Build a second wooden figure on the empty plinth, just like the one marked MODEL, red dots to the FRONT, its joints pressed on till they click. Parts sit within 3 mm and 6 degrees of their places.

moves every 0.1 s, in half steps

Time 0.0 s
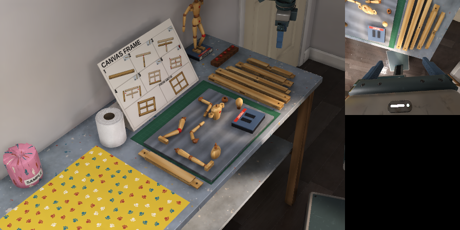C541 R590745633500600500532500595110e654661580

hold
R496500504502502502500
R488500512506504506500
R474498526512510512500
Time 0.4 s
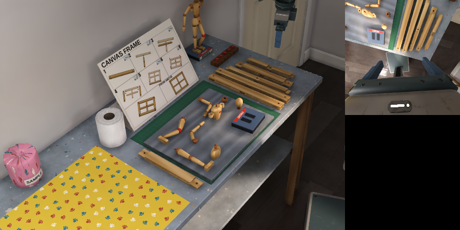C541 R588745635497600503535498594110e654661580

R460494542520518520500
R447486559526524530500
R435474571530530540500
R431464575532532546500
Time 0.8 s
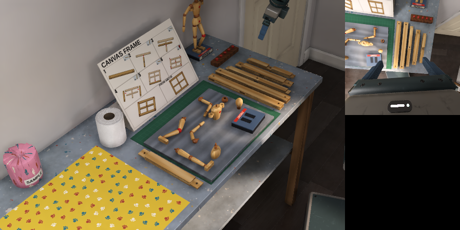C541 R576741649477594525554491584110e654661580

R435458571530528546500
R445454559524524542500
R454454548520520538500
R464460538516516532500
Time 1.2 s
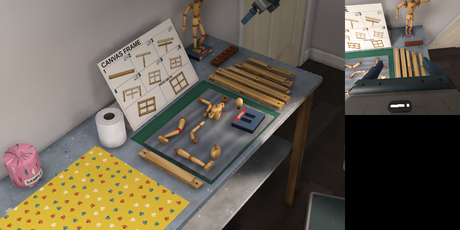C541 R565732660458578545569495572110e654661580

R474466530514512526500
R482474522510508520500
R488482512506506514500
R494490506
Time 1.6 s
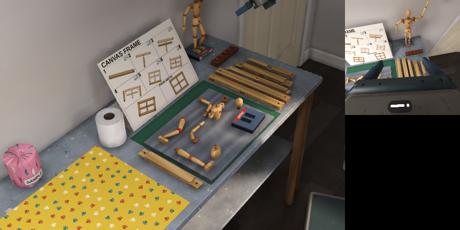C541 R561727664451570553574500568110e654661580

hold
hold
hold
B500500503
B500500510
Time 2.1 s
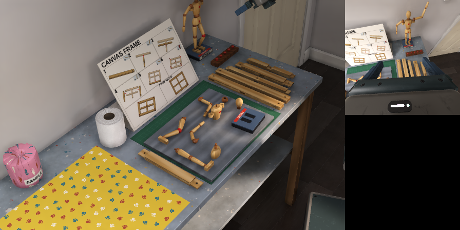C541 R561727664451570553573500568110e654661580

B500500521
B500500532
R498500498 B500500541
B500500549
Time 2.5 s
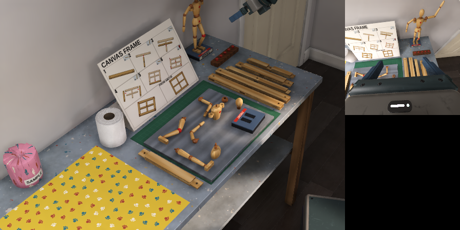C541 R552727651446570548566500575110e653661577

B500500557
R500500498 B500500564
B500500570
B500500575
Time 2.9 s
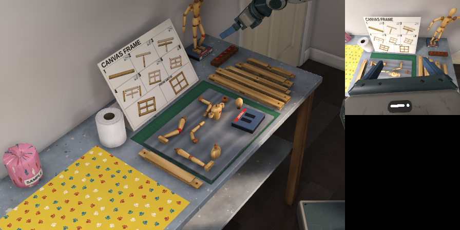C541 R538727623438570536550500586110e652661570

B500500578
B500500581
B500500582
B500500582
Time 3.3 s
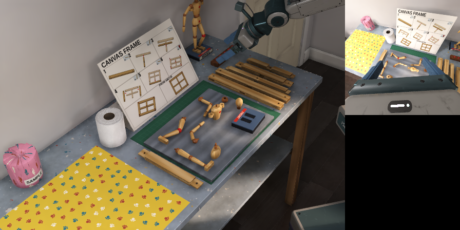C541 R529727586431570520528500596110e652661562

B500500580
B500500578
B500500574
B500500568
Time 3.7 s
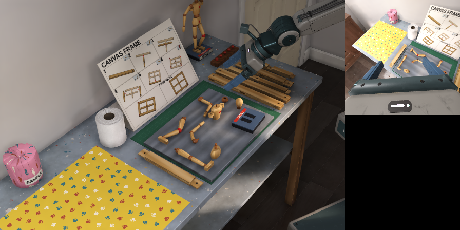C541 R530727550428570504506500600110e655661554

B500500561
B500500553
B500500545
R500500502 B500500536
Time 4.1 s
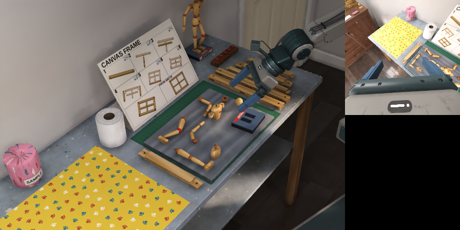C541 R534727526428570493491500600110e658661549

B500500526
B500500516
R498500502 B501500507
B506500503
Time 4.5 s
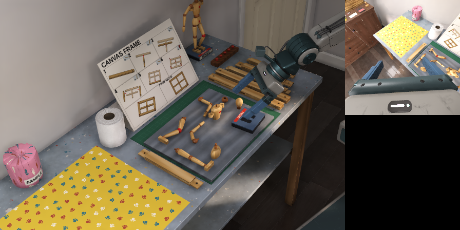C541 R536727520429569490486500599110e659661548

B517500506
B530500511
B541501516
R498502498 B550501520
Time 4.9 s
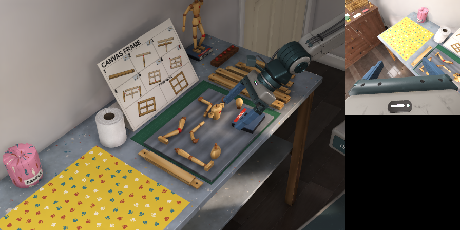C541 R527727506429569487482500598110e650661540

B557501523
B563501524
B565502526
B565502526
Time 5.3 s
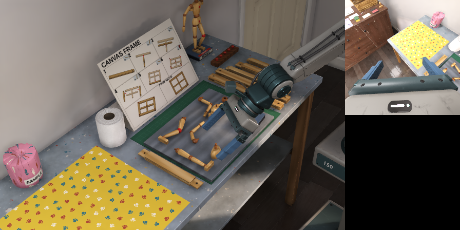C541 R511727477430570482475500597110e632661521

B562502524
B558501521
B550501519
B541501515
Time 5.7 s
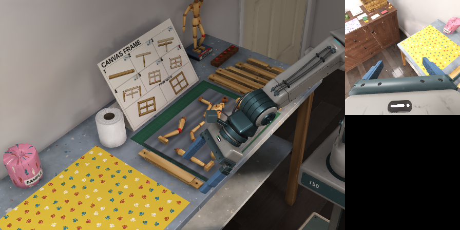C541 R498728451432570478469500595110e616661502

B530500512
B518500506
hold
hold
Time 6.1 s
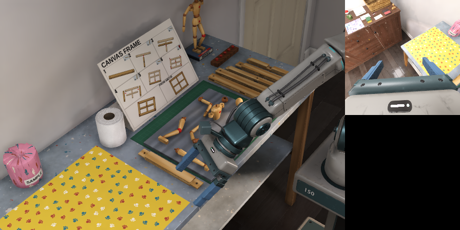C541 R495727444432570477468500595110e610661495

hold
hold
hold
hold
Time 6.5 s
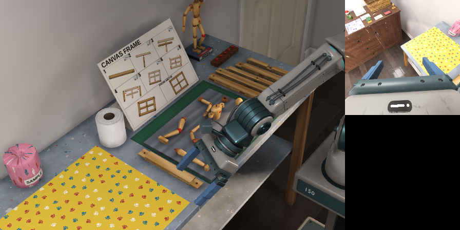C541 R495727444432570477468500595110e610661495

hold
R500506500e500506500
R500522500e500522500
R500538500e500536500
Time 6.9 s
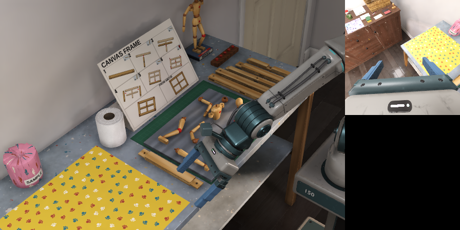C541 R495731444432570477468500595110e610663495

R500546500e500542498
R500544500e500542498
R500538500e500542502
R500522500e500530504
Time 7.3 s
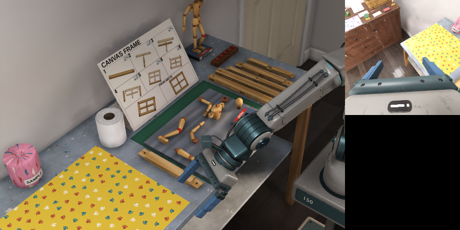C541 R495740444432570477467500595110e610672495

hold
hold
hold
hold
hold
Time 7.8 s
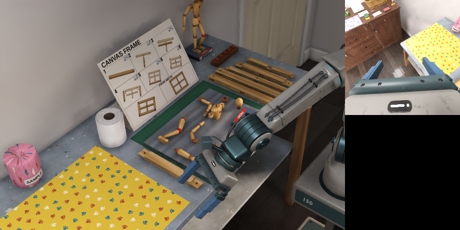C541 R495740444432570477467500595110e610673495

R498504510496504498460
R498508522492508496460
R494512542486514494460
R493514562478522492470
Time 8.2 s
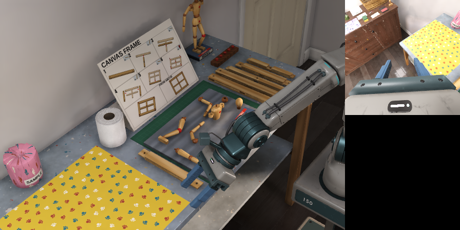C541 R495741449432570477473506596062e610673497

R489516586468532488500
R489520604462538484500
R487520614458542482500
R485520618456544480500
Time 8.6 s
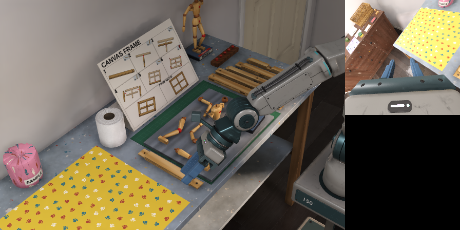C541 R493745470433570476502534594042e611672503

R485522620454546480500
R485522620454548480500
R485522620454548480500
R485524620454548480500
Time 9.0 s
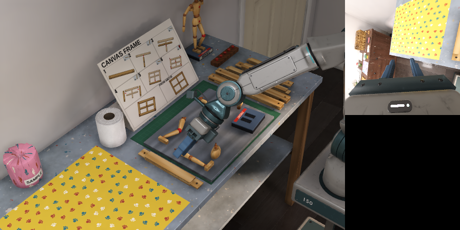C541 R490750496435571474538560570042e608673505

R485526620454548480500
R485528620456548478500
R487530620456548478500e430520491
R487532618456548478500
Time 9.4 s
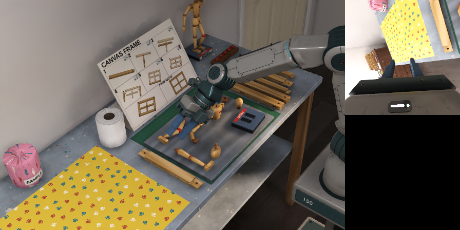C541 R487756522437572473567569528042e596675504

R485534616456548478500
R485536618456550478500
R487542614456550478500
R489546612456548478500
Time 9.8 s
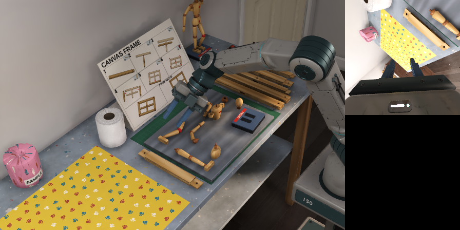C541 R484763547438573472579558478042e577683508

R489550610458548478500
R487556608458550478500
R489564600458548478500
R491570592462546480500
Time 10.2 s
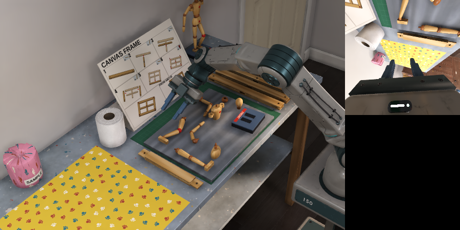C541 R482775570440574470570531436042e560696520

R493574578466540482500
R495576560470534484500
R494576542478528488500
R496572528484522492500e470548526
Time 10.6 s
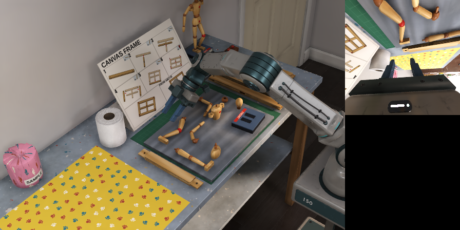C541 R480792584441574469553506415042e551709532

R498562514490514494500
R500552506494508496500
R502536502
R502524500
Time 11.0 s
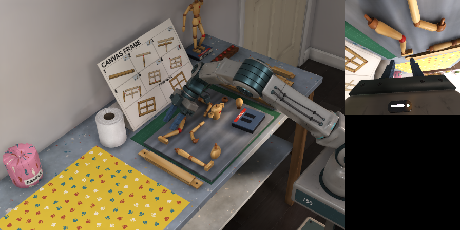C541 R480803586441574469546500411042e547716535

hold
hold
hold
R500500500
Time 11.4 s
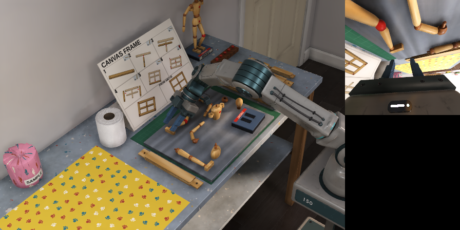C541 R480804586441574469546500411042e547717535

hold
hold
hold
R504496508
R510490518
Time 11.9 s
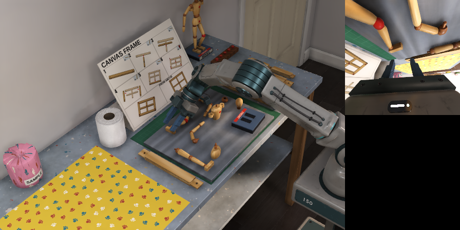C541 R480804586441574469546500411042e547717535

R520482532500496500500
R528476542500494500500
R528478546500494500500
R522484540500494500500
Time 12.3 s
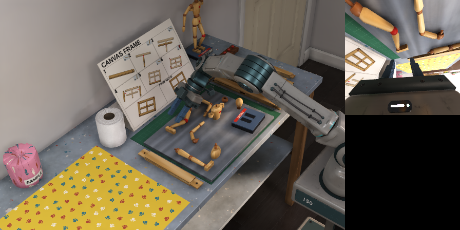C541 R486800594442574467549500413042e549716541

R516502524
R508516512
R504520504
R500516502
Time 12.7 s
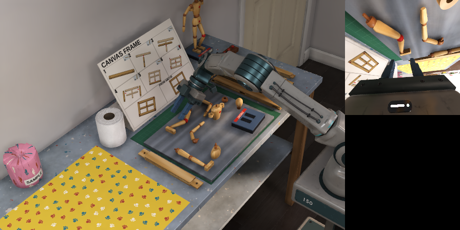C541 R488802598443575466551500414042e549718545

R500508500
hold
hold
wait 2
R502508500500502500500e494508498
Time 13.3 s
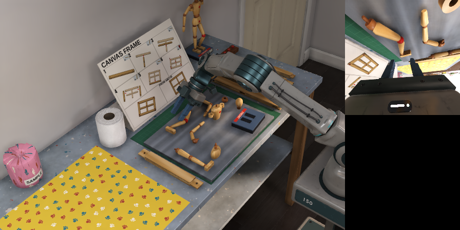C541 R488803598442575466551500414042e549719545

R502520500498504500500
R502530500498504500500
R504534502500504500500
R502534502500504500500
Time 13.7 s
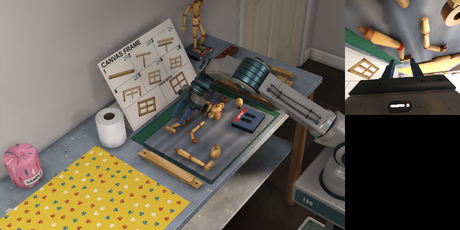C541 R488809598442574467548500412042e548722545

R500530500
R500522500
R502514500
hold
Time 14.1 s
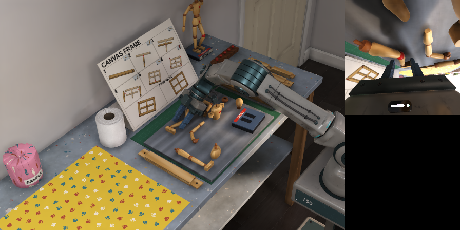C541 R488814598441574468547499412042e547724546

R500502500
hold
hold
R500498500500500500460
R500498500500500500460
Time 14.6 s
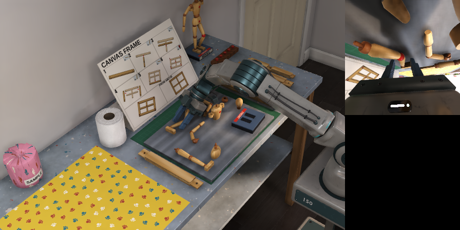C541 R488814598441574468547499412040e547724546

R500500500500500500460
hold
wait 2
R500488500
R500476500
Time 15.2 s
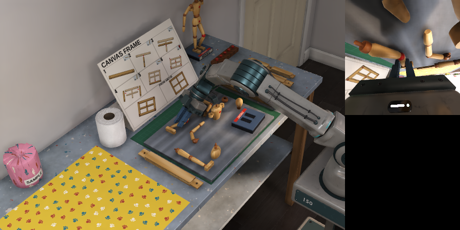C541 R488813598441574468547499412015e547724546

R502470500504496502500
R506470498508488504500
R512470500512476506500
R522468500518464510500e508488502
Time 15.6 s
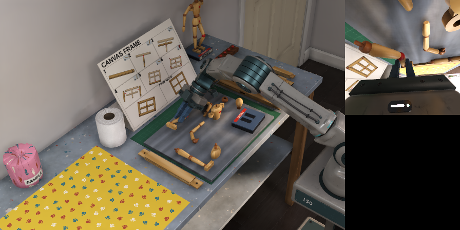C541 R490807598442575467555506417015e549720546

R532466500524454514500e510484502
R540462498526448516500
R544462500526446518500
R546466502526444520500
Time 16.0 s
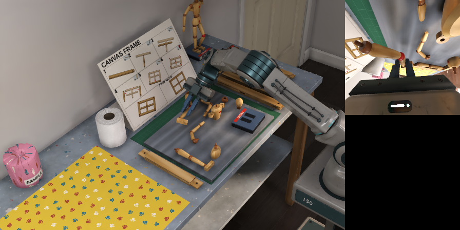C541 R498799598447575460579527445015e552716546

R548466500524444522500
R548468500524444522500
R548468500522446522500
R548470500522446524500
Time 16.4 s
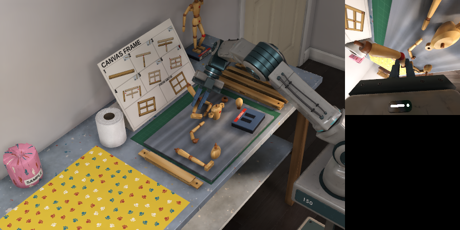C541 R508792598453575454587547487015e557711549

R550470500520444526500e520484510
R550472502520444526500
R550474502518446526500
R550476500518446528500
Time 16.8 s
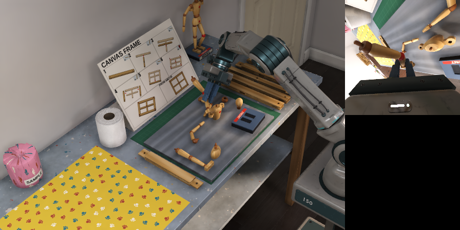C541 R519786598459574447573562530015e562707552

R550478500516446530500
R550480500516446530500
R550482502514446532500
R550482500512448534500
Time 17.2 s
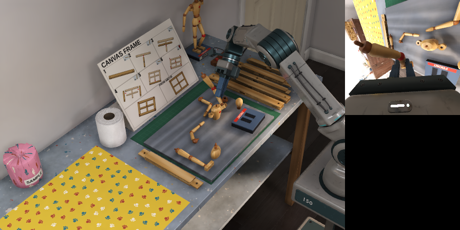C541 R530782598465572440539569561015e568704555

R548486502512448534500
R548490500512448534500
R548492500512448536500e518496514
R548496500510448538500
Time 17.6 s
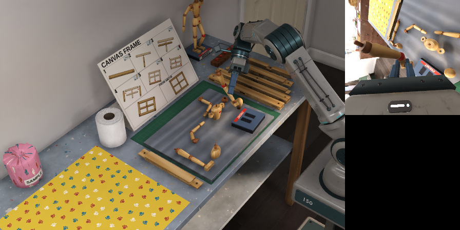C541 R540779598471570434494567574015e573702558

R546504502508450538500
R546510502506450538500
R542520500506452538500
R536530500504456536500
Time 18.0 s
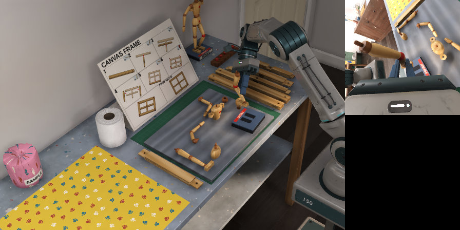C541 R550781598477566428449555567015e577703563

R528540500504464532500
R520546500502472526500
R510548500502482516500
R504546500502490508500
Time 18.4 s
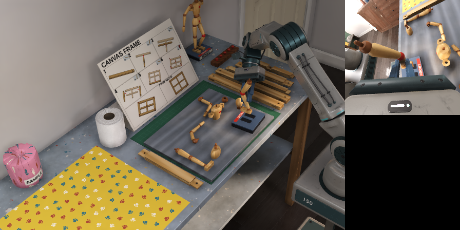C541 R554791598481563425427542554015e578707569

R502534498
R500522500
R500510500
hold
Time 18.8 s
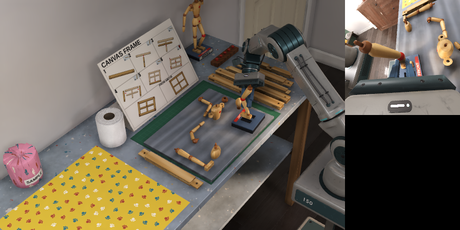C541 R554796598481563425425540553015e577710570

R500498500500500502500
hold
R500500500
hold
hold
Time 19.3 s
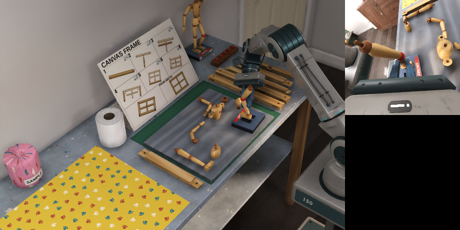C541 R554796598481563425425540553015e578710571

R500504498
R500510496
R500514496500502498500
R500514498
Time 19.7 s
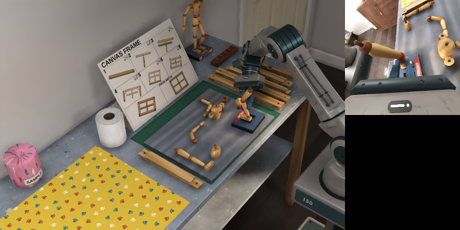C541 R554799597481563425426540554015e577710571

R500512498
R500508498
R500506500
R500506500e492504498
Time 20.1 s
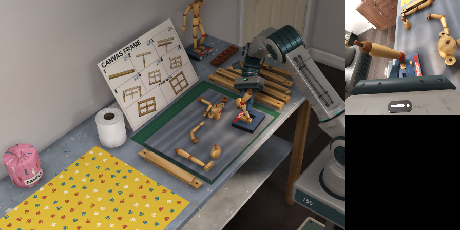C541 R554800597481563425426540554015e577711571

R500506500
R500506498
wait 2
R500508500502500500500
R500510500
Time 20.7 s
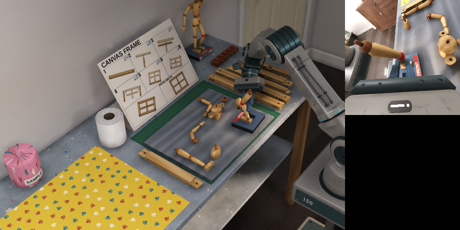C541 R554801597480563425426540553015e576712571

R500514500
R500516498
R500516498
R500518498
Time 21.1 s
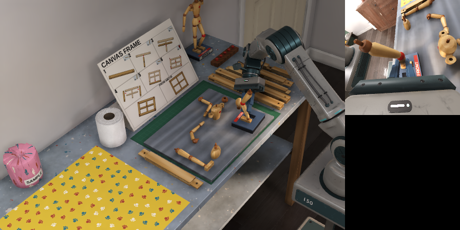C541 R554801597480563425426540553015e576712572

hold
R498512500
R498508500
R498504500
hold
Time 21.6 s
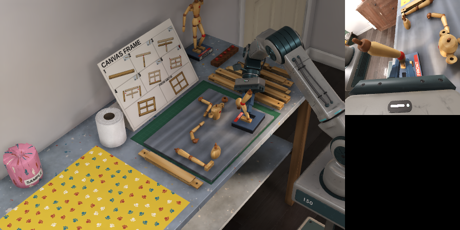C541 R555802597480563425426540553015e576712572

hold
R498504500502500500527
hold
hold
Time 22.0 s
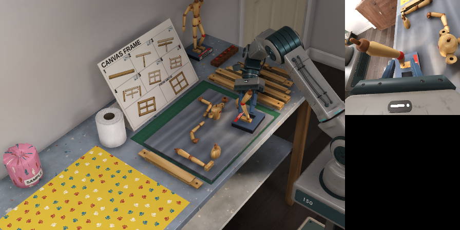C541 R554802597480563425425540553042e576712572

hold
hold
hold
R502492508
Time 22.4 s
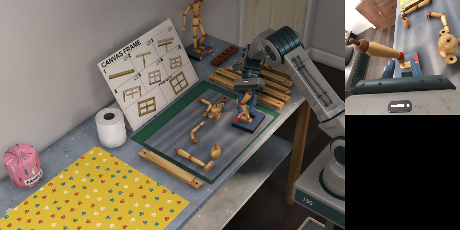C541 R554802597480564425426540554042e576712571

R506480520
R510464540
R515450552
R516434544
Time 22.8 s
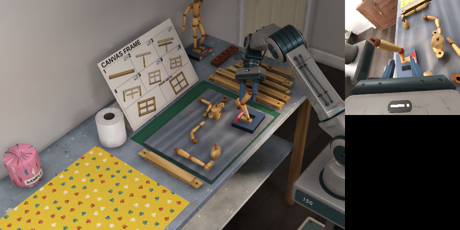C541 R557793606480564426426540554042e579712574

R514420526
R508408498
R500406472
R487412446e505442442
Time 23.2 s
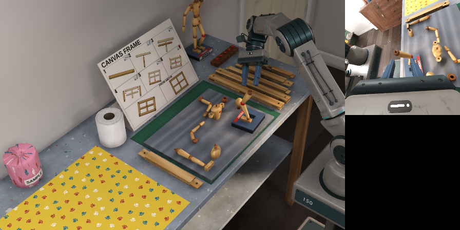C541 R558774604480564426426539554042e583704569

R479424432498500498500
R471444430500502494500
R469460432500504490500
R461472424502508476500
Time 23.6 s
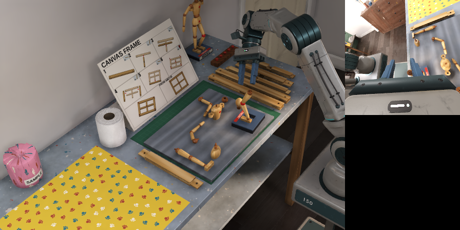C541 R552763589482565426430544556042e584693555

R451480416504514462500
R443494413505522448500
R439506415509528438500
R435520421513530434500
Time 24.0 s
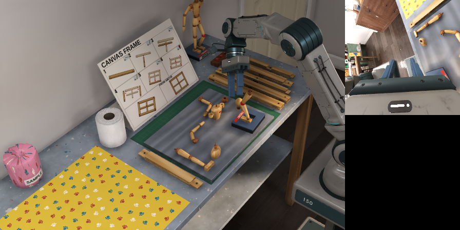C541 R539762570498573432463563568042e580688540

R435530427515532436500
R437540437519534436500
R437546443521534436500
R435552447523534438500
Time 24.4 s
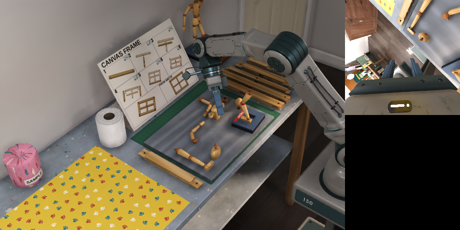C541 R525771557520578441512558581042e568692530

R438560453525534440500e418560457
R442564461527532444500
R446568467529530448500
R456566474528528456500
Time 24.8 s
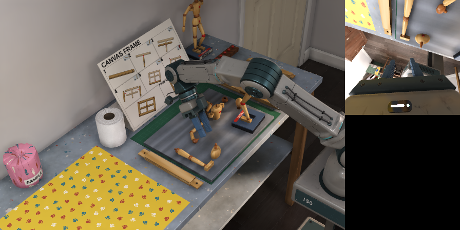C541 R513785549540577450549528582042e551707522

R464562478526524462500
R472558486522518470500
R478554490518514476500
R488546496512510486500
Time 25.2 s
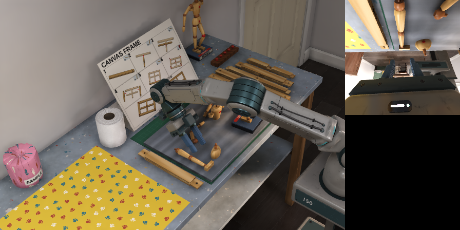C541 R507797546550575456563503578042e541721519

R496540498506506492500
R500530500
R500522500
hold
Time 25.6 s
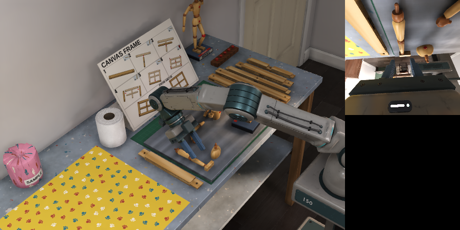C541 R507803546551574457565500576042e538725519

R500502500502500500500
hold
R500500500500500500500
hold
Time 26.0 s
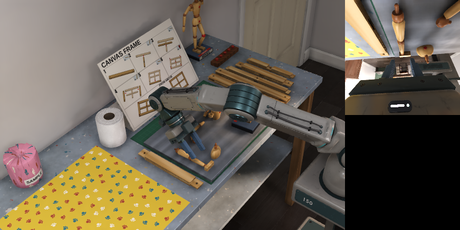C541 R507803546551574457565500576042e538725519

hold
hold
R500508500500502500500
R502520500
R502530502500502500500
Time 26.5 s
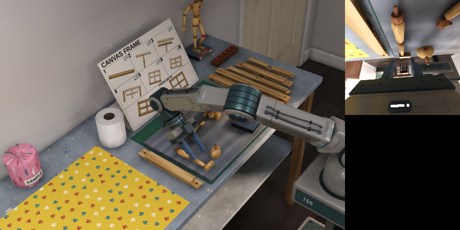C541 R507805546551574456565500576042e538726519

R500536502
R500534500
R500530500
R500522500
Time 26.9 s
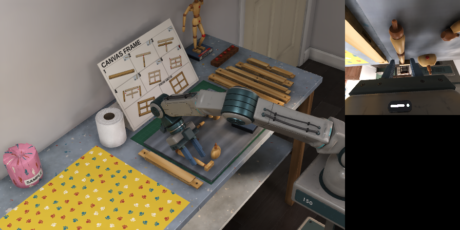C541 R507812547551574456566500575042e536730520

R500514500
hold
R500502500
hold
hold
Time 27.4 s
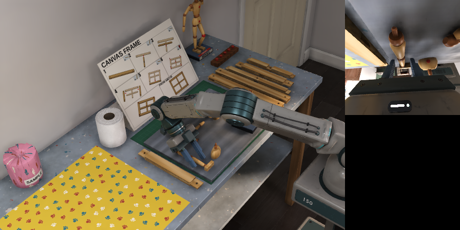C541 R507814547550574456566500575042e536731520

R500500500500502500460
R500500500500500500460
R502500500500500500463
Re498504494
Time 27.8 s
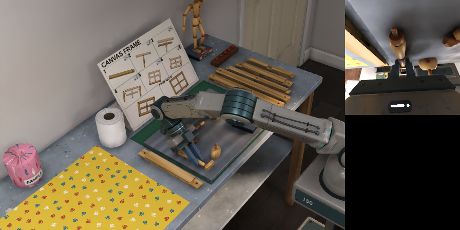C541 R507814547550574456566500575015e536731520

hold
hold
hold
R500486500
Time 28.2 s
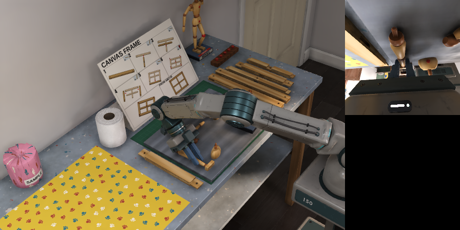C541 R507814547550574456566500575015e536732519

R500474498
R506468496498498504500
R514466492496494508500
R536464484494490516500
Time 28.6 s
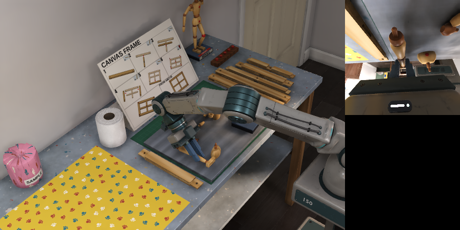C541 R508808546549575456565503576015e538726518

R560460477494486522500
R584458485492480530500
R598458499490476538500
R606462517490474542500
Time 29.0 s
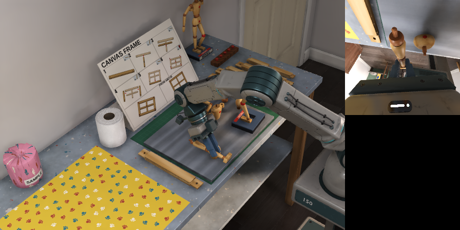C541 R525800543537582457551521583015e552704513

R606468533490474546500e600406517
R606472539490474548500e604418527
R606474539490474550500e608428533
R608478539492472548500
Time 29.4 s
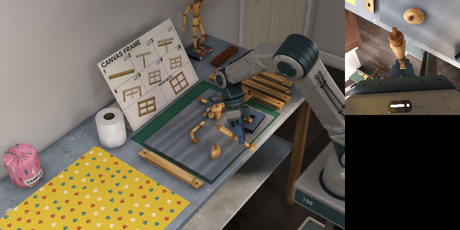C541 R548794549514588455523541588015e575685519

R608484545496468546500
R599492559498464542500
R587496577498462540500
R573502593498460540500
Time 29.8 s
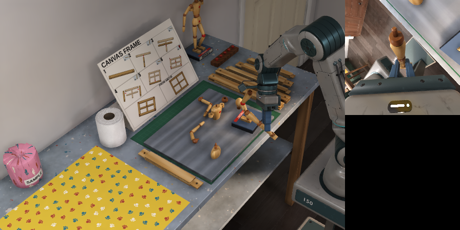C541 R569792562496589454485545588015e590679527

R559504601500460542500
R543502608500460546500
R527498610500460548500
R501496604500462548500
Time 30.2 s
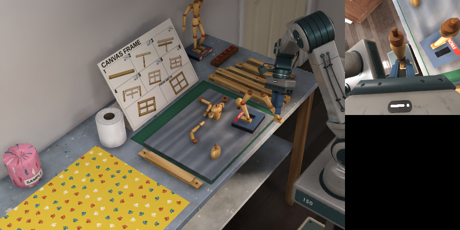C541 R579792584480585451447533578015e589686546

R477492588500466548500
R453490564498472546500
R436490545496476542500
R432496527496482534500
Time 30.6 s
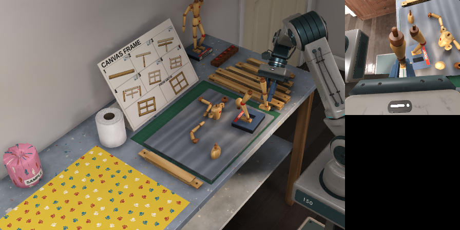C541 R571790600465575444423512563015e590695562

R438506513498488526500
R458520502500494518500e484524520
R478530500500496512500
R492528500
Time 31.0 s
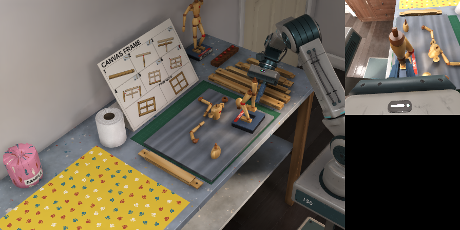C541 R561793601459569440418501557015e587700567

R498520500
R500510498
hold
hold
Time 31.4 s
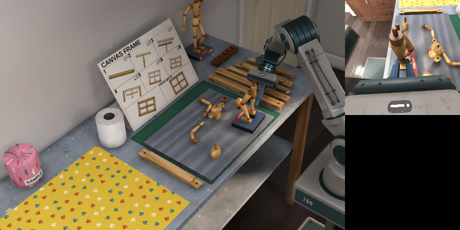C541 R561796601458569440418500557015e586701568

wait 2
R502506500
R502510500
R502514500
R502514500
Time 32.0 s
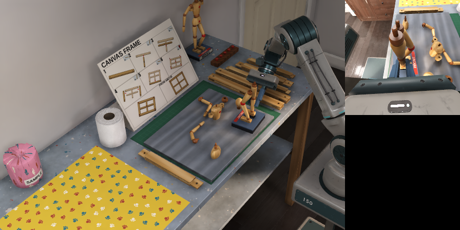C541 R561798602458569440418500557015e586702569

R500512500
R500510500
R500508500
R500506500
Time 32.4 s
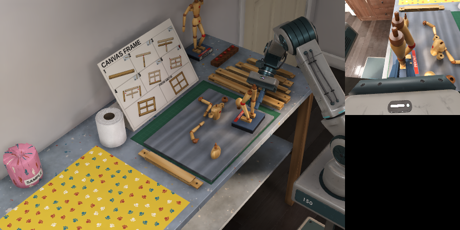C541 R561801602458569440418500557015e586703570

R500504500
R500504500
hold
R500504500
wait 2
R500506500
R500510500
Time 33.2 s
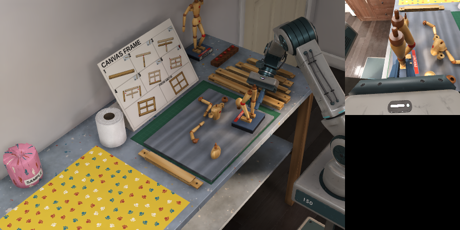C541 R561801602458568440418500557015e586704570

R500514500
R500516500
R500516500
R502518500
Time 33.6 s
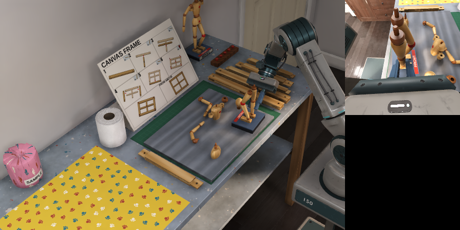C541 R561801602458568440418500557015e586704571

R502516500
R502510498
R502504498
R500502498
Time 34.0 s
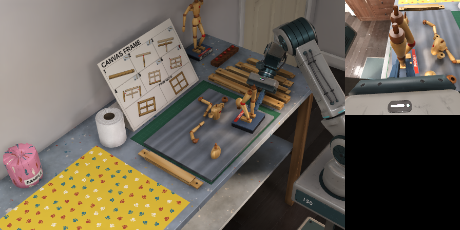C541 R561802602458568440418500557015e586704571

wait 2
R502504498
R502506498
R502510498
R502514498
R502516498
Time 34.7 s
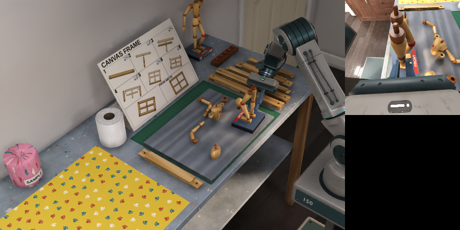C541 R561802602458568440418500557015e586705571

hold
hold
R502510498
R502506498
R502504498
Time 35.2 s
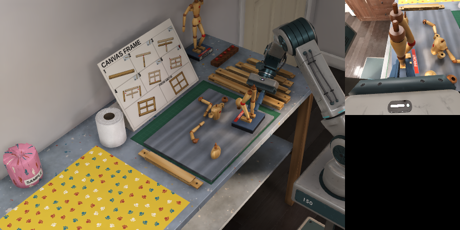C541 R561803602458568440418500558015e586705571

hold
R502502498
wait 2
R502502498500500498540
R502502498500500498540
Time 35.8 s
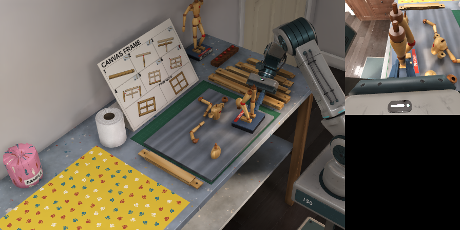C541 R561803602458569440418500558032e586705571

R500502498500500500540
hold
hold
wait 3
R506492508
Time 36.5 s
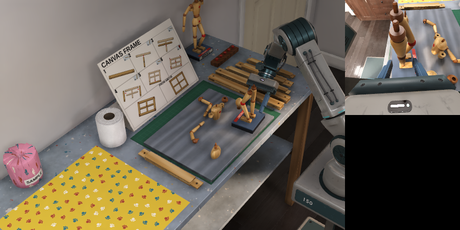C541 R561803602458568440418500558056e586705571

R512482516
R522466530502500498500
R528452538504500498500
R526434540510500496500
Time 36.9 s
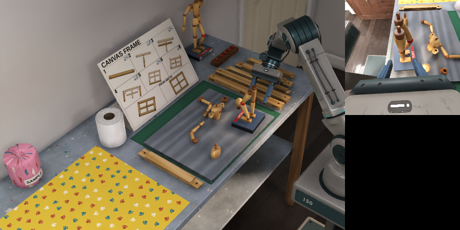C541 R566794609459570442418500558056e589703571

R518424532516498490500
R504416512526496484500
R488414494532496482500
R472418470538494478500
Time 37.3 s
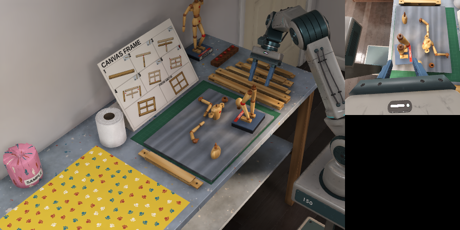C541 R566776610469585457417498556056e591692559

R458428454542494474500
R443446437544494474500
R437464425540494476500
R433486421534494478500
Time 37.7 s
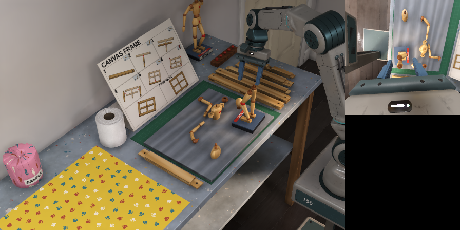C541 R554766596488598484414498551056e595679533

R431504419530494480500
R431522419524496484500
R433534419516498488500
R435546421508498494500
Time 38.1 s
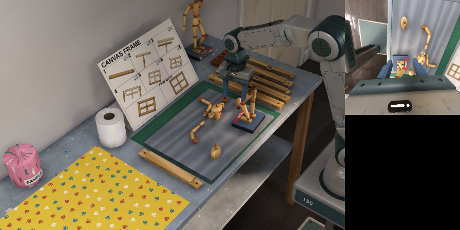C541 R539772579500600499412500548056e595677522

R437554423
R441564425
R445570431e450518480
R455568442
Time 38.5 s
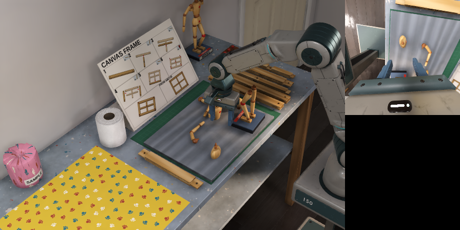C541 R527786564500600500412500548056e586679518

R464562454
R478556472
R488548486
R496534494
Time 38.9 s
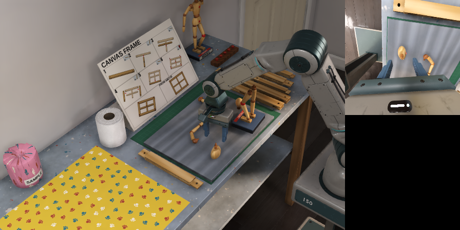C541 R523797558500600500412500548056e578683516

R500520498
R500510500
hold
hold
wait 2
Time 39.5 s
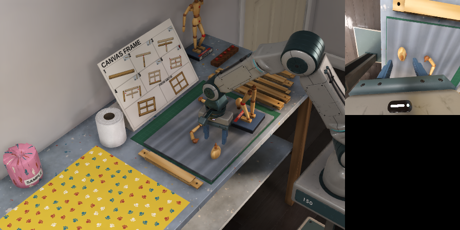C541 R523799558500600500412500548056e576684517

R500508500500502500500
R502520500
R502534500
R500542500
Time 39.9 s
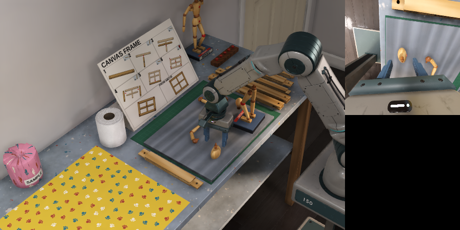C541 R523803558500600500413500549056e574686518

R500544500
R500544500
R500538500
R500532500
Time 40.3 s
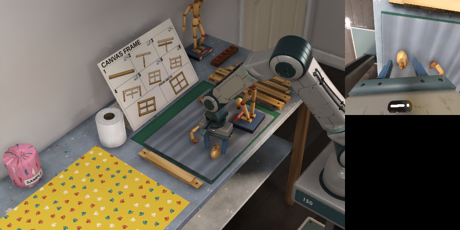C541 R523812558500600500413500549056e568689520

R500522498
R500512500
R500506500
hold
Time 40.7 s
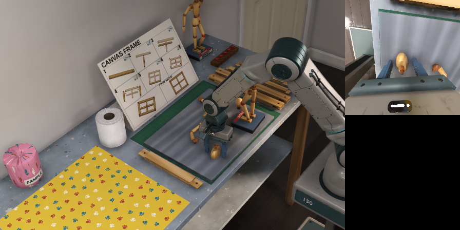C541 R523815558500600500413500549056e567691520

hold
hold
R502498500500502500460
R500498500500502500460
R500500500500500500460
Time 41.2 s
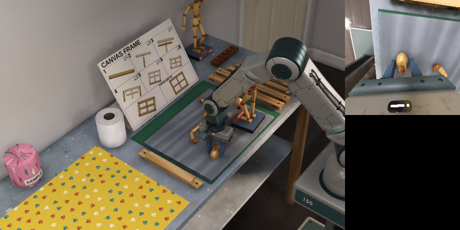C541 R523815558500600500413500550031e567691520

R500500500500498500469
hold
hold
hold
hold
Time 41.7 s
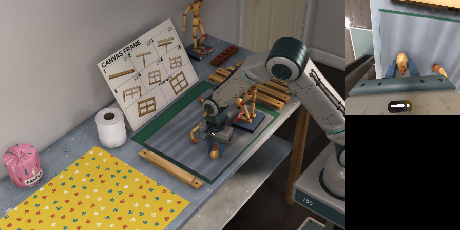C541 R523815558500600500413500549031e567691520

R500488500
R500470502
R504444504500502500500
R510420510500504500500
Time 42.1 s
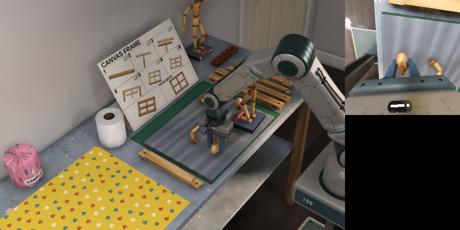C541 R523807559500600500413500550031e571688519

R520402524500504500500
R530394536500504500500
R540396546500506500500
R547402552500506498500
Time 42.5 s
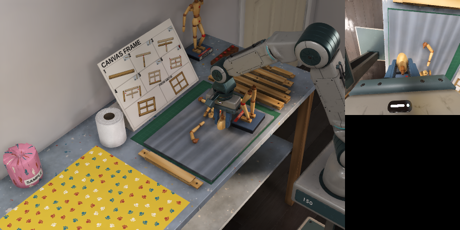C541 R531785567499600500415499553031e585680518

R551408558500506498500
R555414563502506500500
R561424569502506500500
R565434575500506500500
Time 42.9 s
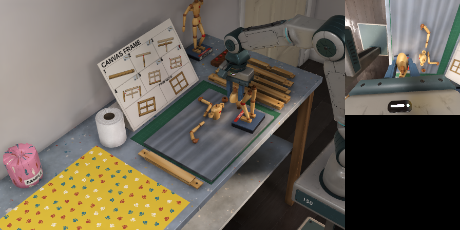C541 R543767581499600501418499557031e597676520

R565450577
R563468573
R557488563
R545508552
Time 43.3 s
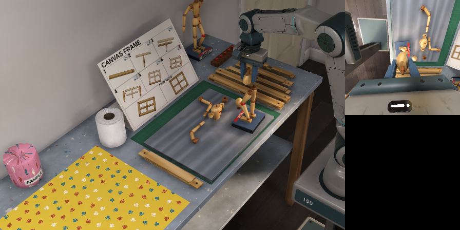C541 R556761595499600500418499557031e600675523

R528524534
R514532518
R506528506
R502520500
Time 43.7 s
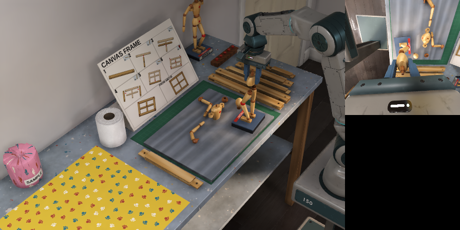C541 R559767599499600500418499557031e597677526

R500510498
hold
hold
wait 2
R502506500500502500500
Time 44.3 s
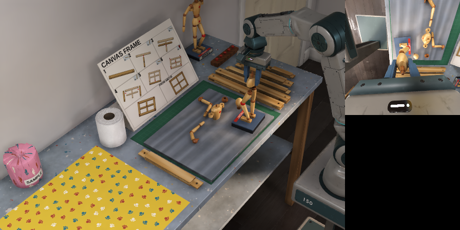C541 R559768599499600500418499557031e597677526

R502512502
R502516502
R502516500
R500512500
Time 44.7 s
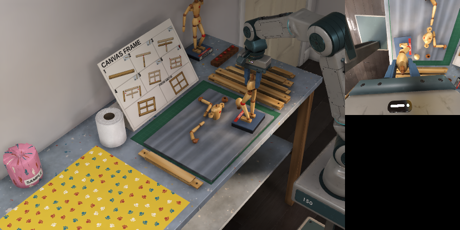C541 R559772599499600500419499558031e596677527

R500508500
R500508500
R500508500
R500510500
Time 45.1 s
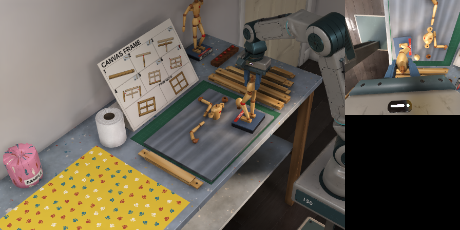C541 R559773599499600500419499558031e595677528

R500510500
R500506500
hold
hold
R500504500
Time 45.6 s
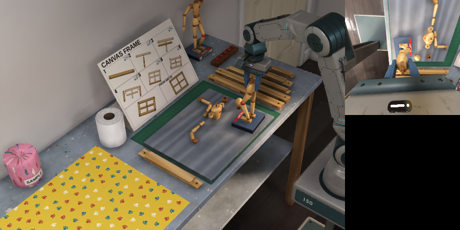C541 R559775599499600500419499558031e595678528

R500508500
R500510500
R500512500
hold
R500514500
hold
R500512500
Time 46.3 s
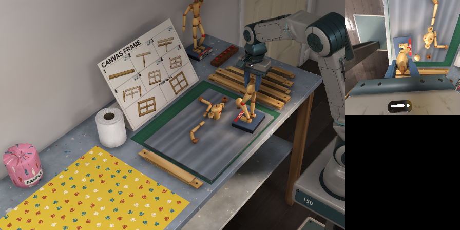C541 R559775599499600501419499558031e594678528

R500510500
R500506500
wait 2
R500506500500500500519
hold
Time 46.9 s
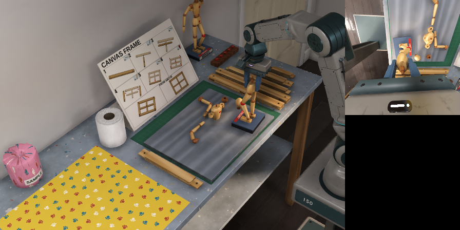C541 R559775599499600501419498558047e595678528

hold
hold
hold
hold
R500486500
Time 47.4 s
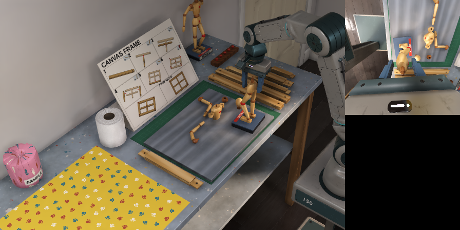C541 R559776599499600501419499558050e594678528

R500470500
R502452500
R502442502
R508448516500496498500
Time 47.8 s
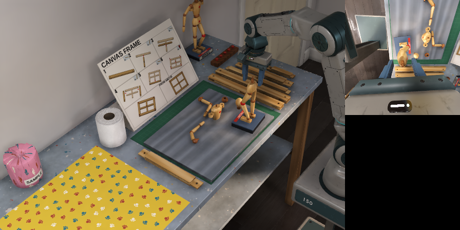C541 R560766599499600501419499558050e598676526

R516466536500494498500
R519494566498490500500e466518532
R519516588498486500500
R503544598500484500500
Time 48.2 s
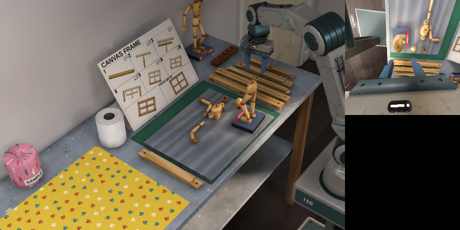C541 R563763612499600500415500552050e592680533

R483564596500484500500
R459578582500484500500
R441586567502484500500
R426590547502484500500
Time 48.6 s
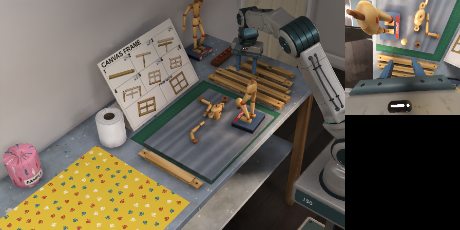C541 R556779630500600500409500541050e579693550

R420588531500486500500
R426582519502490502500
R438576509502492502500
R458564500
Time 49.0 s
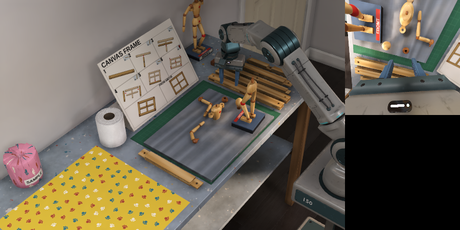C541 R541796635500600500406500533050e570706559

R476554498500496500500
R490540498
R498524498
R500510498
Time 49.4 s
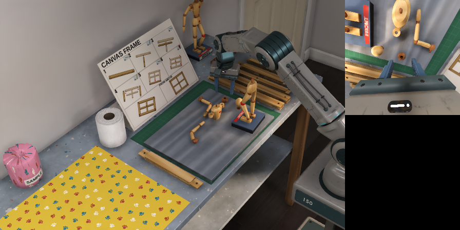C541 R538806635500600499405501531050e567710561

R500502500
hold
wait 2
R502508498e494502496
R502516496e492504496
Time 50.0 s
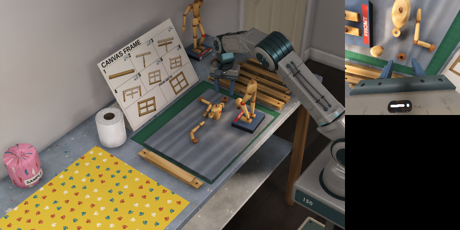C541 R538806635500600500405500532050e566710561

R500526496502500500500
R500530496
R500530498
R502526500
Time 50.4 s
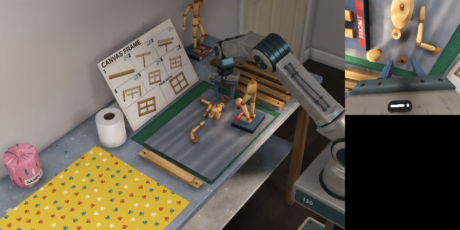C541 R538812634500600500405500532050e565712561

R502518500
R500510500
hold
R500502500
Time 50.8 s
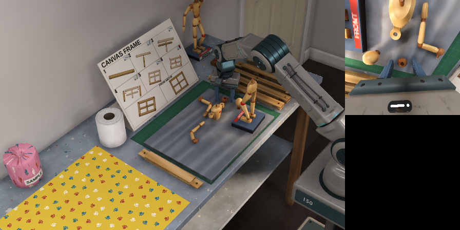C541 R538815634500600500405500532050e565713562

hold
hold
R500500500500500502460
R500500500500500502460
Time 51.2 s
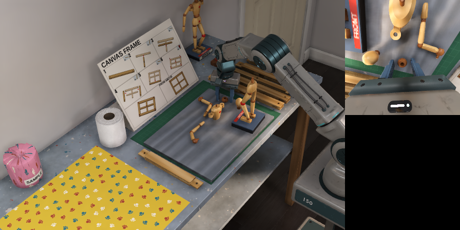C541 R538815634499600500405499532030e565713562

R500498500500500500460
R500498500500500500490
R500500500500500500490
R500500500500500500490
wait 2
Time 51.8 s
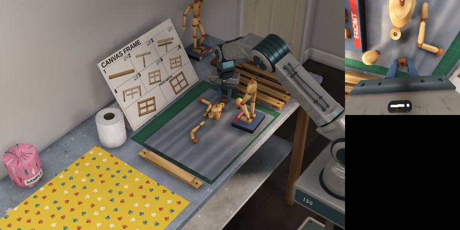C541 R538815634499600500405499532025e565713562

hold
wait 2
R500488500
R502470500
R502442496500502500500
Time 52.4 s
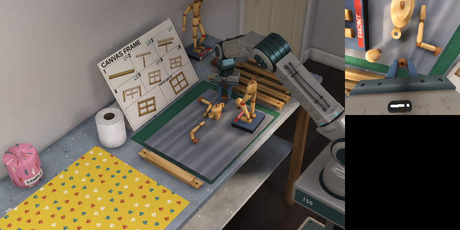C541 R538811634499600501405499532025e566712562

R506420490500504500500
R512402480500506500500
R518390472500508500500e526444454
R522388464498508500500e529442446
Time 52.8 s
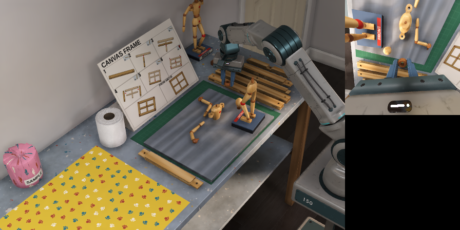C541 R541789629499600501407498537025e571701554

R524390456498510498500
R530394452500510498500
R533396446500510500500
R537402440498512500500
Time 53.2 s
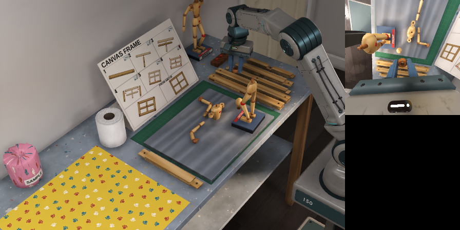C541 R548767618499600501410498543025e580688541

R539410436498514498500
R539426434500514498500
R537444436500514500500
R535468442498514500500
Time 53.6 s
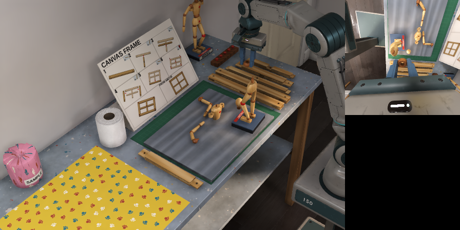C541 R556752605498600501415498553025e594678528

R528490452498512500500
R518512470
R510526486500504500500
R502528496
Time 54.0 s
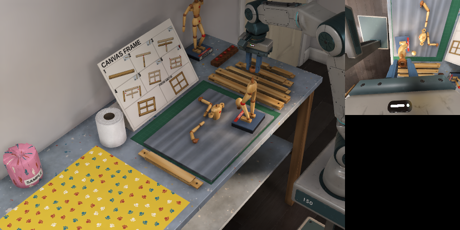C541 R559755599498600501418498557025e601675524

R500520498
R500510500
R500504500
hold
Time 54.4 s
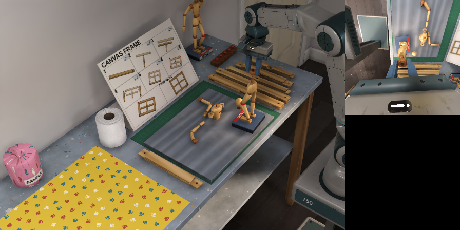C541 R559758599498600501418498557025e600675524

hold
hold
R500504500
R500510500500500498500
R500514500
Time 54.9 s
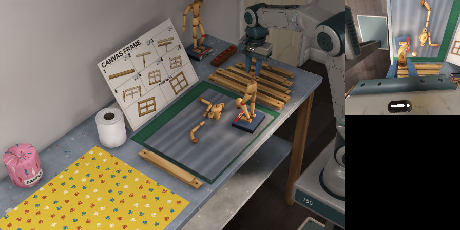C541 R559758599499600501418499557025e600675524

R500514500
R500510500
R500508500
R500512500
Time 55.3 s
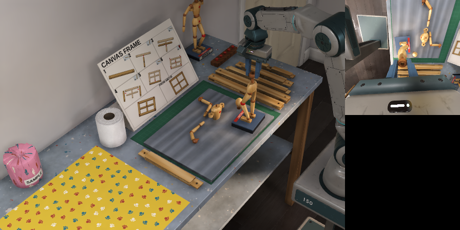C541 R559761599499600501418499557025e599676525

R500516500
R500516500
R500512500
R500510500
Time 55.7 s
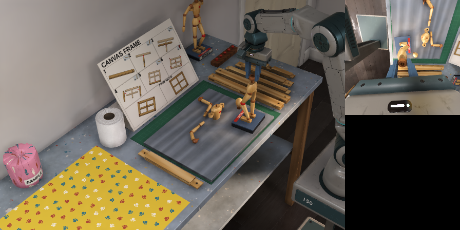C541 R559764599499600501418499557025e598676525

R500510500
R500506500
hold
hold
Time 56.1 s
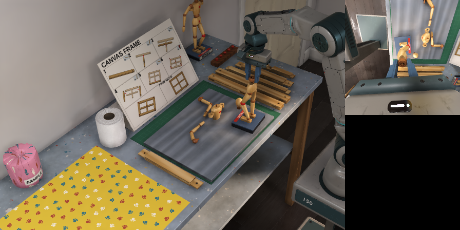C541 R559765599499600501418499557025e597676525

R500504500
R500510500
R500510500
R500506500
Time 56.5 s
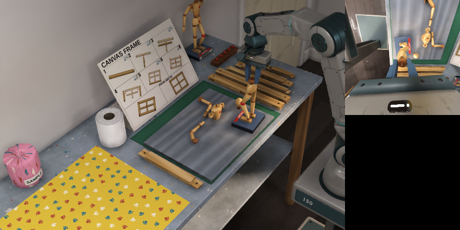C541 R559767599499600501418499557025e597677526

R500504500
R500504500
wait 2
R500504500500502500535
hold
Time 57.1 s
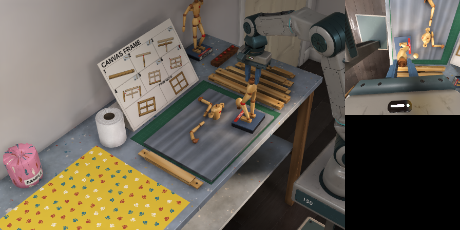C541 R559767599499600501418499557039e597677526

hold
hold
hold
hold
R500486500
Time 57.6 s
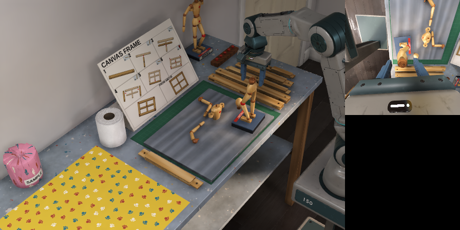C541 R559768599499600501418499558060e597677526

R500470500
R498452500
R492442502
R474450508500502500500
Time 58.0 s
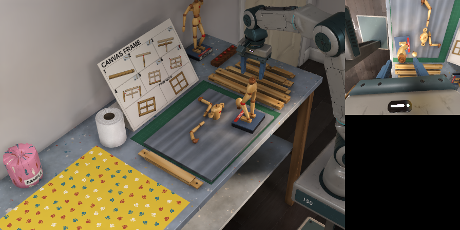C541 R558758599499600501418499558060e599676524

R452466514498504500500
R428496523498506498500
R412526529500506498500
R410558529500506500500
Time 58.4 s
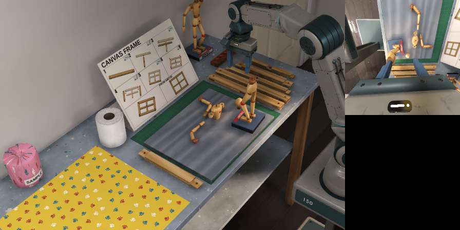C541 R545756604500600500421500561060e587681529

R418580527500506502500
R434596523500504502500
R450604516500504502500e436548527
R468602510
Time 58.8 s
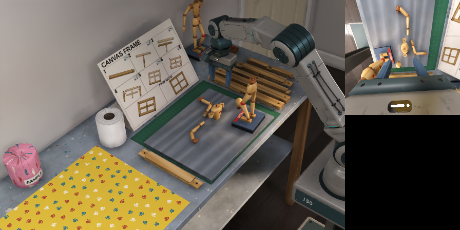C541 R530776609500600500423500564060e572691536

R482592504
R494574502
R498556502
R500538500500502500500
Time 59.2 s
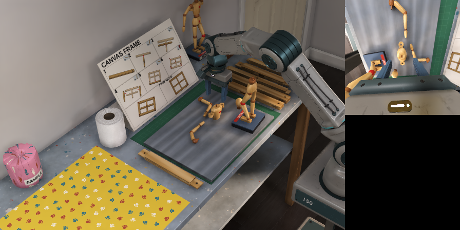C541 R527792609500600500423500564060e566697540

R500524500
hold
hold
hold
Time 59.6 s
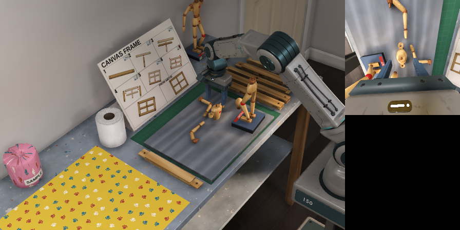C541 R527795609500600500424500564060e565698541

R502500500
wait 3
R500510500
R500524498
R502536498500502498500
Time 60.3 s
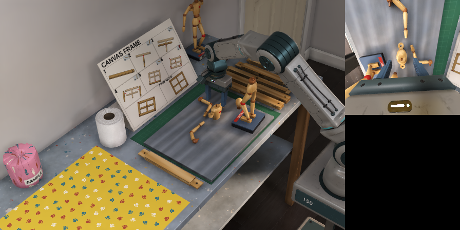C541 R527798609500600500424500564060e565699541

R502540498
R500540498
R500536498
R500526500
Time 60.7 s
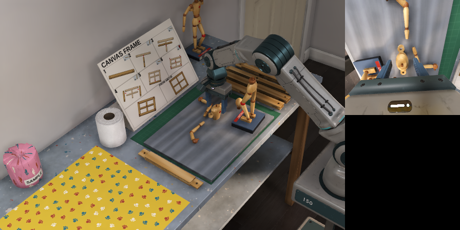C541 R528806609500600500424500565060e562702543

R500516500
R500506500
hold
hold
hold
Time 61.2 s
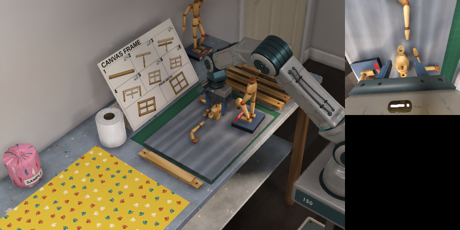C541 R528808609500600500424500565060e561703543

R500500500500500500460
R500500500500500500460
R500500500500500500460
R500500500500500500466
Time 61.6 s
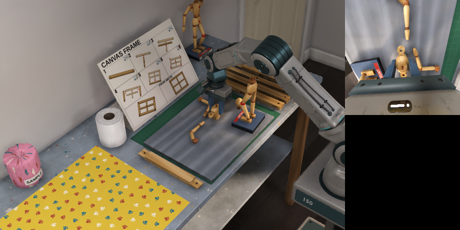C541 R528808609501600500424501565034e561703543

hold
hold
R502488500
R502474500500502500500
R502462500500506500500
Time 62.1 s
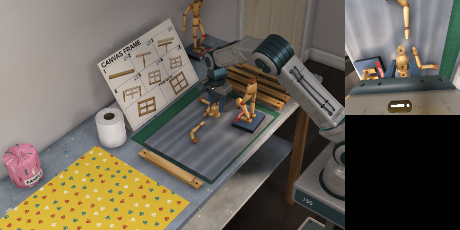C541 R528805609500600500425500566034e562702543

R502456498500514500500
R504444496500528500500
R510432496500542500500e512478470
R518422496500556500500e514474464
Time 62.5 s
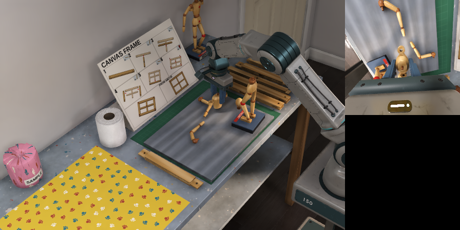C541 R530792609500600500443500582034e565697538

R522418494500564500500
R524418492500568500500
R526420492500568500500
R526424492500568500500
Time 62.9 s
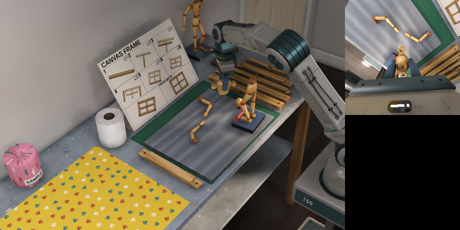C541 R535774607499600500491499600034e570691531

R528426492500570500500
R528430492500570500500
R528434492500570500500e512488474
R526438490498570500500
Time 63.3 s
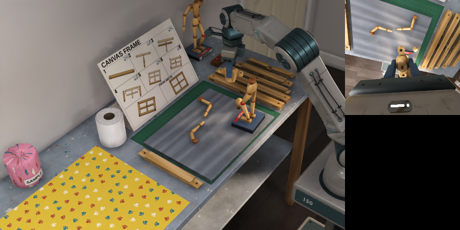C541 R541760605499600501542500591034e574687525

R526440490498568500500
R528442492500568500500
R528444492500570500500
R528450490500570500500
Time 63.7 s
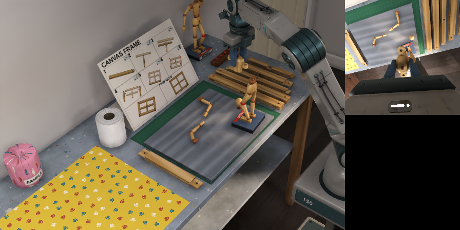C541 R547747603499600501582500557034e577684520

R528454492498568500500e498498482
R528458492498568500500
R526464492500570500500
R526472492500570500500
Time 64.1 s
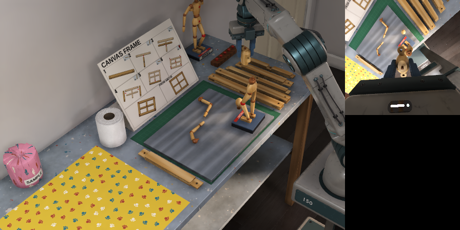C541 R553739601499600501600501509034e577684516

R526480492500570500500
R524492492498568500500e482510484
R522506492498564500500
R518526494500556500500
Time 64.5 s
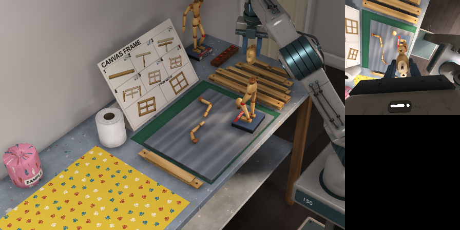C541 R558738599499600500592501461034e574685513

R512540496500544500500
R508546498500530500500
R502546500500516500500
R500536500500506500500
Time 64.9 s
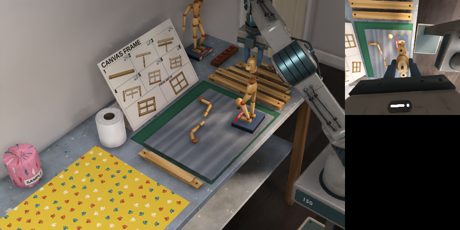C541 R559748599499600500582500443034e570688511

R500522500500502500500
R502510500
hold
R500500500
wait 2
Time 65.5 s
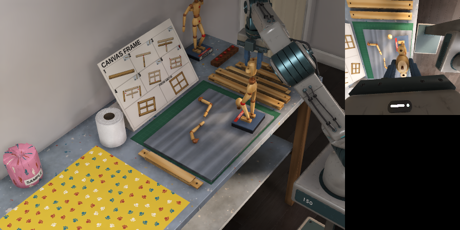C541 R559750599499600500582501443034e569688511

R500504500
R502510500
R502514500e492506496
R502514500502500500500
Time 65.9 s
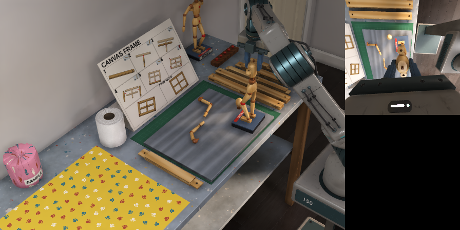C541 R559753599499600500582501443034e568689511

R500512500
R500508500
R500508500
R500508500
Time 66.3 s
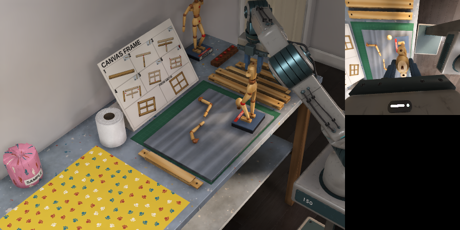C541 R559755599499600501582501443034e567690511

R500510500
R500510500
hold
hold
R500508500
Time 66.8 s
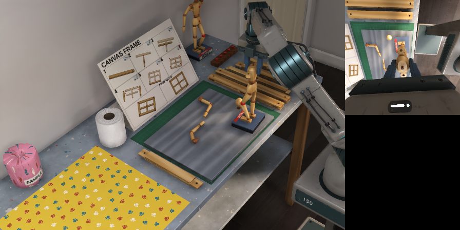C541 R559756599499600501582501443034e567690511

R500512500
R500516500
R500520500
R500520500
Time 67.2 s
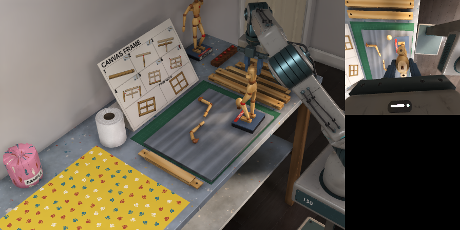C541 R559756599499600501582501443035e567690511

R500520500
hold
R500512500
R500508500
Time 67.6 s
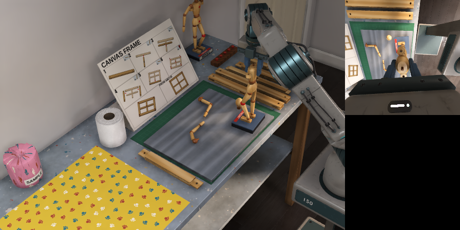C541 R560757599499600501582501443034e567690511

R500504500
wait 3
R500508500
R500512500
R500516500
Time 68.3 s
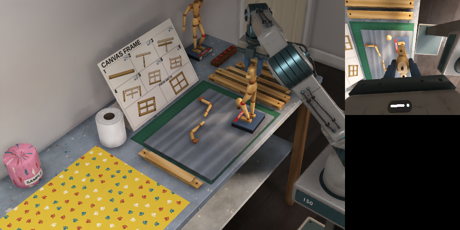C541 R560757599499600501582501443034e567690511

R500518500
hold
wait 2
R498510500
R500506500
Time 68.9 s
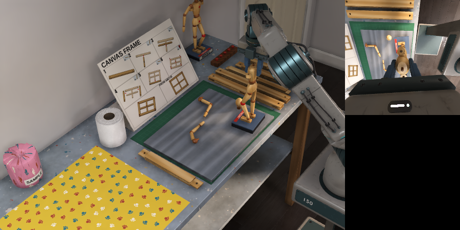C541 R559758599499600501582501443034e567690511

R500504500
hold
hold
R500504500498500500520
hold
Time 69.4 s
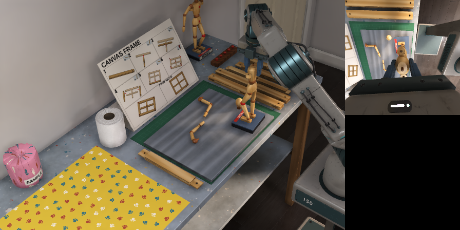C541 R559758599499600501582501443048e567690511

R500502500500500500500
hold
hold
hold
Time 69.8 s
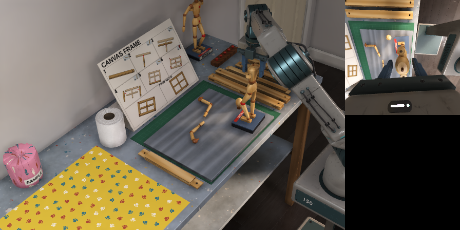C541 R559758599499600501582501443054e567690511

R500486500
R500472500
R500458498500498500500
R498452498500492500500e510492500
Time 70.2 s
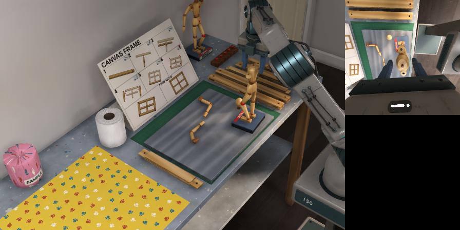C541 R559753599499600501583501444054e569689511

R490448498498476500500
R482450500496460500500
R472456502494446502500
R464466504494436504500
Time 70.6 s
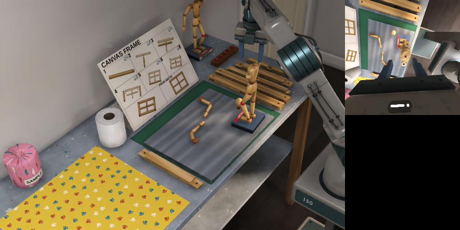C541 R556742599499600498595500468054e573686514

R462480504494432506500
R464490506492432506500e506500534
R468496508494430506500e498506534
R470502510494430508500e498506532
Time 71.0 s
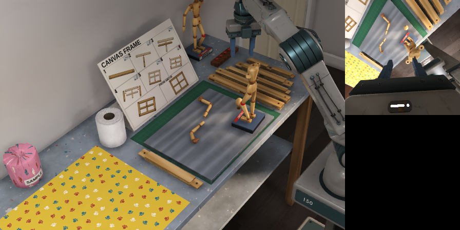C541 R548739600497600492598504519054e575685521

R474508510494430510500
R478512512496432512500
R480516514496432512500
R484518514496432512500
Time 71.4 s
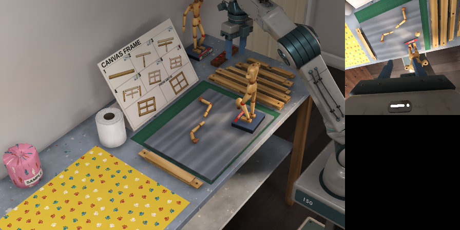C541 R543741603495599487575513565054e576686528

R488524516496430512500
R490526518496430514500
R494528518496432516500
R498532520498432516500
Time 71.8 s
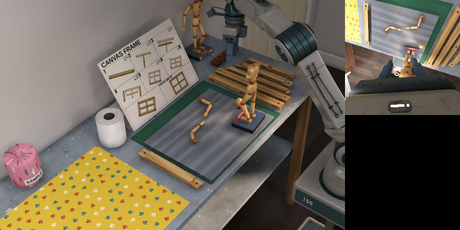C541 R541747607493598481531521593054e576689536

R502536520498432518500e498514530
R504540520498432518500
R508544522498434520500
R512548524498434520500
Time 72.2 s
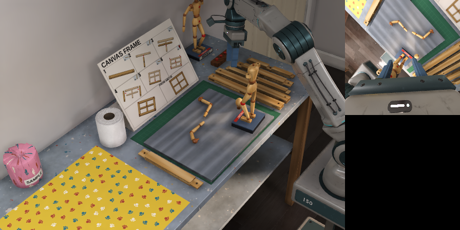C541 R542755611491596475479523595054e576691543

R516554524500434520500
R518560524500434522500
R522568524500434524500
R524574526500436524500
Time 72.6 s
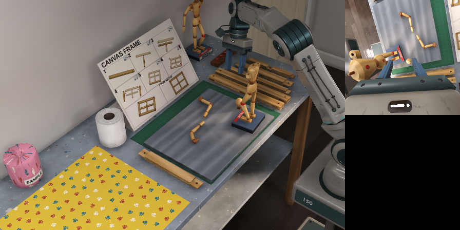C541 R545768616489595470433516573054e577695552

R524580524500442522500
R522584520500448520500
R518582514500458516500e494528534
R512576508502470512500e490528526
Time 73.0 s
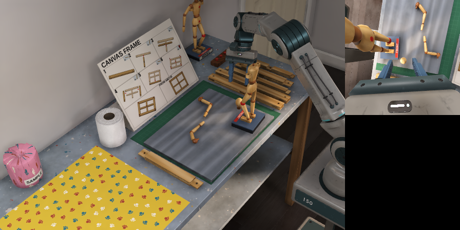C541 R550786621488593465409504541054e578701561

R506566504502480508500
R504554502500488506500
R502536500
R500524500
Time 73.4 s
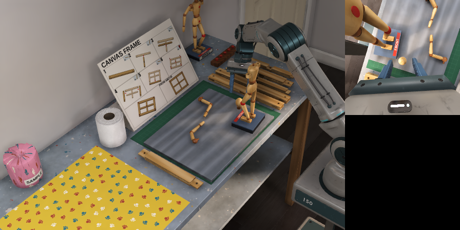C541 R551798621488592464405500532054e577706565

R500510500
hold
hold
hold
hold
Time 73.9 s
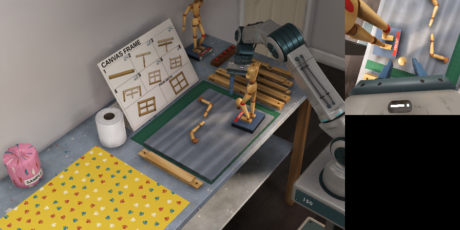C541 R551799621488593464405500532054e576706566

R500508498
R500518496
R500528496502500500500
R500534496
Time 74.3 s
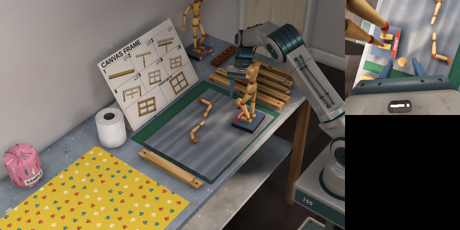C541 R551804621488593465405500532054e576707566

R500532498
R500528500
R500520500
R502512498
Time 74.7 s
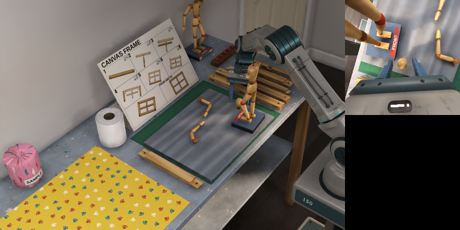C541 R551809620488593465405500532054e575709568

R502506500
hold
hold
hold
R500498500500498498460
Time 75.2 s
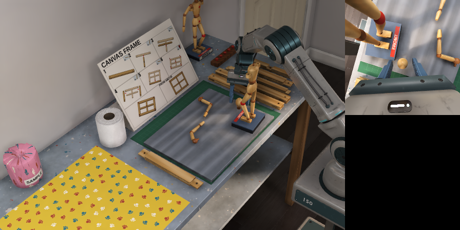C541 R551810620488593465405500532054e575710568

R500500500500498498460
R500500500500500500460
R500500500500502502490
R500500500500500500490
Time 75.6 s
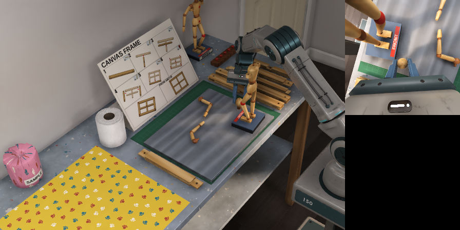C541 R551809620488593465405500532028e575710568

R500500500500500500490
hold
hold
hold
hold
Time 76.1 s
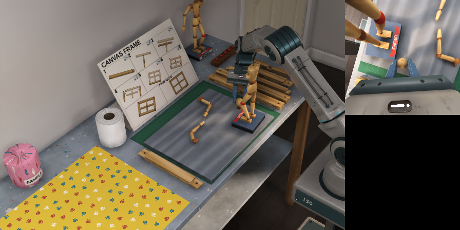C541 R551809620488593465405500532028e575710568

R500488500
R500474500
R504460500500504498500
R512452502502508498500
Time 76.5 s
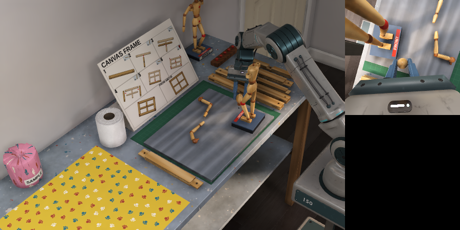C541 R552803621488593465406501534028e576707566

R532440508504518496500
R552430509504526494500e524458472
R570424511506534492500
R580420511506540492500
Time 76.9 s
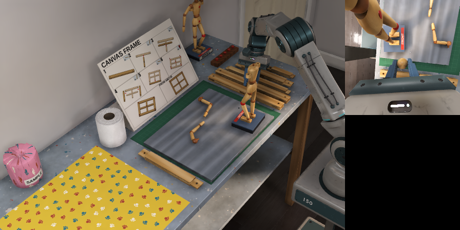C541 R564788623485595472415503553028e581698560

R584416509506546492500
R582414507506550494500
R572412499508556494500
R560410491508560496500
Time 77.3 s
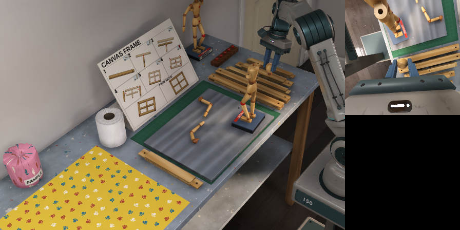C541 R581769623481597484443502582028e591687551

R544410484506562498500
R526412478504564500500
R504416470504564502500
R486422462504562504500
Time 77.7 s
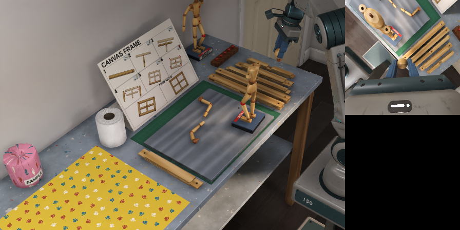C541 R584751618476597499487498599028e601677535

R470430458502560506500
R456438456502556508500
R444446455502552510500
R438454455500548512500
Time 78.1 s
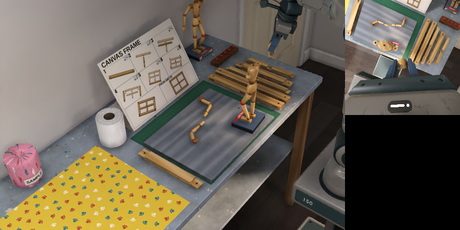C541 R574738608472595512528497596028e616672520

R438464457498542512500
R438474461500536510500
R444484467500530510500
R456494474498524508500
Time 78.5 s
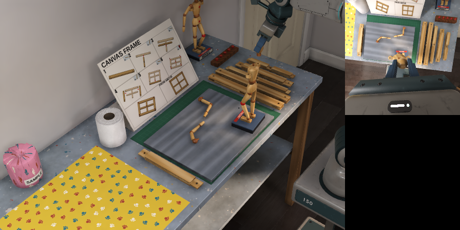C541 R562734601469593519551500586028e626672516

R472508486498518506500
R484520492500512504500
R494522496
R500518498
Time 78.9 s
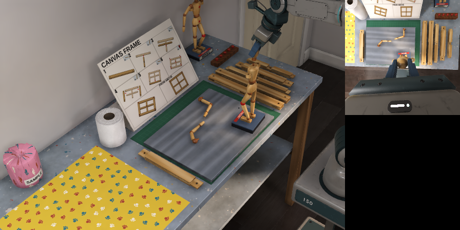C541 R559737599468592521557501582028e627672515

hold
R500502500
hold
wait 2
R500504502
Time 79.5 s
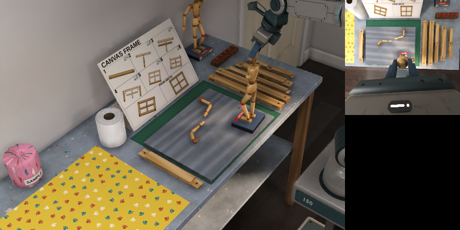C541 R559738599468592521557501582028e627672515

R498506502498500498500
R498508502
R498510502498500498500
R500510502
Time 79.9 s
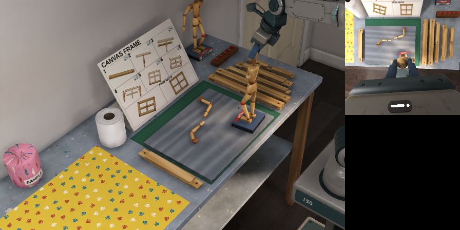C541 R559740600469593520557501582028e624671516

R500508500
R500508500
R500508500
R500510500
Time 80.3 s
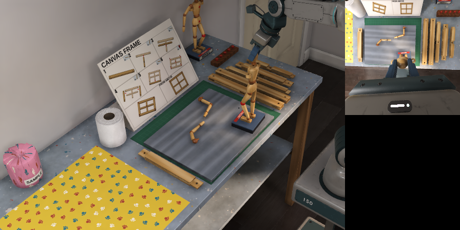C541 R558741600469593520557502582028e624671516

R500512500
R500510500
hold
hold
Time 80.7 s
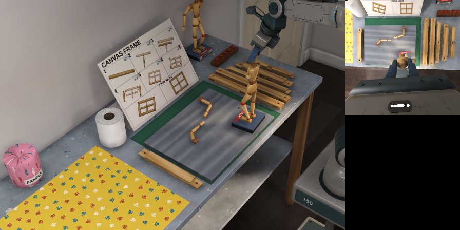C541 R558742600469593520557502582028e624671516

R500512500
R500516500
R500518500
R498516500
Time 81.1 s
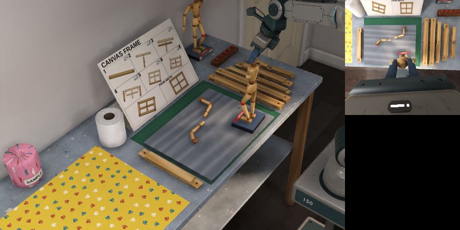C541 R559743600469593520557502582028e624671516

R500516500
R500518500
hold
R500514502
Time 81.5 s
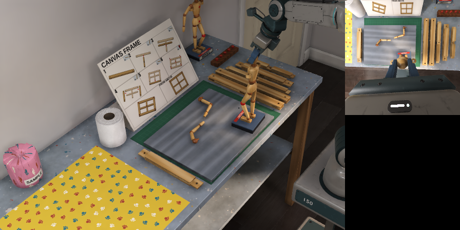C541 R559744599468593520557502582028e624671516

R498510502
R498506500
hold
hold
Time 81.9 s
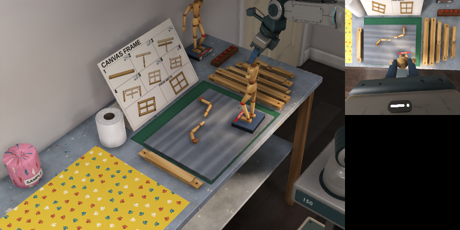C541 R558744599469593520557502582028e624672516

R500506500500500498516
hold
hold
hold
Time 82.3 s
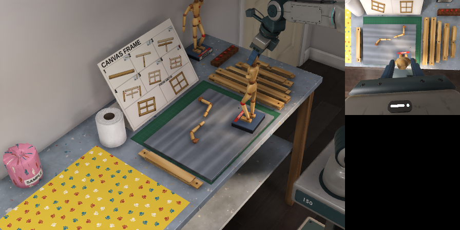C541 R558745599470593520557501582044e623672516

hold
hold
R504486498
R508472496
R514460492
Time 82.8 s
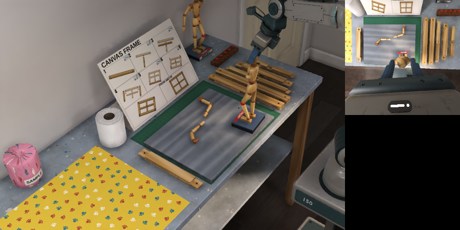C541 R559742599470593520557501582044e625671516

R514454490
R508456490504494494500
R498460492508486486500
R478464492516476476500
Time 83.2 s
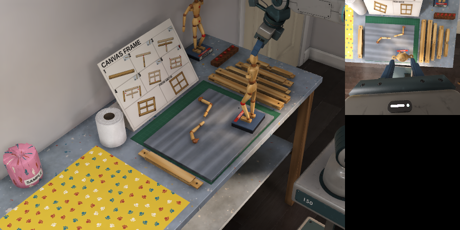C541 R561732597473594521553496585044e629672514

R456468490522466466500
R438484489524460458500
R426502491522456452500
R418524493519454448500
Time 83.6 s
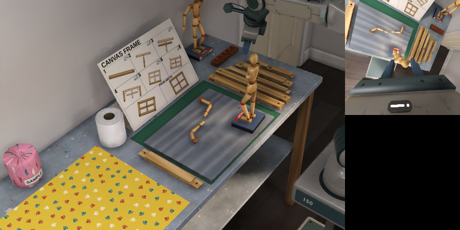C541 R549728595494595532522470593044e616672516

R416542491517454448500
R418562491513456448500
R420576493511458448500
R426588495508462450500
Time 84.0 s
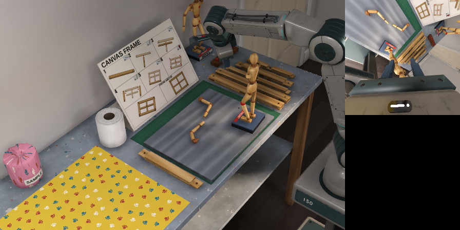C541 R531740594518588544476461589044e591677517

R432594493504466454500
R440598493502470458500
R444602495502472460500
R448606497500476462500
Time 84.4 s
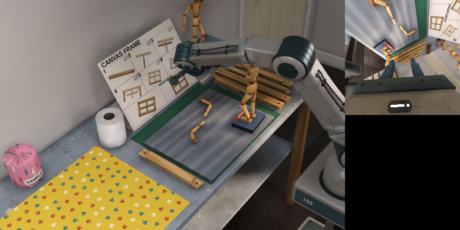C541 R518761593535578551445473579044e568690517

R452608496500478464500
R460606496498482468500
R468602496498484472500
R476592498498486476500
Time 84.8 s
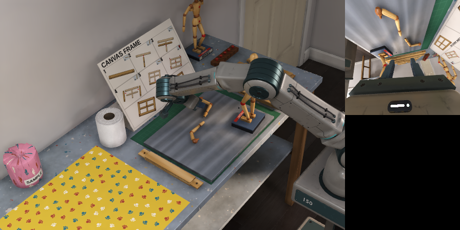C541 R509784592546569556430490570044e550707518

R482582498498490482500
R490568498498494488500
R498554500498496492500
R500536500
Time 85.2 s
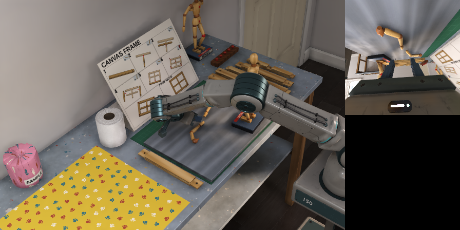C541 R506799592551565557425500566044e542718519

R500522500500498500500
R500510498
hold
R500500500
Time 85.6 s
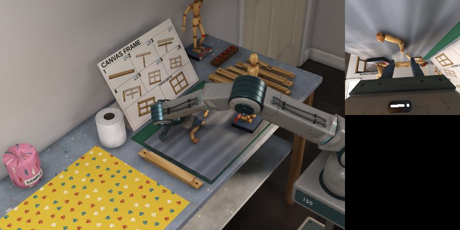C541 R506802592550564558425500566044e541720519

hold
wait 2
R500510500500500500490
R500520502
R500532502
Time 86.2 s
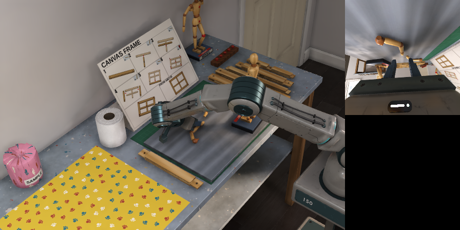C541 R506805592550564558425500566034e541721520

R500536502500502498500
R500538500
R500532500500500500500
R502522500
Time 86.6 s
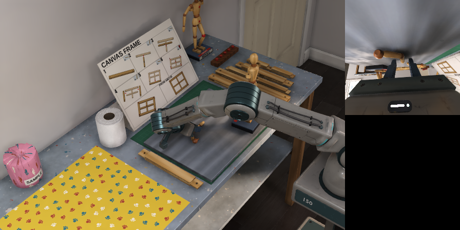C541 R506812592551564557425500566034e538726520

R500514500
hold
R500502500
hold
hold
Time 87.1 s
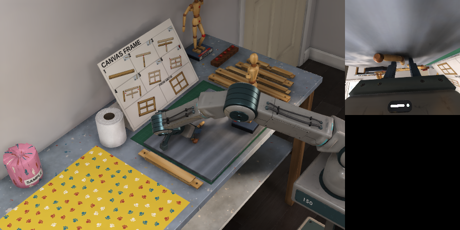C541 R506814592551564557425500566034e538727521

R500500500500500500466
hold
hold
hold
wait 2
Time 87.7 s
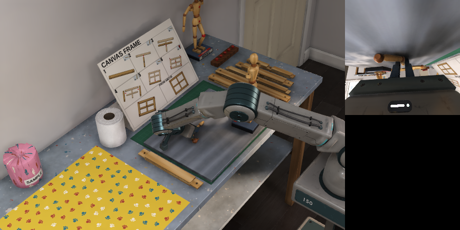C541 R506814592551564557425500566012e538727521

R500486500
R500474500
R500464504500502504500
R500456510502502508500
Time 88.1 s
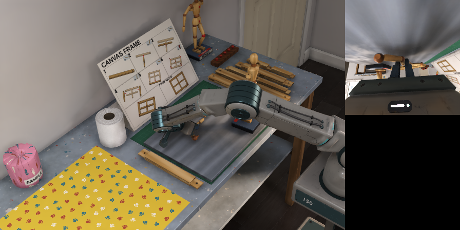C541 R506809593550565557425499567012e539724520

R502442528504504514500
R504426544506508520500
R511412558506510524500
R513404564506510526500
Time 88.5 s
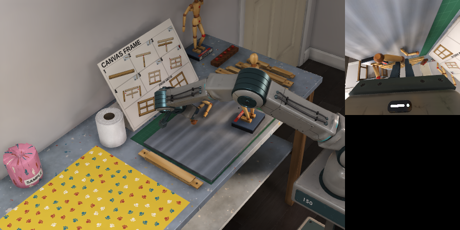C541 R507794601544569557430487570012e545714523

R515402566506510528500
R519402568506512530500
R523404568506514532500
R527404566506514534500
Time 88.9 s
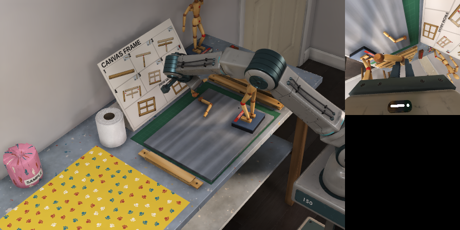C541 R511773615533575557442469575012e556703528

R533404564506514536500
R539406562504516536500
R545408558502520540500
R553412553502522546500
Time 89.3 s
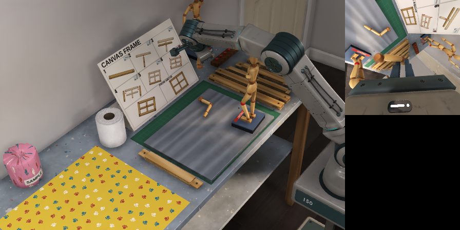C541 R519753629519580556463453580012e568693533

R564418545502524550500
R576426537499526554500
R588442521495528558500
R596462503493530560500
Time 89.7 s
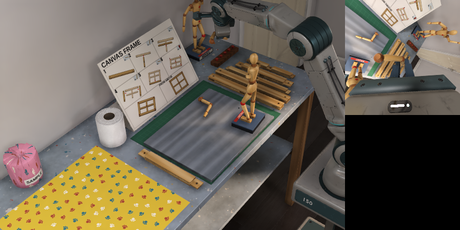C541 R535738637496584554500445584012e587682533

R602486481491530558500
R602506465489528554500
R596526455488526550500
R586540449486522544500
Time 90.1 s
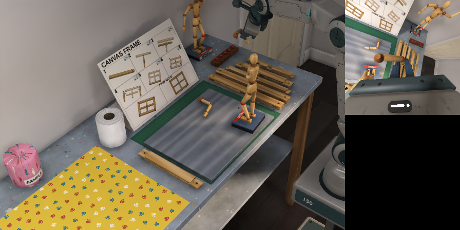C541 R557739630473581552539460583012e611673523

R572546449486518536500
R558548453488514528500
R544546460490512522500
R532542468492510518500
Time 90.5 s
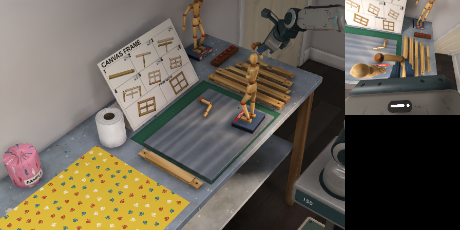C541 R569749620460577550556477580012e624671515

R520538480494506514500
R510534490496502508500
R504528498
R500520500
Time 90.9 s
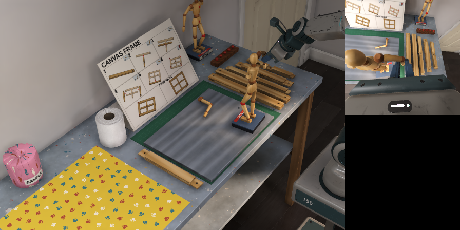C541 R572756617456576548559484579012e625671515

R498510500500500500500
hold
hold
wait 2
R500504500
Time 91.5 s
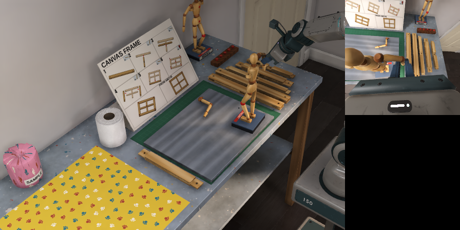C541 R572757617456576548559484579012e624671516

R500510498500500502500
R498514498
R498514498
R500510500
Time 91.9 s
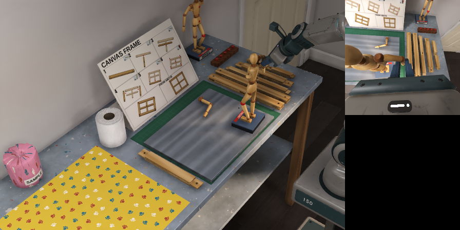C541 R572760616456575548559484579012e623672517

R500508500
R500508500
R500508500
R500508500
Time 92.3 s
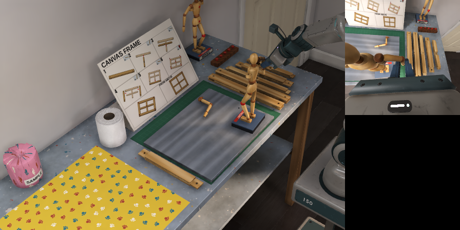C541 R572762616456575549560484579012e622672517

R500506500
R500506500
hold
hold
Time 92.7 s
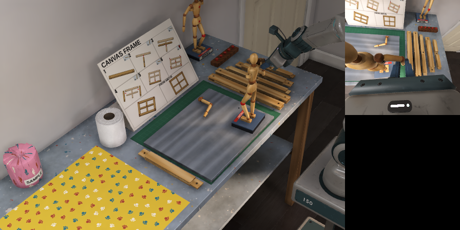C541 R572763616456575548560484579012e621672518

hold
R500500500500500500522
hold
hold
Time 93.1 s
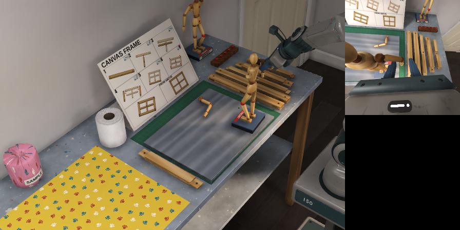C541 R572763616456575548560484579034e621672518

hold
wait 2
R504490494
R512478486
R522464478502500498500
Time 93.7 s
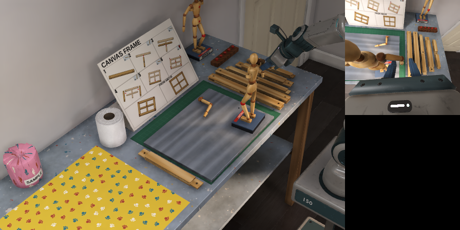C541 R573761615456575548559484579034e625671516

R528454476504498496500
R528446488506494490500
R520446508510488482500
R506450538518482470500
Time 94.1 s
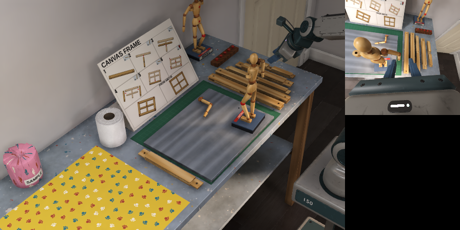C541 R578750613459576550554476581034e633672508

R491456562522478462500
R473468580526472452500
R457480590527468444500
R441494587525466440500
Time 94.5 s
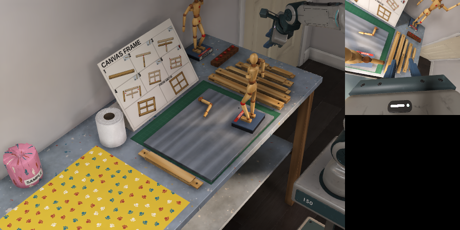C541 R574742629475578557523447582034e620672518

R431506573523464438500
R425518555523464438500
R420528539521466436500
R414538519517466434500e410530535
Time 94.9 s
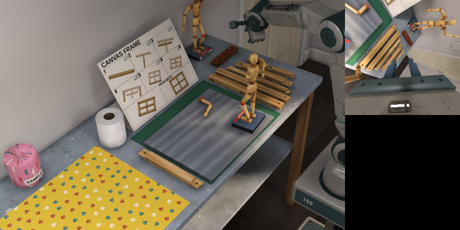C541 R558745642495575566474436572034e601676529

R412548501513468434500e408536525
R414558485509470438500
R416566469507472440500
R424572459505476444500
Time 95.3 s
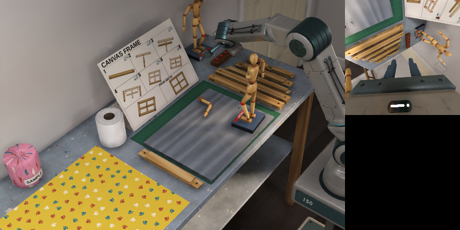C541 R540757639514568572432454557034e581685533

R432576451504480450500
R439582449502482456500
R447586447502484460500
R458590450500488464500
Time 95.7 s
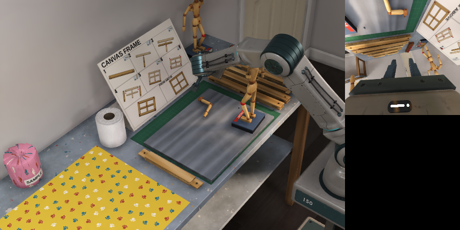C541 R526775629526560576413481545034e564695530

R466592458500490470500
R478588470498492478500
R488580478498496484500
R494566488500498490500
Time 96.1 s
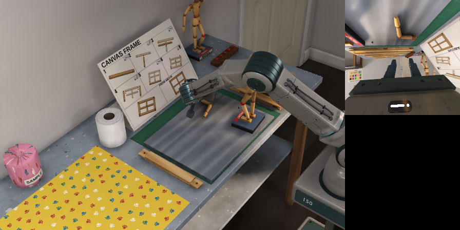C541 R521793622532555577409498540034e551707528

R496554496500498494500
R500538500
R502522500
R502510500
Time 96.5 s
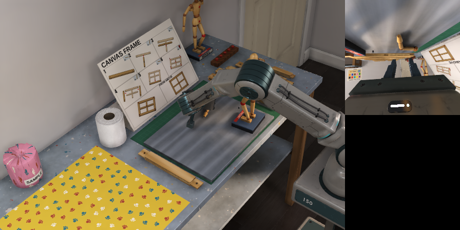C541 R520802621533554577408500539034e547713528

hold
R500500500
hold
hold
R500510500
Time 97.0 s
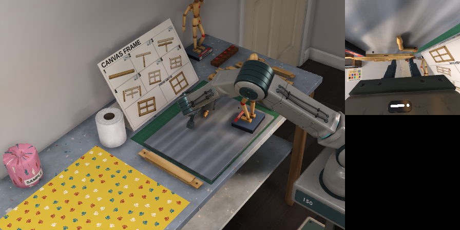C541 R520802621533554577408500539034e547713528

R502520500
R502530500
R502536498
R500536498
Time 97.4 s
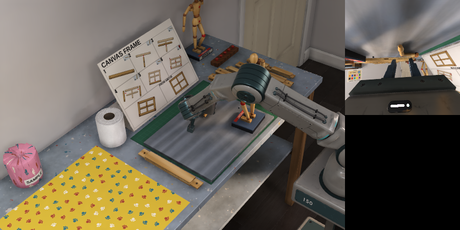C541 R521808621533554577408500539034e545717529

R500530500
R500522500
R500514500
R500506500
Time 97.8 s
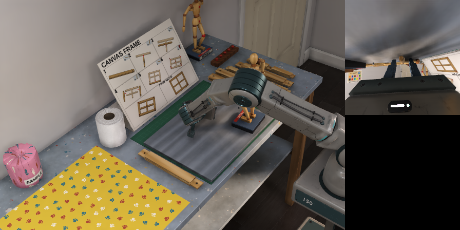C541 R520813621533554577408500540034e543720529

hold
hold
R500500500
R500500500500500500466
hold
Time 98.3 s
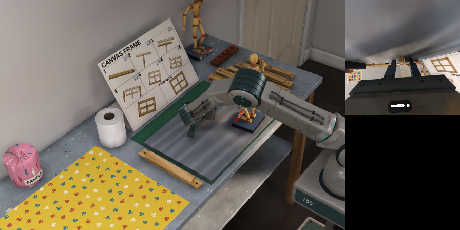C541 R520814621533554577408500539023e543720529

hold
hold
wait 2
R500486500
R500472500500500502500
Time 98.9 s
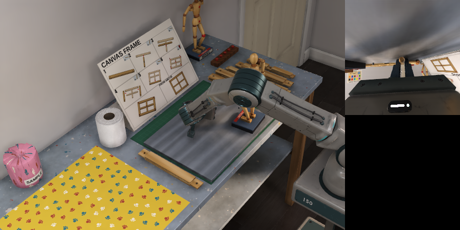C541 R520813621533554577408500539011e543720529

R500456496498502506500
R500446492496504512500
R498430482490508524500
R496418468482512534500
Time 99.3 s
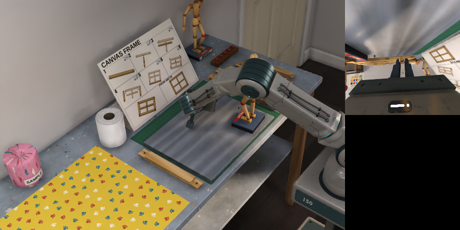C541 R520801619530560574410492542011e550709528

R498408452474518544500
R497402442468524550500
R501398436467532552500
R505398434469536552500
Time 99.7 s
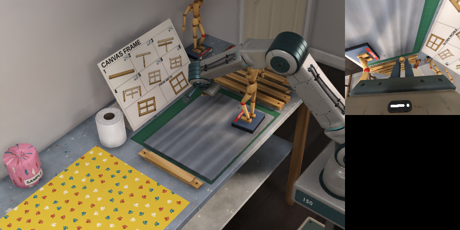C541 R520781607515582556425472561011e571689528

R513398434471540552500
R519398436473544552500
R529398442477548554500
R535400446481548554500
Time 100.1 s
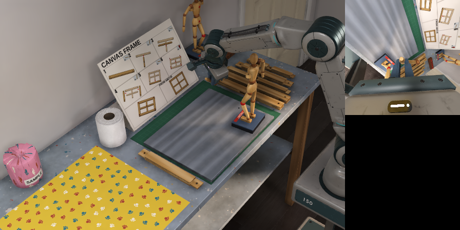C541 R524759594494592538462463585011e594677523

R540404452483548552500
R542412456482548548500
R544418462486548544500
R546422466490546540500
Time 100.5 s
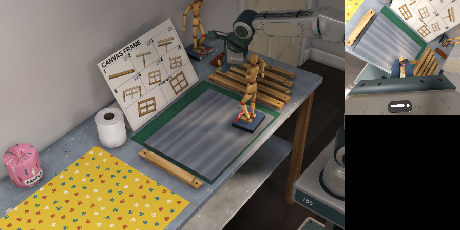C541 R533740584472590534509467594011e619672514

R546436470492542536500
R542454476492540530500e572504463
R538478486496536524500
R534498492500530516500
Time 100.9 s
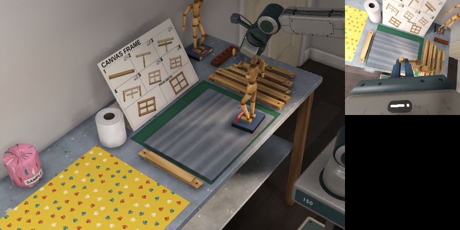C541 R542730579462584540543478587011e635672506

R526520496500520508500
R514532500500510504500
R504532502
R502522500502502500500
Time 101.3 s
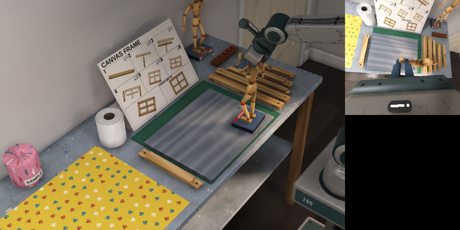C541 R546735579463582544552480583011e638673504

R500512500
R500504500500500500500
R500500500
hold
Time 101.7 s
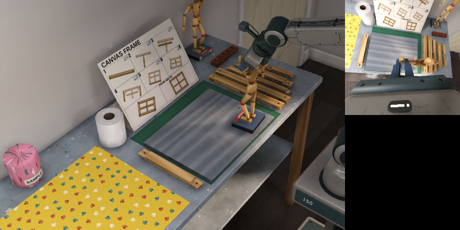C541 R546736579463582544553479582011e638673504

hold
hold
hold
R500506502
R500510502
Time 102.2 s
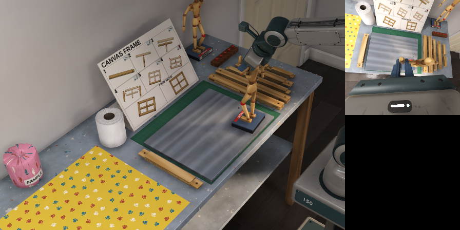C541 R546737579463582544553479582011e638673504

R500514502500500498500
R502514500
R500512500
R500508500500498500500
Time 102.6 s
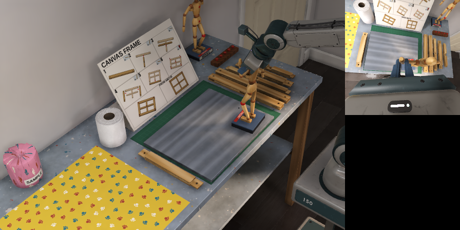C541 R546740579464582544552479583011e637672504

R500508500
R500508500
R500508500
R500508500
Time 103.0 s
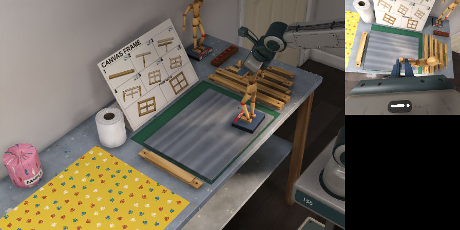C541 R546742579463582544552479583011e637672504

hold
R500502500
R500502500
hold
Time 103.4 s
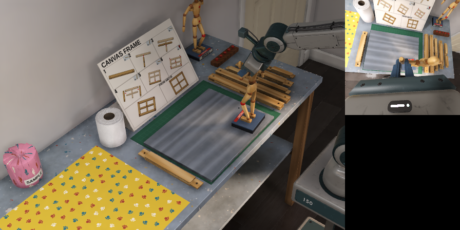C541 R546742579463582544552479583011e637672504

hold
hold
R500500500500500500540
R500500500500500500540
R500500500500500500540
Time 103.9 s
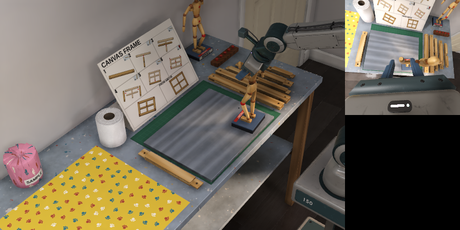C541 R546742579463582544552479583052e637672504

R500500500500500500522
hold
hold
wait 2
R504488494
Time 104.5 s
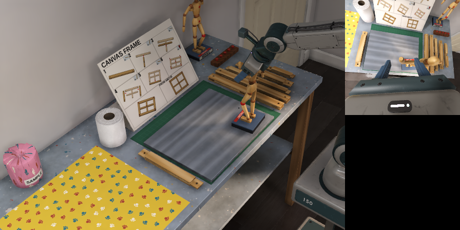C541 R546742579463582544552479583065e637672504

R510474488
R520458480498500500500
R524444480494502496500
R526430494488502490500
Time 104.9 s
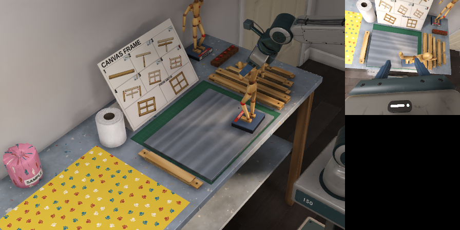C541 R550732575465584542552480583065e642673502

R526422514480504486500
R526428538474506480500
R525446556470506476500
R519478570468506474500
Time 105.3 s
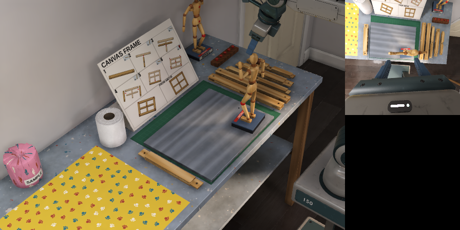C541 R556718584479595525553489584065e634672508

R517510574466508474500
R515542570470508476500
R511566562474506478500
R508576542480504484500
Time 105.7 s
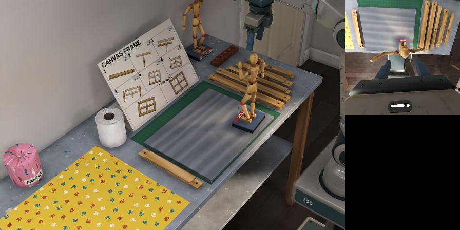C541 R559728597497600504556499583065e611673521

R506576524488504488500
R504568510496502494500
R502558502
R500540500500500500500
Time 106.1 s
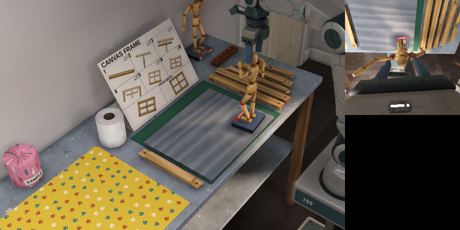C541 R559742599500600500557500582065e605675525

R500524500
R500510500
hold
hold
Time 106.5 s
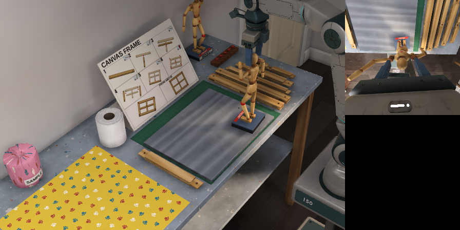C541 R559744599500600500557500582065e605675525

hold
hold
R500508498
R500518498
R500522498
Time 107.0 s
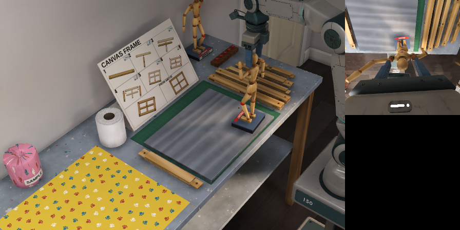C541 R559746599500600500557500582065e605675525

R500520500
R502518500
R500514500
R500516500
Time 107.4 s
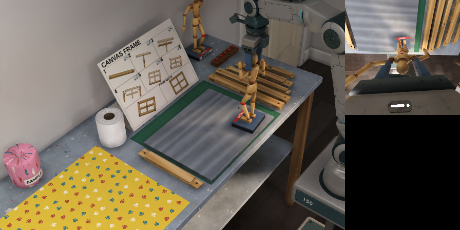C541 R559749599500600500557500582065e604675525

R500520500
R500524500
R500526500
hold
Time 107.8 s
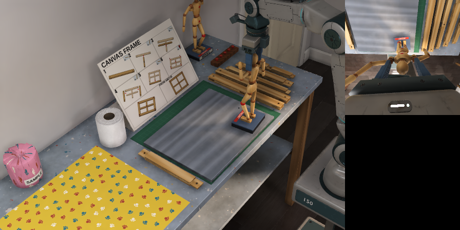C541 R559749599499600501557500582065e604675525

R500522500
R500514500
R500504500
R500492500
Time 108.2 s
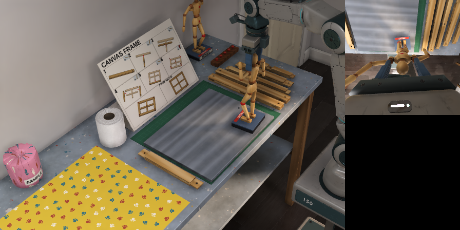C541 R559749599500600500557500582065e604675525

R500482500
R500476500
R500482500
R500492500
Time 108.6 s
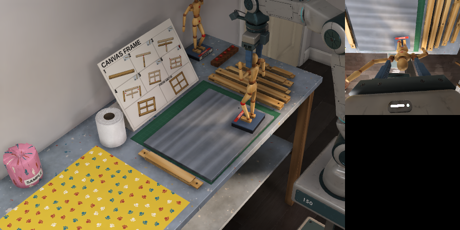C541 R559745599500600500557500582065e605675525

hold
hold
R500488500500500500540
R500474500500500500540
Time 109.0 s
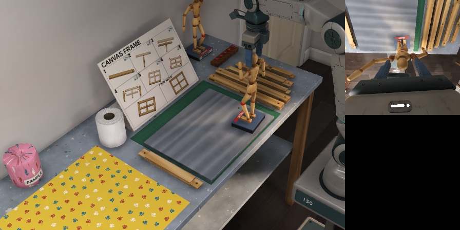C541 R559744599500600500557500582082e605675525

R500454500500500500528
R500438500
R500434500
R502440498
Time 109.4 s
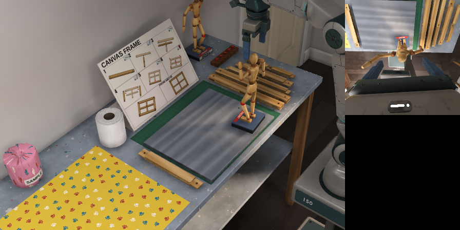C541 R559732599500600500557499582110e606674525

R510450490
R520460478
R534468464
R544474456
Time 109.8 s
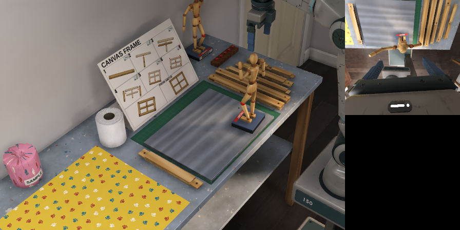C541 R563723595500600500557500582110e611673521

R542482458
R532488466
R520494478
R514496486
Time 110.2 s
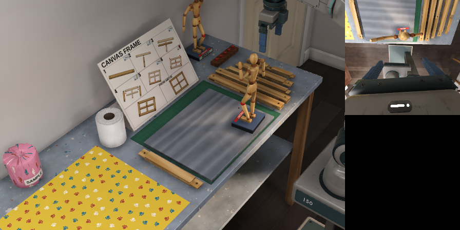C541 R570720587500600500557500582110e620672516

hold
hold
hold
hold
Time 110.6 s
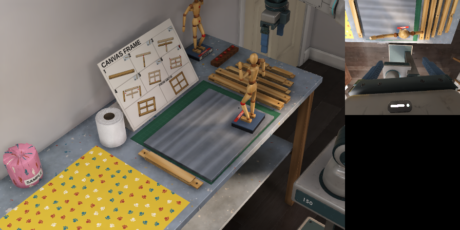C541 R571720586500600500557500582110e621672515

hold
hold
hold
hold
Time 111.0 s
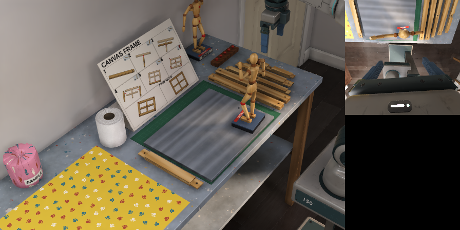C541 R571720586500600500557500582110e621672515

hold
hold
hold
hold
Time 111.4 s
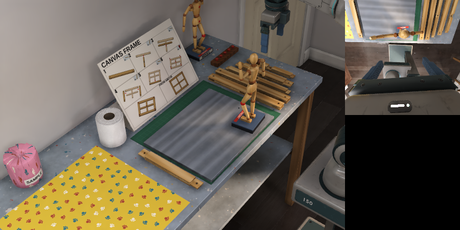C541 R571720586500600500557500582110e621672515

done
